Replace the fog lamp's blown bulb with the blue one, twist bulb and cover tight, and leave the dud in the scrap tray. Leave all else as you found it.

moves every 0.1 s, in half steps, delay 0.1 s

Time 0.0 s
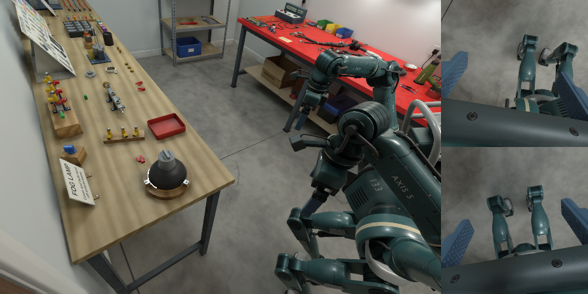C545 R590617410499600500546501589110e659577436 L568606322500600501546499589110e609581266

hold
B501499501
B503497505
B506493510
B510490515
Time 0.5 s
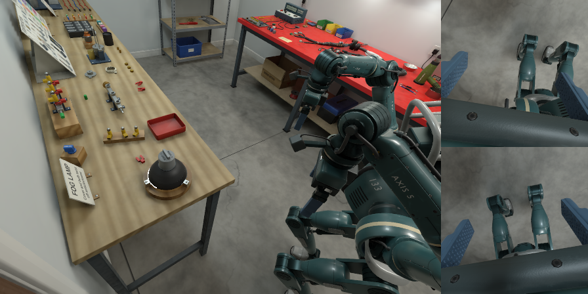C545 R590617410499600500545500589110e658577437 L568606322500600501545499589110e610581267

B514486519
B517483524
B520480529
B523478534
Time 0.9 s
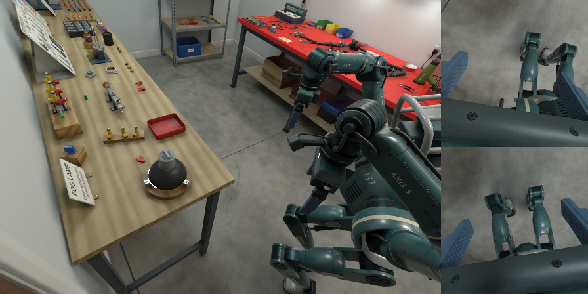C545 R583617413499600500540500592110e651577443 L567606324500600501539499592110e612581271

B525476537
B527473540
B530471543
B532469547
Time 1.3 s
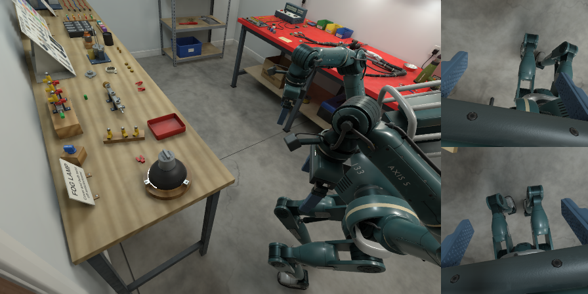C545 R571617417499600500529500596110e636577454 L565606326500600501529499596110e616581278

B535467550
B536465553
B537465553
B538464555
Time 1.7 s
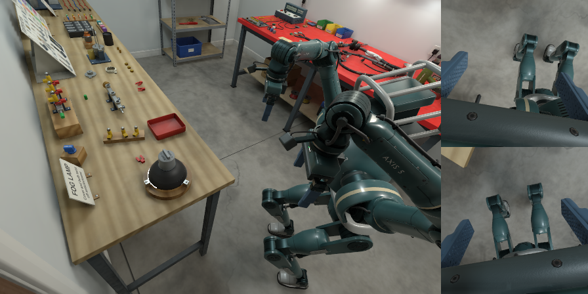C545 R555617420499600500514500599110e614577466 L563606329500600501514499599110e620581289

B540463557
B540463557
B539463556
B539462557
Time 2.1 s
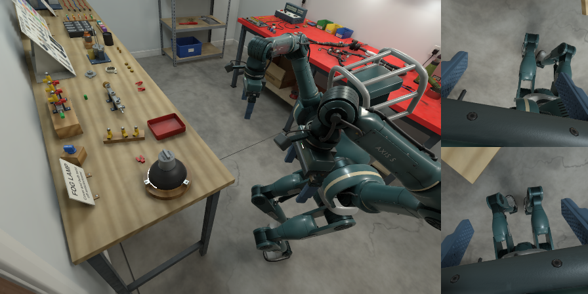C545 R534617419499600500495500600110e580577477 L559606332500600501495499600110e623581305

B538463555
B539464555
B537465553
B535466551
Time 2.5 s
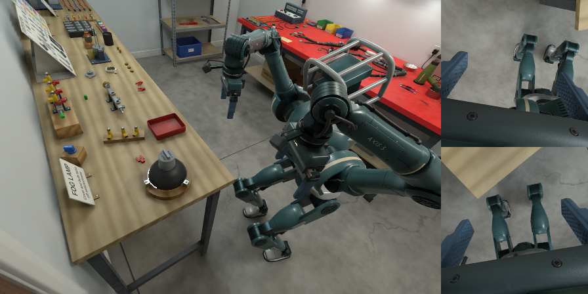C545 R518617417499600499480501598110e559577480 L556605334500600500480499598110e623581315

B533468549
B532469547
B530471543
B528473539
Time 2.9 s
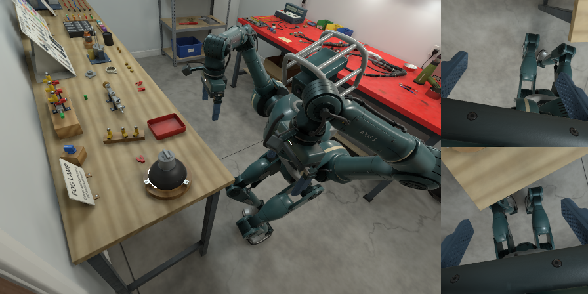C545 R503617412499600499466500594110e534577480 L552606336499600500466499594110e622581327

B524476535
B521479532
B519482528
B516485523
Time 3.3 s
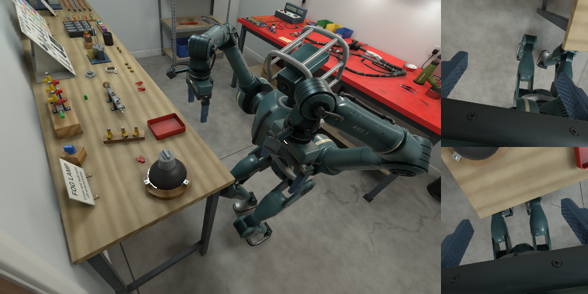C545 R492617407500600499456501590110e512577478 L549605336499600500456499590110e619581337

B512487518
B509490514
B506494509
hold
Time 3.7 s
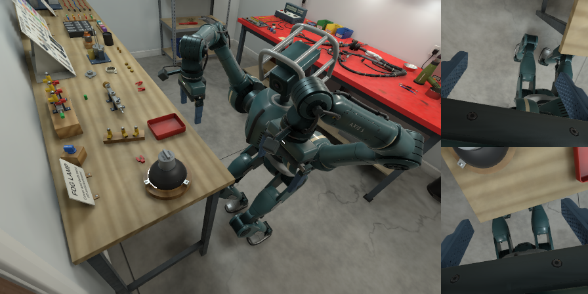C545 R488617405500600499452501588110e505577476 L548605337499600500452500588110e618581340

hold
hold
hold
hold
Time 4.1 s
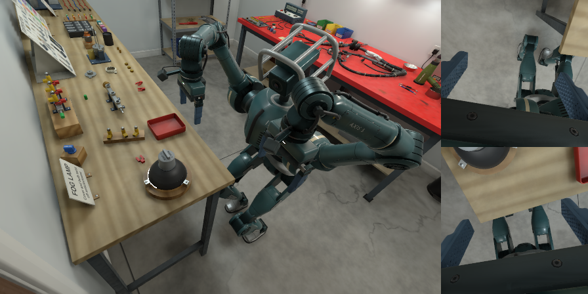C545 R488617405500600499452501588110e505577476 L548605337499600500452499588110e618581340

L503516490498508504496
L503534480496516508488
L506552468491526512500
L508568458487534515487
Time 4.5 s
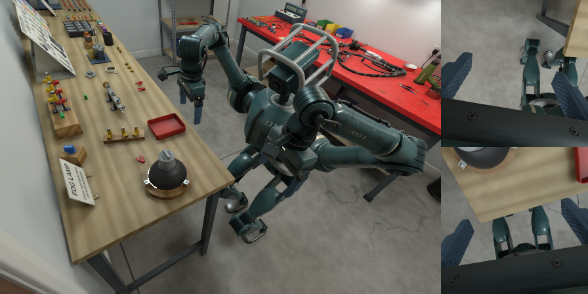C545 R488617405500600499452501588110e504577476 L549610334496600498459500591098e620583338

L511584448483540519500
L511594440481544519487
L511596438479546519500
L509594442475546517491
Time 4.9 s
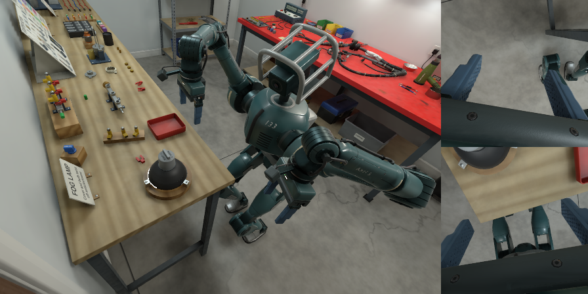C545 R488617404500600499452501588110e504577476 L551629322480597489488509599076e631600327

L509584450475542515500
L506568458479532511497
L506550470486522507500
L503534480490514503500
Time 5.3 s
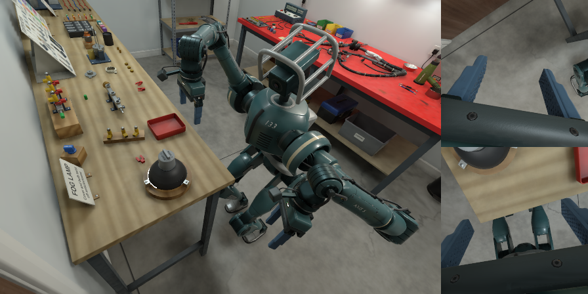C545 R488617404500600499452501588110e504577476 L553645312465592481514525596067e637629317

L503518490494508502500
hold
hold
hold
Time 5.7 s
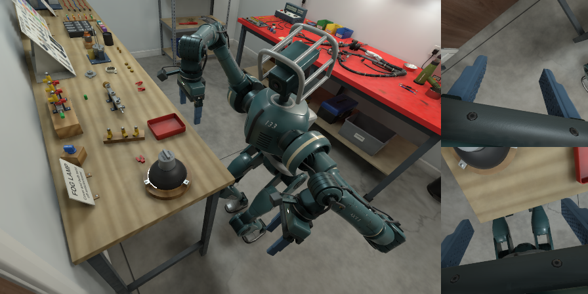C545 R488617405500600499452501588110e504577476 L553648310463590480519529594067e636640316

hold
hold
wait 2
Re500500500 Le492508496
Le490516491
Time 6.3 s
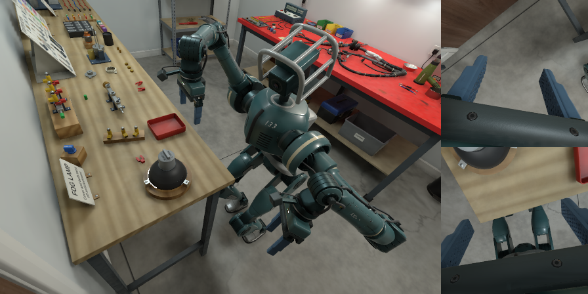C545 R488617405500600499452501588110e504577476 L553648310463591480518528594067e636641316

Le479524489
Le473536489
Le463542488
Le453548488
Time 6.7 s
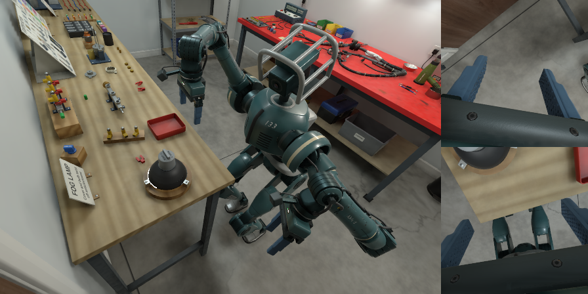C545 R488617405500600499452501588110e504577476 L553648310463591480518528594067e632645314

L498500500e460538490
Le484514497
hold
hold
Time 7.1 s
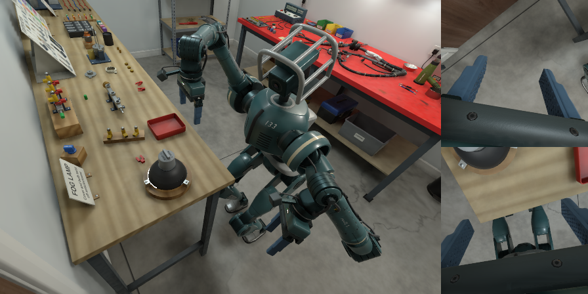C545 R488617404500600499452501588110e505577476 L553648310463591480518528594067e625653312

hold
hold
R485494513502508504500 L482498501498504500500e498484496
R467486528504520508500 L458500500496508500500e480480491
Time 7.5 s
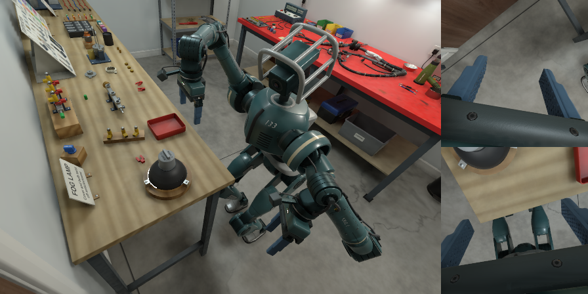C545 R488617405499600499453500588110e504577476 L553648310463591480518529594067e625652312

R446476545503532514500 L432498501494510500500e443488485
R431470557503540518500 L410498501492514500500e419494482
R418464570503546524500e500500532 L392498504490518499500e405488485
R408458579503552528500e496504532 L379496510488520497500e400476489
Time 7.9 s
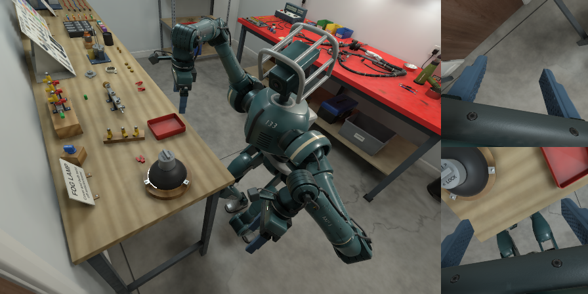C545 R475611415488599503477494597110e506575481 L537648310462590479527533591067e614649310

R404456581501554528500e496500532 L380486530490522493500e398456497
R404458579498554530500e493504528 L391480552495522490500e398440505
R414464572497548528500 L408474577499522486500e403424515
R429470560495538524500e493506520 L421470592501522482500e409414525
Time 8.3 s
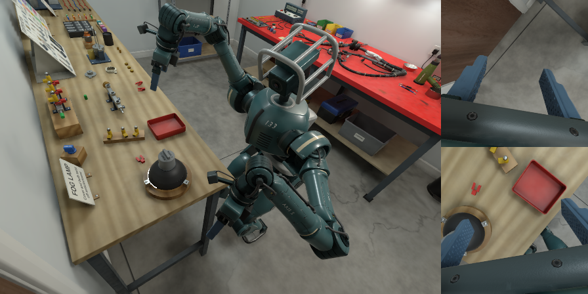C545 R456602433471595511517494598110e505576487 L513645318464591480543535583067e592641309

R450474543495528518500e489508515 L431466599501520480500e412406538
R467484528497518512500e490508509 L433466601503520478500e417402550
R481494513500510508500 L433466599505522478500e423402564
R494498504 L433464599505522480500e426408576
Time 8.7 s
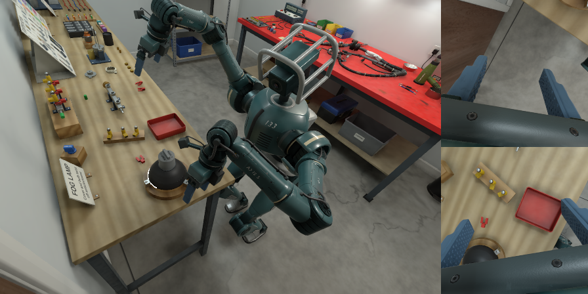C545 R446598441463592515536500593110e503578491 L497638340477596487561525575067e573621317

L433464599505520482500e421424588
L433466599507520482500e421438600
R500500500 L433466597509520482500e418458610
L435466595509520482500e416478622
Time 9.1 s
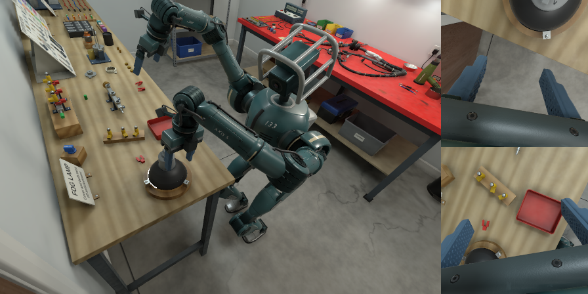C545 R445598441462591515537500593110e503578491 L483631361490599494574512566067e556604336

L444482583507518484500
L452502570507516488500
L470520543504510494500
L487530519502504498500
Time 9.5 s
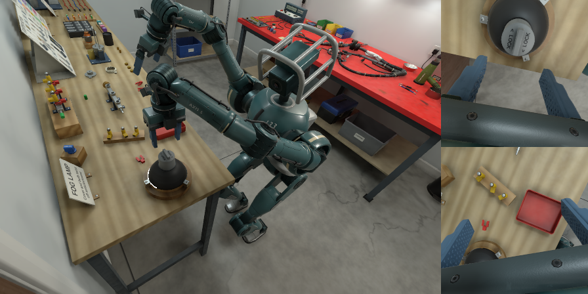C545 R445598442462591515537500593110e503578491 L472628378500600500583500556067e540602360

L498522504
hold
hold
L500518500500498500481
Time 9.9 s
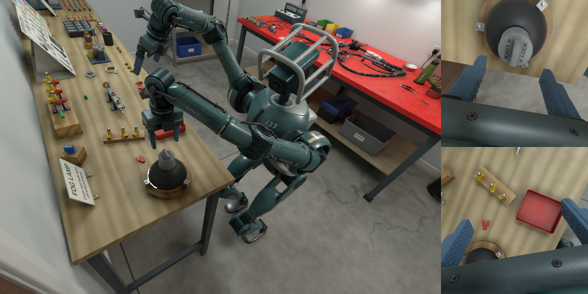C545 R445598442462591515537500593110e503578491 L471632379500600500583500555067e539605361

L500540500500498500467
L500554500
L500556500500498502477e504518468
L500548500e505514474
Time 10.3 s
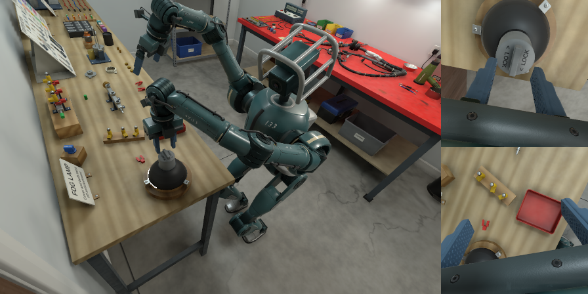C545 R445598441462591515537500593110e503578491 L471640379500600500583500556039e539608357

L500536500500500500466
L498520500
hold
L500500500
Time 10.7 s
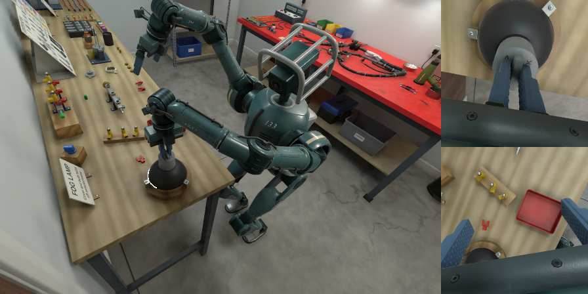C545 R446598442462591515537500593110e503578491 L471647379500600500583500556010e539610353

hold
hold
L498500498500498500500
L498498498500488500500
L498496498500474502500
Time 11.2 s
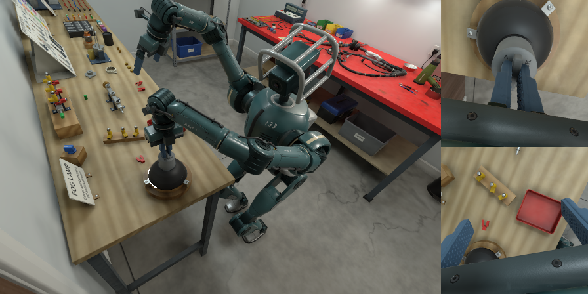C545 R446598442462591515537500593110e503578491 L471647379500600500581500558009e539611353

L498494498500456502500
L498492498498438502500
L498492498498420502500e504488506
L498492498498408504500e506484504
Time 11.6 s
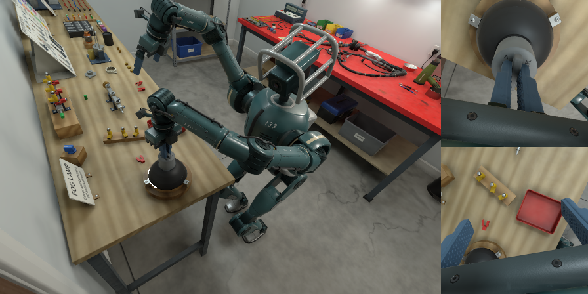C545 R445598441462591515537500593110e503578491 L471647379501600500550499586009e539610353

L498492498498402504500e506484504
L498492498498404504500e506486504
L498492500498402504500e506486504
L498492500498402504500e506486504
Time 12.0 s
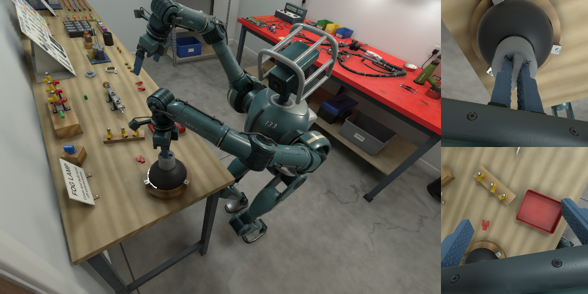C545 R445598441462591515537500593110e503578491 L471646379501600501482499598009e540608354

L498492500498404504500e506486504
L498492500498406504500e506486504
L498492500496404504500e506486506
L498492500496404504500e506486506
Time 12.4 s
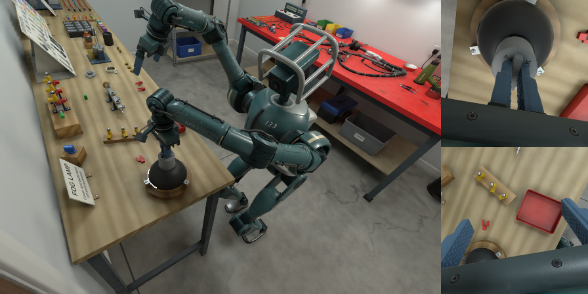C545 R445598441462591515537500593110e503578491 L471646379501600501422500563009e541606355

L498492500496404504500e506484506
L498492500496402504500e506484508
L498492500496404504500e505484510
L498492500496406502500e503486510
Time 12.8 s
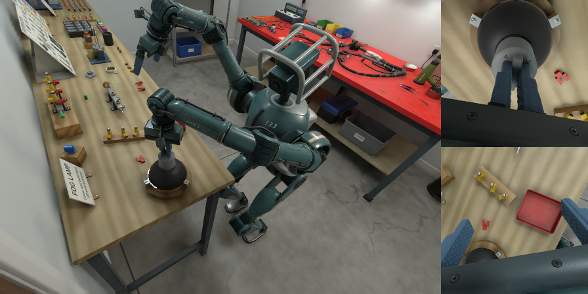C545 R445598441462591515537500593110e503578491 L472646379500600502400501497009e542603355

L498492500496416502500e503486510
L498492500496428502500
L496492500496444502500
L496492500496458502500
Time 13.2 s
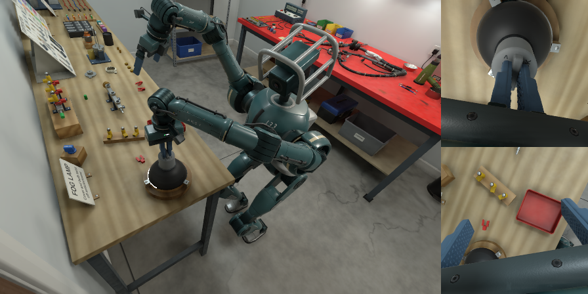C545 R446598441462591515537500593110e503578491 L472646379500600501416501446009e542602356

L496492500496470502500
L498496500498478500500
L498500500500488502500
hold
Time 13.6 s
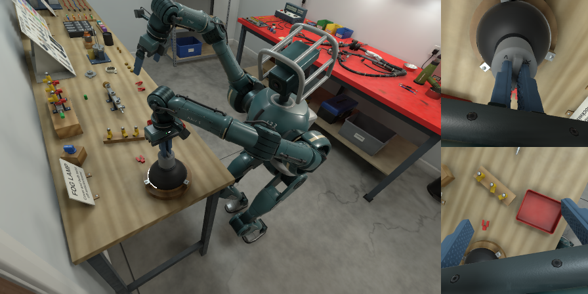C545 R445598442462591515537500593110e503578491 L472645379501600500426500433009e542601357

hold
R500500500
L498498500
L498482500
R500502498500500500497 L498460500
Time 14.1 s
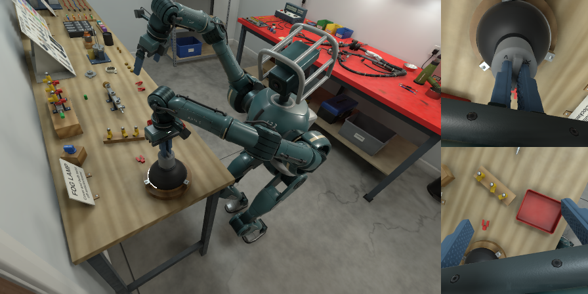C545 R446598441462591515537500593110e503578491 L471645379500600500427500432009e542601357

R507508484496504498500 L500438502
R516518467494508494492 L506426496
R523530445490514491500 L526430469e520472503
R532540428489518489492 L547444440e544466464
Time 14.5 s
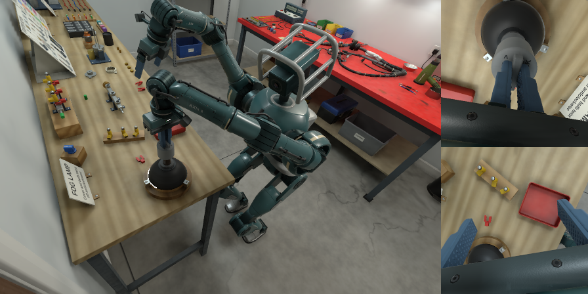C545 R448600437465593514541502591101e503578489 L472631378499600500426499433009e542598362

R539550410487522487500 L564468415e562472427
R543556400487526485492 L573490406e573482410
R545560396487528483500 L577500400e579492410
R545556396487528483492 L577500400e578500422
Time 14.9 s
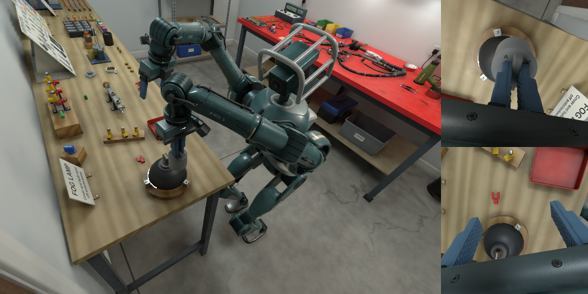C545 R457613414478597509558505581086e500581473 L488625357499600500426499433009e559592344

R545558396487528483500 L577498402500500498500e578504432
R545558396487528483492 L575498406e573508442
R545558396489528483500 L566498415e562510453
R543558402491528484497 L556498431e552512465
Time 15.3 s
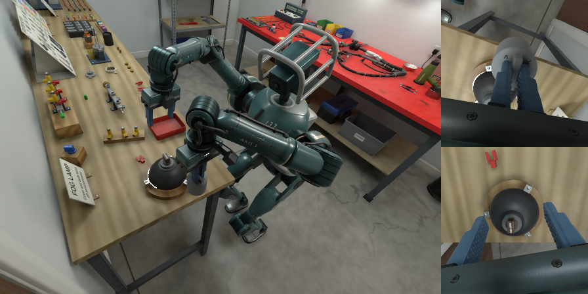C545 R466625392492600504575504566070e500587456 L504625337499600500426499433009e575594331

R534562424493522486500 L539498450e537508478
R521562451495514490500 L526500467
R509552476 L513500485
R505540490498502498500
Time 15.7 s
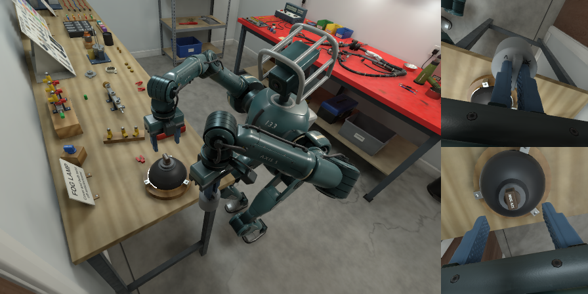C545 R471637380500600501582500557067e499593448 L510625329500600500426499433009e580595327

R502520498
R500506500 L498498500
L500498500502500500500
L500500500
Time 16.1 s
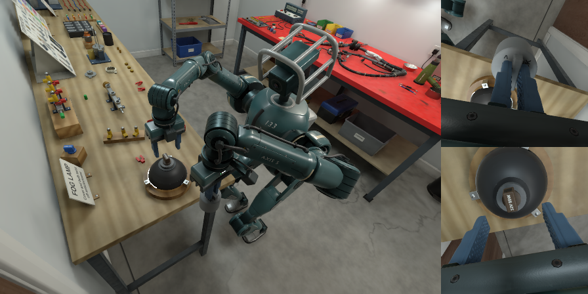C545 R472640379500600500582500557067e498595448 L510625329500600500426500433009e581595327

R498502500500500500482
R496516500500502500500
R494532500500504502477
R494544500
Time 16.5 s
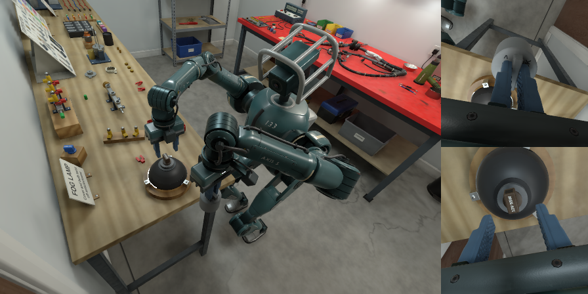C545 R471643379500600500583500556048e498595448 L510625329500600500426500433009e581596327

R496544500500502500492
R498540500
R500530500500500500465
R500516500
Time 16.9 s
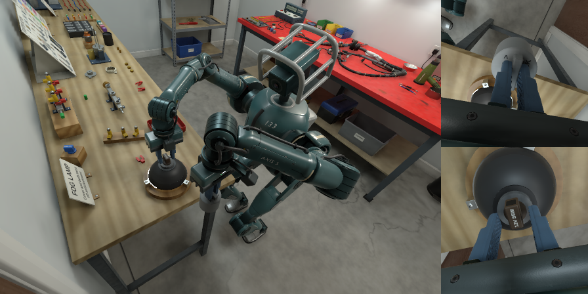C545 R470652379500600500584500555031e495597449 L510625329500600500426500433009e581596327

R500506500
hold
hold
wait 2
R498498500500490500500
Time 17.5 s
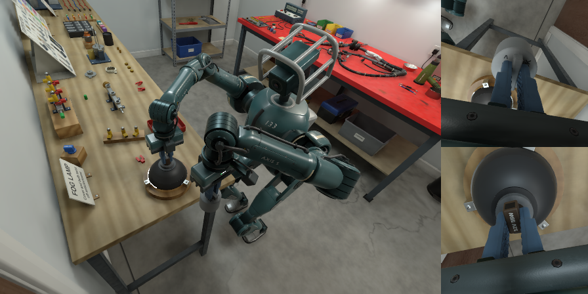C545 R471653379500600500583500555015e495598449 L510625329500600500426500433009e581596327

R498496500500476500500e502498500
R498496500500456500500
R498494500500444500500
R498494500498440500500
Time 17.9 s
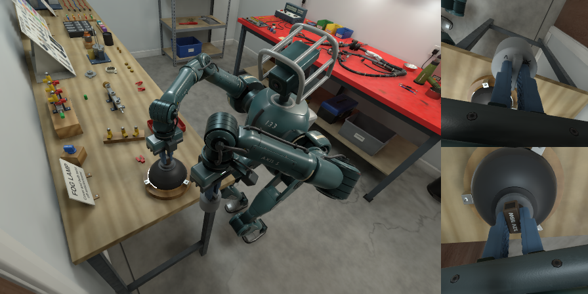C545 R471653379500600500569500572015e494598450 L510625329500600500426500433009e581595327

R498494500498444500500
R498494498500446498500
R498492498500446498500
R498492498498442498500e498504500
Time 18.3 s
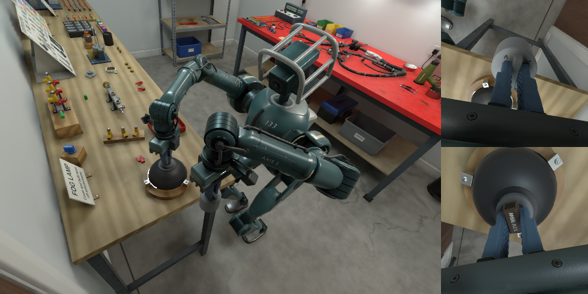C545 R471653379499600500534500594015e492600450 L510625329500600500426500433009e581595327

R498492500498438498500
R498492500500446498500
R498492498500458498500
R498494498500468498500
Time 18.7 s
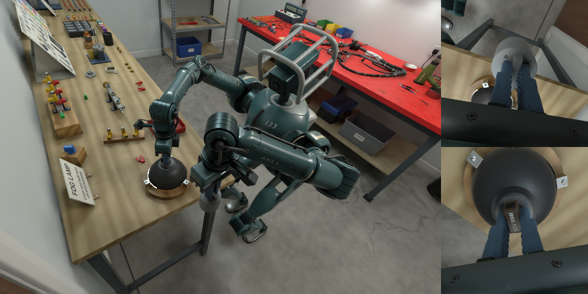C545 R471653379499600500495500600015e491601451 L510625329500600500426500433009e580596327

R498494498500478498500
R500498500500488500500
hold
hold
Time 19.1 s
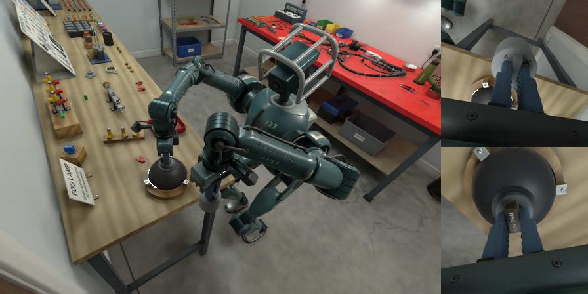C545 R470652379500600500481500598015e491602450 L510625329500600500426500433009e580596327

hold
R500480498
R500458498
R500436500
R498424508498500500500
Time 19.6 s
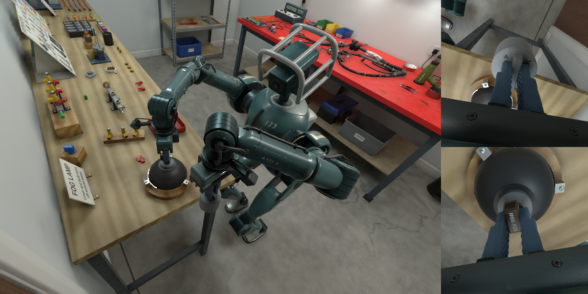C545 R470647379500600500481500598015e492601450 L510625329500600500426500433009e580596327

R492436544490502501500e497460558
R488458583484506503500e474452621
R484480613478508503500e466462664
R486498619476506503500e471484673
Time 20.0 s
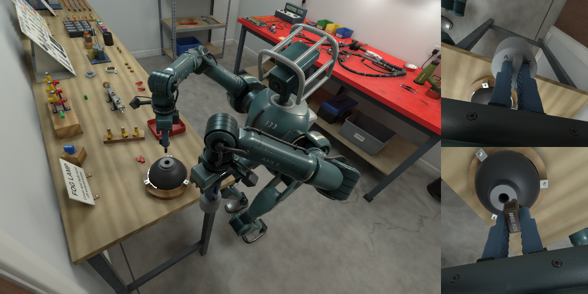C545 R469634391498600491483508598015e490591471 L510625329500600500426500433009e580596327

R486506623476506503500e481506673
R484508621476506501500e494524664
R484510625476508501500e504540660
R484512623478508501500e514556651
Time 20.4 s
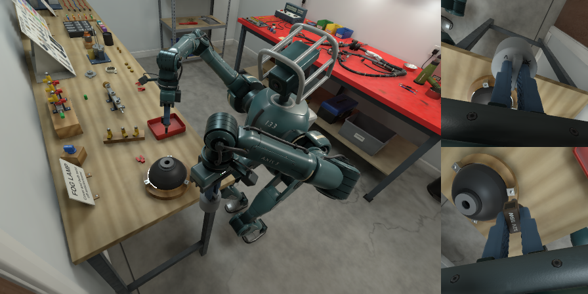C545 R465635417495596472488527596015e488596507 L510625329500600500426500433009e581595327

R484520619478506503500e523574643
R484530617478506501500e529590632
R484542615478506501500e538606622
R484550607480506501500e545614604
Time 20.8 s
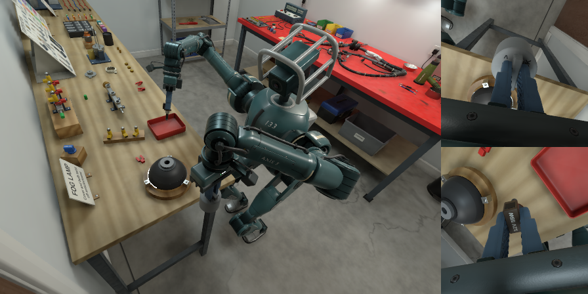C545 R463640439492590458491541591015e492609530 L510625329500600500426500433009e581596327

R487552593482504501500
R490546576486504499500
R491536558490504499500
R494524538494502500500
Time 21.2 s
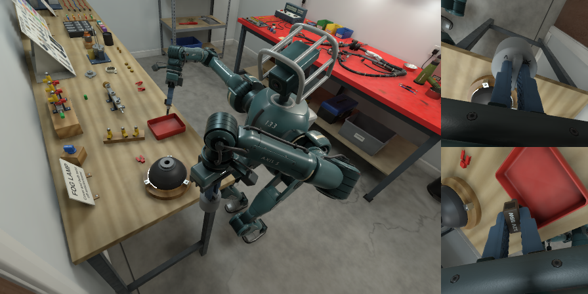C545 R460650460490583446494554584015e502632549 L510625329500600500426500433009e581595327

R497512518
hold
hold
R499510488
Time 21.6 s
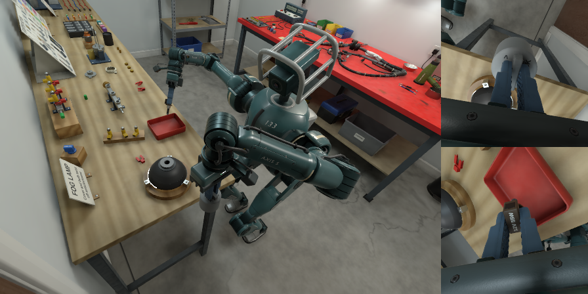C545 R460654465489582444494556583015e505638551 L510625329500600500426500433009e581595327

R495522474
R492536462
R492546458
R494548466
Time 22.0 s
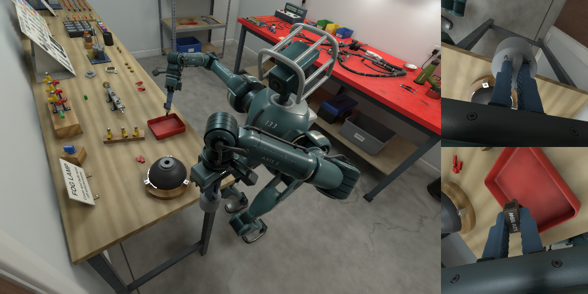C545 R458658460489582444495556583015e503636550 L510625329500600500426500433009e581595327

R495542478
R499536486
R499530490498500500540
R500516496498500500540
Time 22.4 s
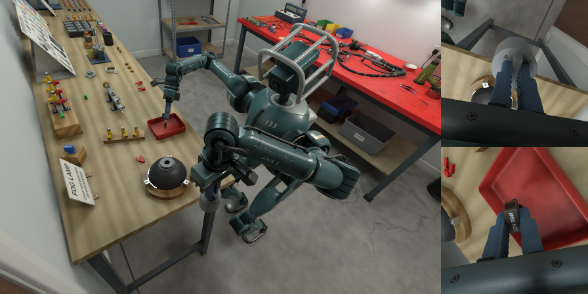C545 R457667454489582444495556583015e501635548 L510625329500600500426500433009e581595327

R500506500500500500540
R500500500500500500533
hold
hold
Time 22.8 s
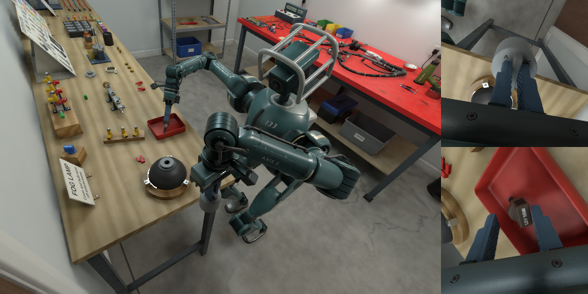C545 R457669453489582443495556582050e501635548 L510625329500600500426500433009e581595327

hold
hold
hold
hold
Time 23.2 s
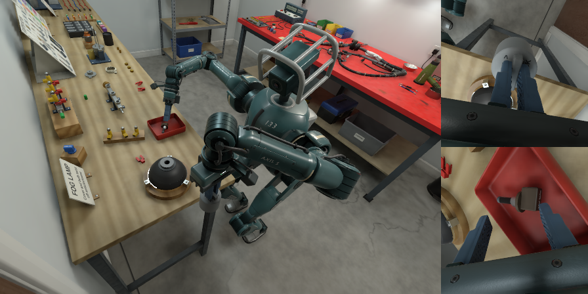C545 R457669453489582443495556582060e501635548 L510625329500600500426500433009e581595327

R501484512504500500500
R505466526506500500500
R506444542510502499500
R501430556516504495500
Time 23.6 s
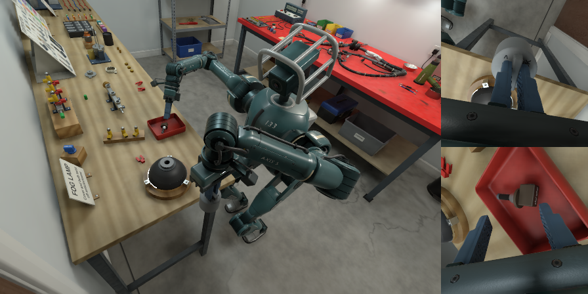C545 R458666456489583445495555584060e502635549 L510625329500600500426500433009e581595327

R476426571527512489500
R446436579535522484500
R416454578543534478500e461424450
R398474569545540478500e453418434
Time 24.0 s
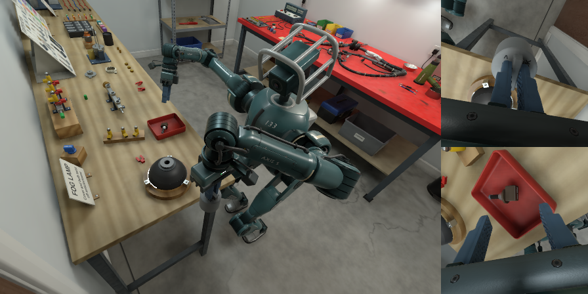C545 R453652471492592461506539592060e500630546 L510625329500600500426500433009e581595327

R401484559543540484500e456428428
R415490550537534490500e463446432
R438492537526526493500
R457496526520518497500
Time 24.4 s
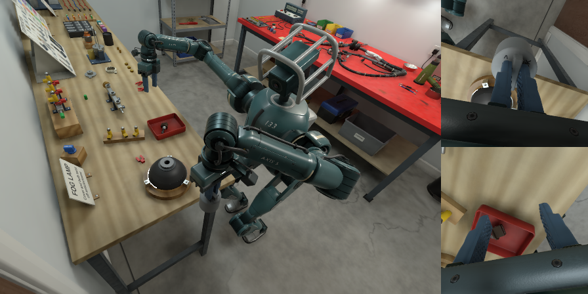C545 R432647485499600493537507593060e489613530 L510625329500600500426500433009e581596327

R477498513
R492500504504502500500
hold
hold
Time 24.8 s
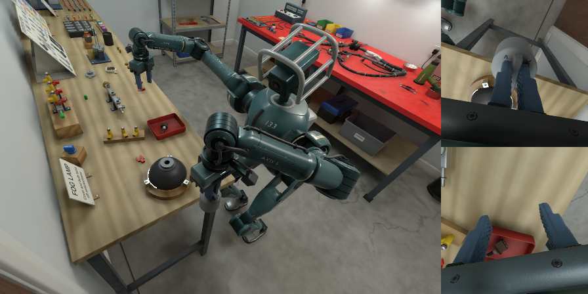C545 R428646487500600500543500590060e488612527 L510625329500600500426500433009e581596327

R500500500
B501497505
B502492514
B503486525
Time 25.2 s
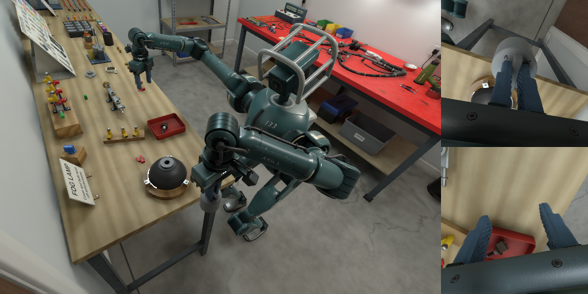C545 R427646486500600500542500591060e487612527 L510625329500600500427500432009e581596327

B505481535
B507477543
B508473550
B509469557
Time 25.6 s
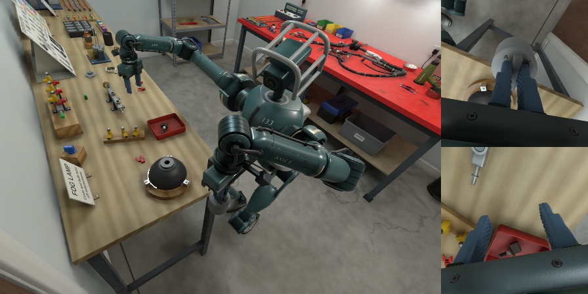C545 R417646475500600500531500595060e474612522 L517625327500600500435500424009e586596333

B509466561
B510465564
B511465565
B511464566
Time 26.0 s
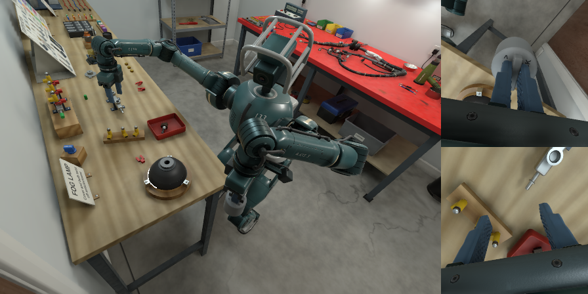C545 R402646453500600500513500599060e451612511 L528625327499600500450500414009e595596345

B510465564
B509467561
B509471555
B508474548
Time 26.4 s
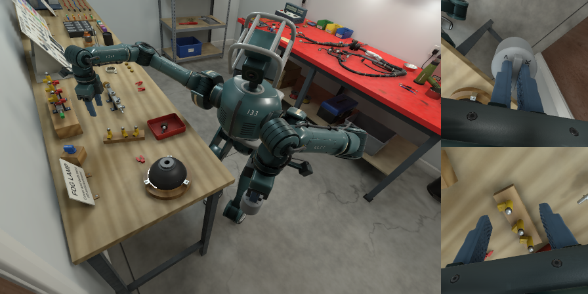C545 R392646429500600500494500600060e428612494 L540625329499600500467500406009e602596359

B506478541
B504483532
B503488522
B502494511
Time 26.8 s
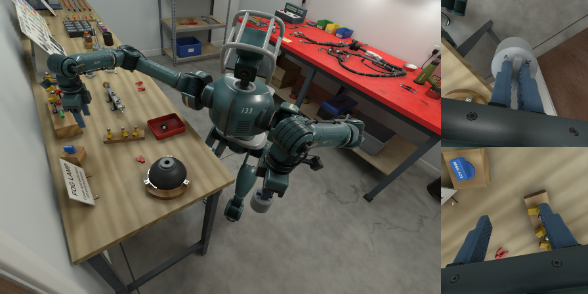C545 R388646413500600500482500598060e414612480 L547625331500600500479500402009e605596370

hold
hold
hold
hold
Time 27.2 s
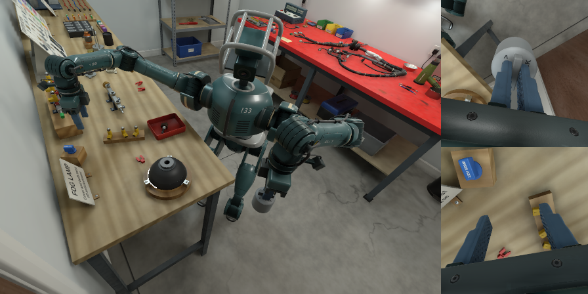C545 R388646412500600500482500598060e414612479 L547625331500600500479500402009e606596370

hold
R491502486
R481506471
R472512455
R463514442
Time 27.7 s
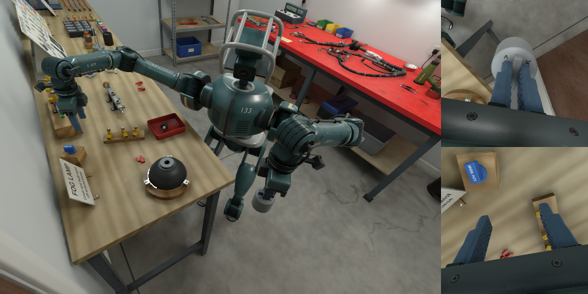C545 R386647409500600500482500598060e414612475 L547625331500600500479500402009e606596370

R461516440500500500500
R465520444
R476522461500502500500
R487522479
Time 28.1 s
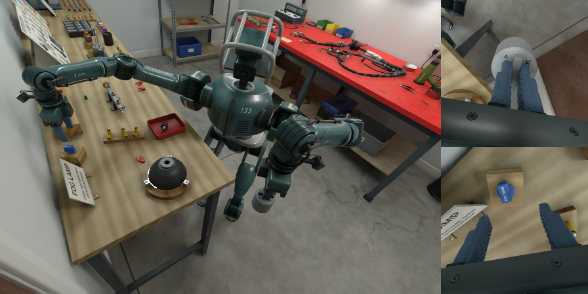C545 R378650397500600500482500598060e417612458 L547625331500600500479500402009e606596370

R492514494
hold
hold
hold
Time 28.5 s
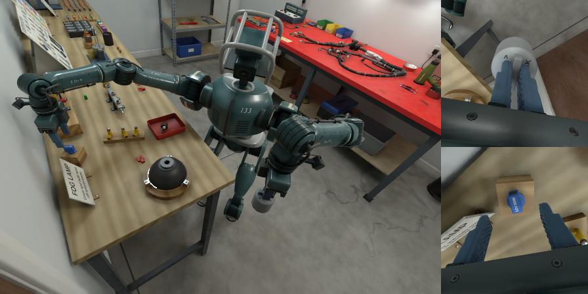C545 R376653394500600500483500599060e418614455 L547625331500600500479500402009e606596370

R506518502500498500488
R510538505500498500480
R506548504
R504548502500500500486
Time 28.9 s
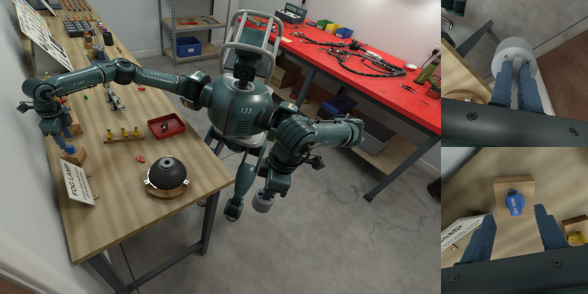C545 R378660395500600500482500598040e416616458 L547625331500600500479500402009e606596370

R502544500
R500536500
R500520500
hold
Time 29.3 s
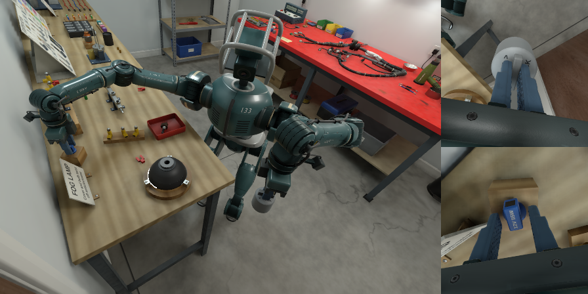C545 R378667395500600500482500598035e415619460 L547625331500600500479500402009e606596370

hold
R500500500500500500465
hold
hold
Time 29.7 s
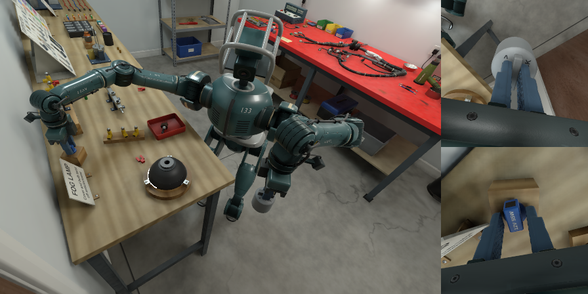C545 R378667395500600500482500598024e414619460 L547625331500600500479500402009e606596370

hold
hold
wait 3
R500480500e506486498
R500458500
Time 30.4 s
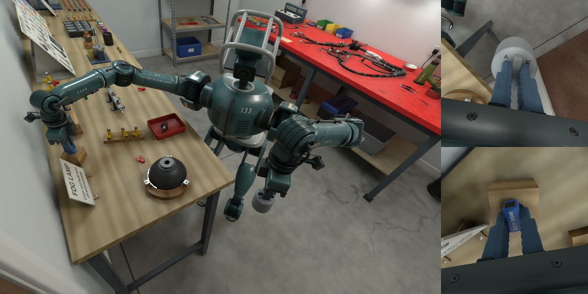C545 R378667395500600500482500598015e414619460 L547625331500600500479500402009e606596370

R500438500498498500500
R500426500
R504406498500500500500
R516398497
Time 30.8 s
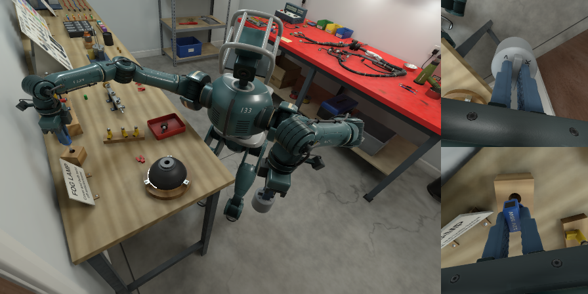C545 R378653395500600499481501598015e417614458 L547625331500600500479500402009e606596370

R552410493
R591438487
R615468484e506468530
R625488480e505474526
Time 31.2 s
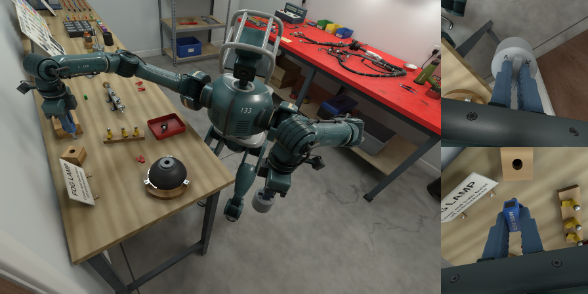C545 R392636393500600500481500598015e421606456 L547625331500600500479500402009e606596370

R627498480e505482516
R627500480e510484505
R627500480e514482493
R629500479e519478485
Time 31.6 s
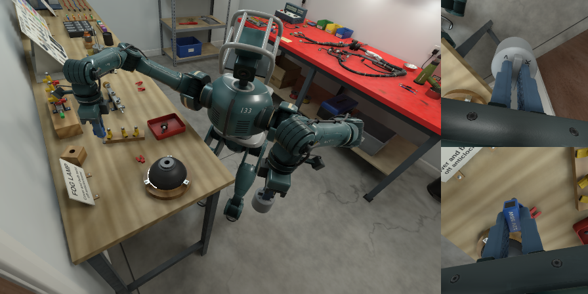C545 R422635388499600500482500598015e423600460 L547625331500600500479500402009e605596370

R631500479e525476475
R627500480e530476469
R627500480e536476464
R623500480e540476462
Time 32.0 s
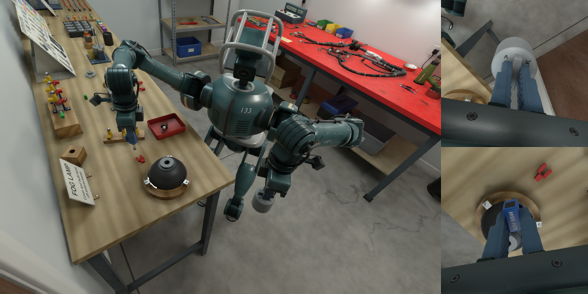C545 R446635383500600500482500598015e428596455 L547625331500600500479500402009e606596370

R609500482e540478462
R589500485e536482468
R561512491
R534520496
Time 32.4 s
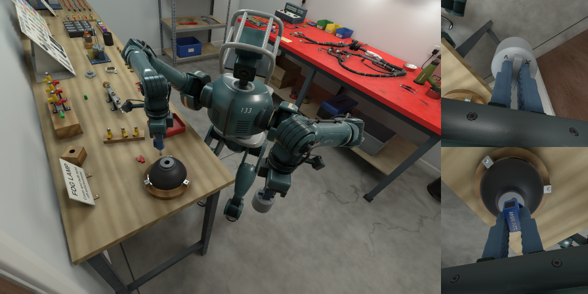C545 R469636380500600500481500598015e437591447 L547625331500600500479500402009e606596370

R512516499
hold
hold
hold
R500518496
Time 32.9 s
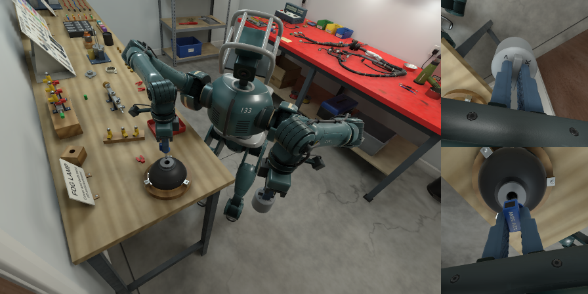C545 R471638379500600499481501598015e437592446 L547625331500600500479500402009e606596370

R502538492
R502548492
R500546496
R500538500
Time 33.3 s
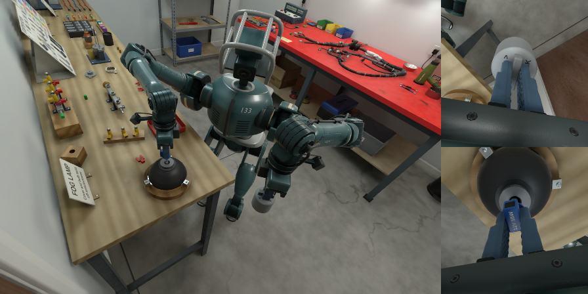C545 R471646378500600500481500598015e436594444 L547625331500600500479500402009e606596370

R500530502
R500526500e498504500
R500524500500502500500
R500514498500512500500
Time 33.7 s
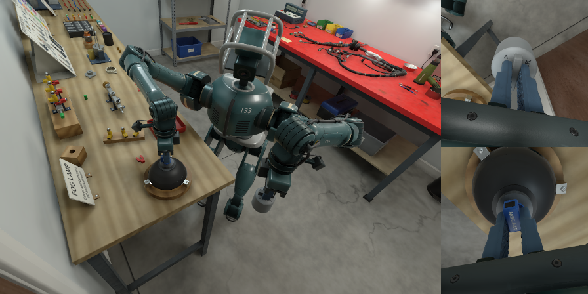C545 R471652378500600500482500598015e435596444 L547625331500600500479500402009e606596370

R498506498500524500500
R498506498500542500500
R498506498500558500500
R498506498500568500500e512482505
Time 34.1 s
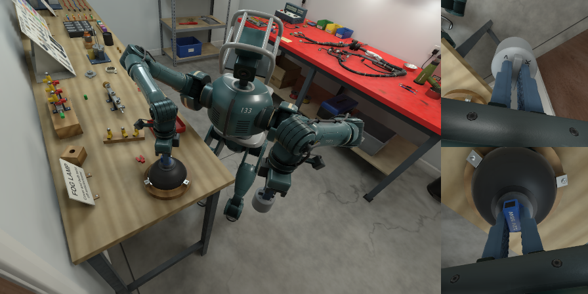C545 R471653378500600500504500600015e435595444 L547625331500600500479500402009e606596370

R498506498500572500500
R498506498500568500500
R498506500500564500500
R498506500500552500500
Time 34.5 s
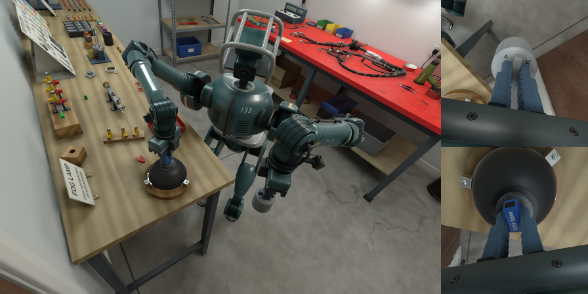C545 R471653378500600499556500583015e438591445 L547625331500600500479500402009e606595370

R498506500500542500500e514486503
R500506500500536500500
R500506500500532500500
R500506500500530500500
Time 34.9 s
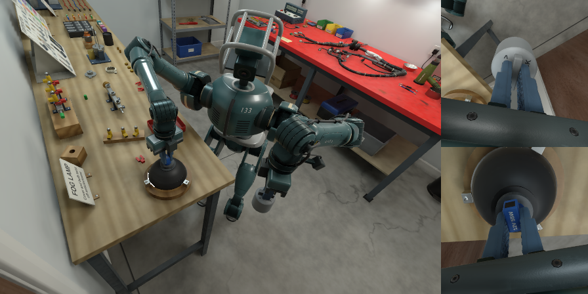C545 R471653378500600499575500567015e440589446 L547625331500600500479500402009e606596370

R500506500500530500500
R500500500500500500500
hold
hold
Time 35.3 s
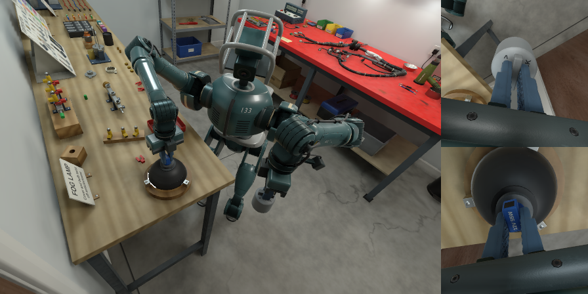C545 R471653378500600499578500562015e441588446 L547625331500600500479500402009e606596370

hold
hold
R500500500500502500525
hold
R500500500500500500500
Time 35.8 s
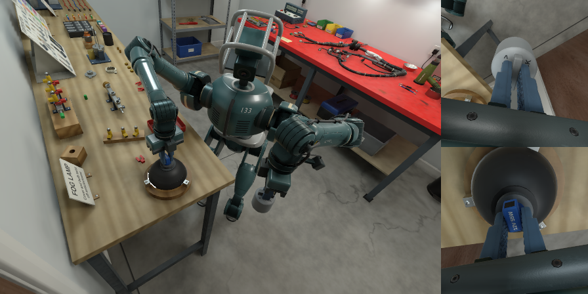C545 R471653378500600499579500561023e441589446 L547625331500600500479500402009e606596370

hold
R500500500500500500506
R500488500 L490500505500502500500
R500472500502500500511 L475502515500506500500
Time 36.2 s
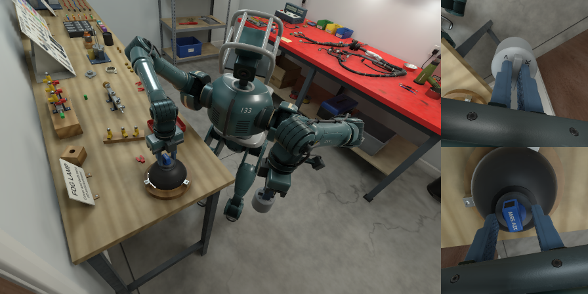C545 R471652378500600499579500561042e441588446 L546625331500600500479500402009e605595370

R500448500 L454502530500510500500
R500430500500500500516 L438502541500514500500
R487420511500500500500e511478521 L421500550500518500500
R467416528500500500510e500480538 L407502557500522500500
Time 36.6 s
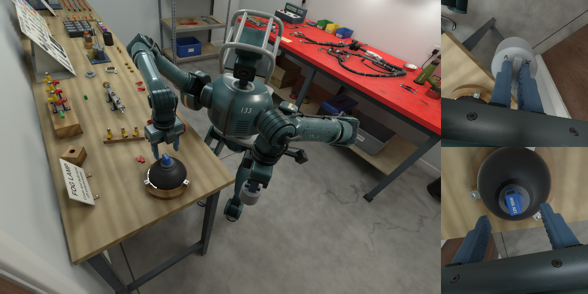C545 R471641378500600500579500562066e442587447 L536625338500600500471500404009e601595370

R441432549e477490557 L397502563500524500500e429482508
R421462566500500500504e456504572 L395502565500524500500e423484512
R410482575e448514581 L394502567500524500500e419488514
R408490579502500500504e448522583 L397504565500524500500e415496516
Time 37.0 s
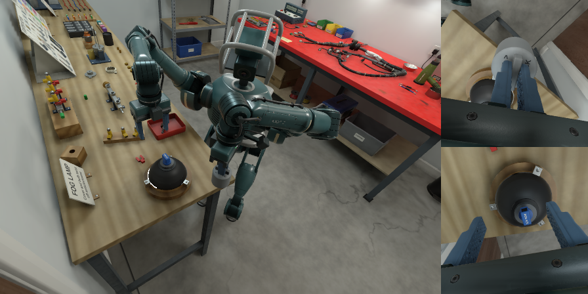C545 R457629390500600500579500562076e438584458 L515626351500600500455500411009e586591372

R408490579e444540575 L399502565500524502500e411498521
R408490577500500500504e444550571 L399502565500524502500e408502529
R408490577e454548570 L397502565500524500500e402506535
R412488576500500502503e467540566 L399504563500524500500e402510541
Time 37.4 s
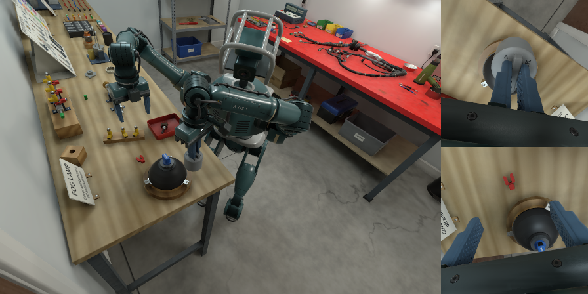C545 R438627407501600499579500562084e426592475 L493626365500600500439500420009e567591377

R420490568502500502500e477536555 L411504556500520500500e410514545
R431492559e484532545 L423502548500518500500
R448494545 L442506535500514502500
R464496532 L465512522500508502500
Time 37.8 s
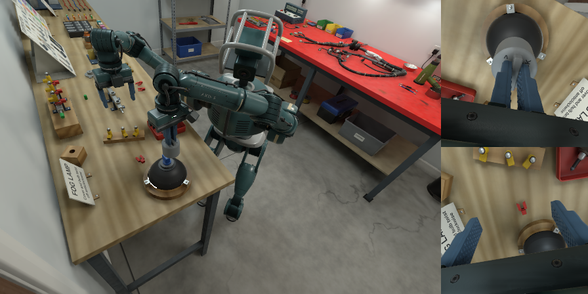C545 R422625421501600500579500562087e420600488 L475627377500600500428500430009e547594386

R479498517 L486512509500504500500
R492498506 L496506502
hold
hold
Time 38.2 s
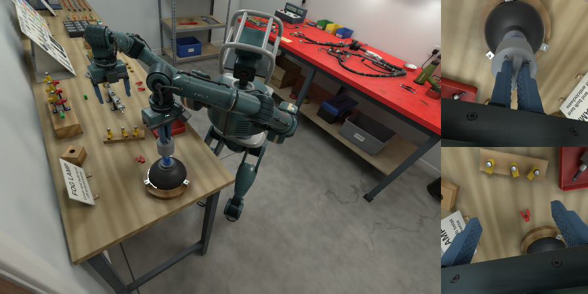C545 R418625424500600500579500562087e419603491 L471629379500600500426500432009e542596389

L500502500
L500518500
L500538500
L500554500
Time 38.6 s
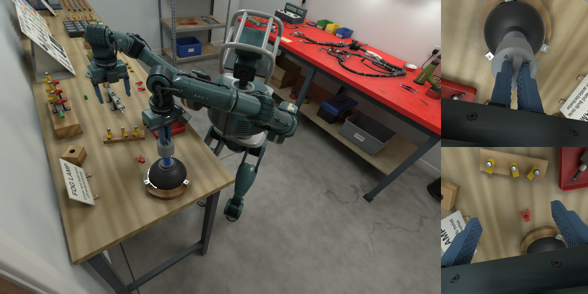C545 R418625424500600500579500562087e419603491 L471632379500600500426500432009e543596388

L500560500
L500552500e511508481
L500538498e509504488
L500526500
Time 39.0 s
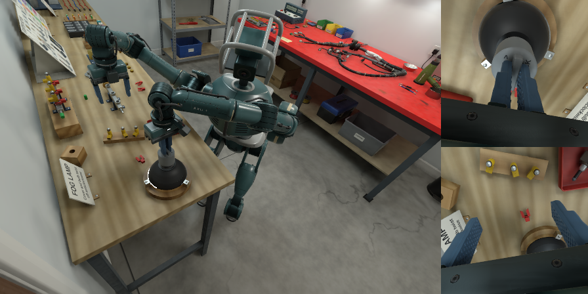C545 R418625424500600500579500562087e419603491 L471643379500600500427500432009e545599383

L500524500500502500500
L500514500500512500500
L498508502500526500500
L498508502500544500500
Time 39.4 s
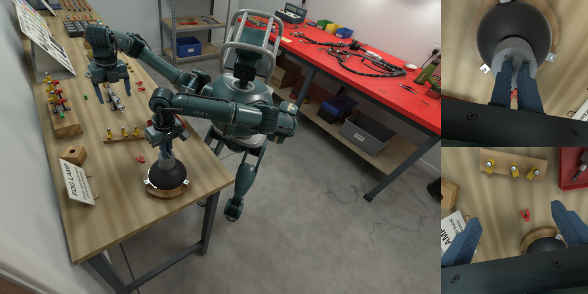C545 R418625424500600500579500562087e419603491 L471646379500600500421500439009e546600381

L498508502500558500500
L500508502500576498500
L500508502502586498500e498512494
L500508502502592498500e496508496
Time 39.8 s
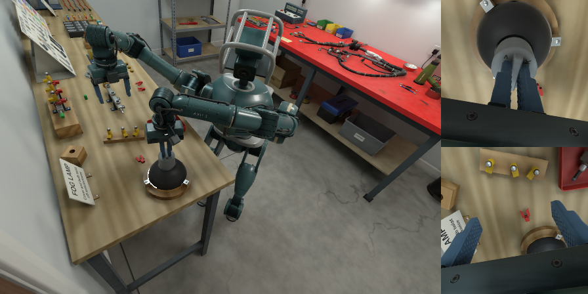C545 R418625424500600500579500562087e419603491 L471646379499600500403499478009e546602380

L500508502500594496500
L500508502500592496500
L500508502502592496500
L500508502502594496500
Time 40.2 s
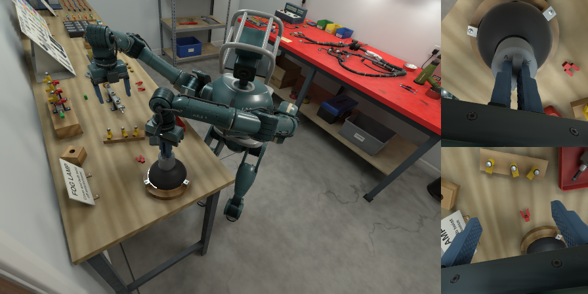C545 R418625424500600500579500562087e419603491 L471646379499600500414499550009e545605378

L500508502500594496500e496512496
L502508502500594496500e496510496
L502508502500592496500e494512496
L502508502500592494500e494514498
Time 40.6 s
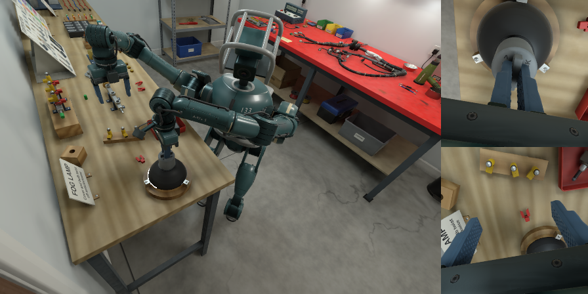C545 R418625424500600500579500562087e419603491 L471646379498600500457499590009e545607377

L502508502500592494500e492514498
L502508502500594494500e492514498
L502508502500590494500e492512500
L502508500498582494500e494510500
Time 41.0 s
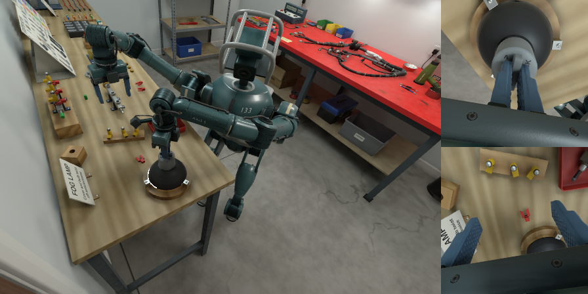C545 R418625424500600500579500562087e419603491 L471646379498600501522500597009e545609376

L502508500498568496500e494510500
L502508500498554496500e496508500
L502508500498544496500
L502508500498538496500
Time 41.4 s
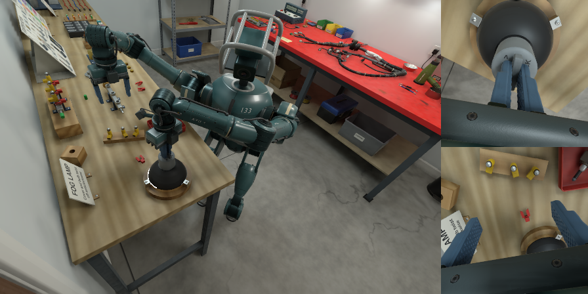C545 R418625424500600500579500562087e419603491 L471646379498600501563500578009e545611375

L502508500498532496500
L500508500498524496500
L500508500498516496500
L500508500498514498500
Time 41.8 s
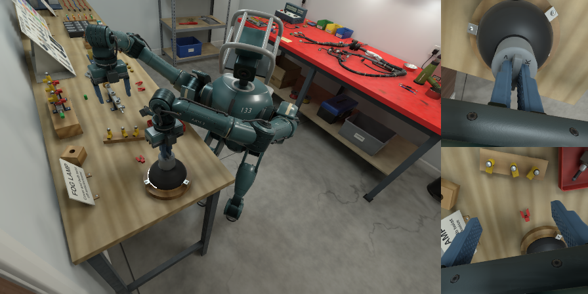C545 R418625424500600500579500562087e419603491 L471647379499600501575500566009e544611375

L500500500500498500500
hold
hold
hold
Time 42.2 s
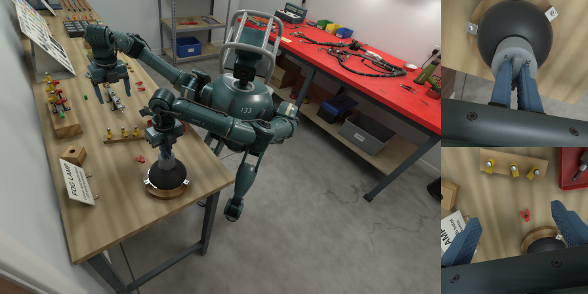C545 R418625424500600500579500562087e419603491 L471647379499600501575500566009e544612375

hold
L500500500500502500526
hold
hold
hold
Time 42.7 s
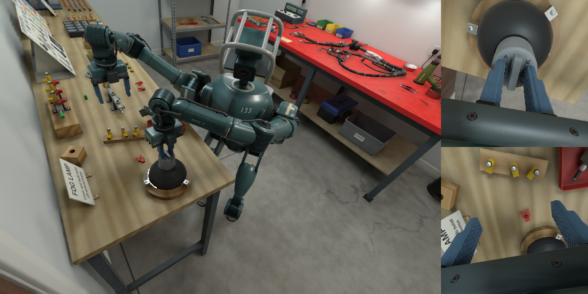C545 R418625424500600500579500562087e419603491 L471647379499600501575500566029e544612375

hold
hold
L500492500500500500507
L500474500
L504450502500500500522e499468520
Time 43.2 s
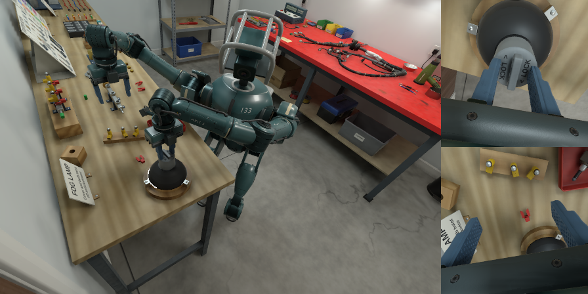C545 R418625424500600500579500562087e419603491 L471645379499600501575500566040e544611376

L518428509e511446525
L541420522498500498523e533436518
L572432540e568432501
L592452551500500500517e587444486
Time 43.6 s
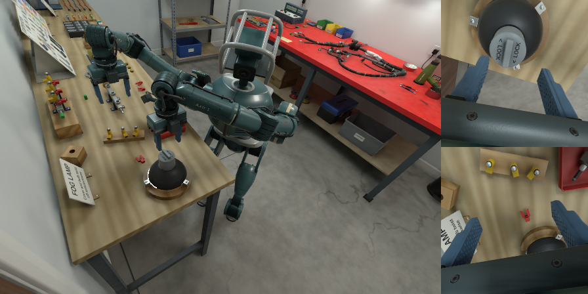C545 R418625424500600500579500562087e419603491 L477630383500600500576500565071e551598379

L592464549e583462482
L576474542502500500506
L552482531
L533488520
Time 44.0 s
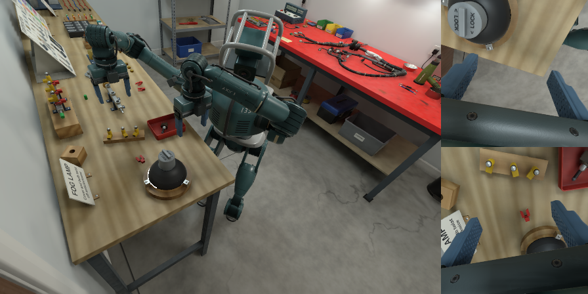C545 R418625424500600500579500562087e419603491 L495623392499600500576501566089e565592376

L516496509
hold
hold
hold
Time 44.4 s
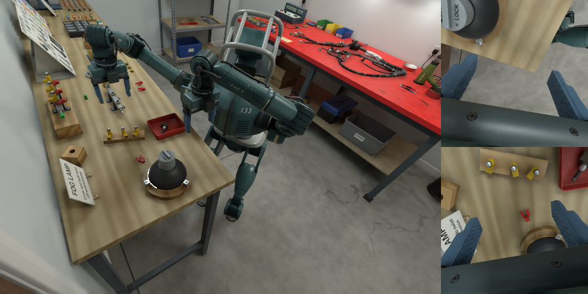C545 R418625424500600500579500562087e419603491 L498622394500600500576500566089e567592376

hold
hold
hold
hold
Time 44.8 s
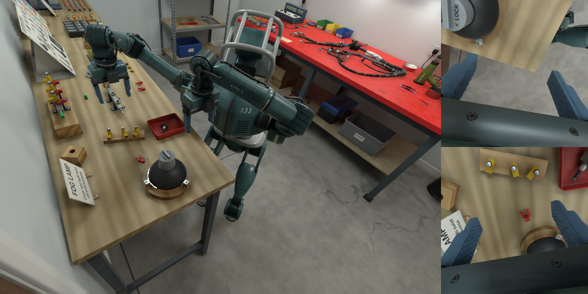C545 R418625424500600500579500562087e419603491 L498622394500600501576500566089e567592376

hold
hold
hold
hold
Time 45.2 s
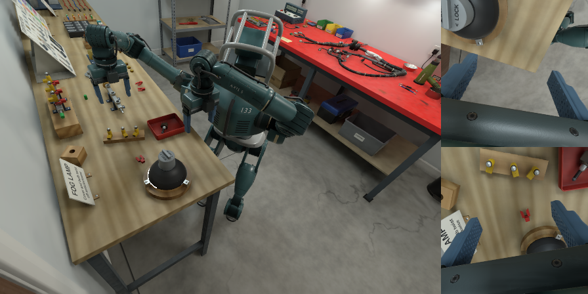C545 R418625424500600500579500562087e419603491 L498622394500600501576500566089e567592376

done
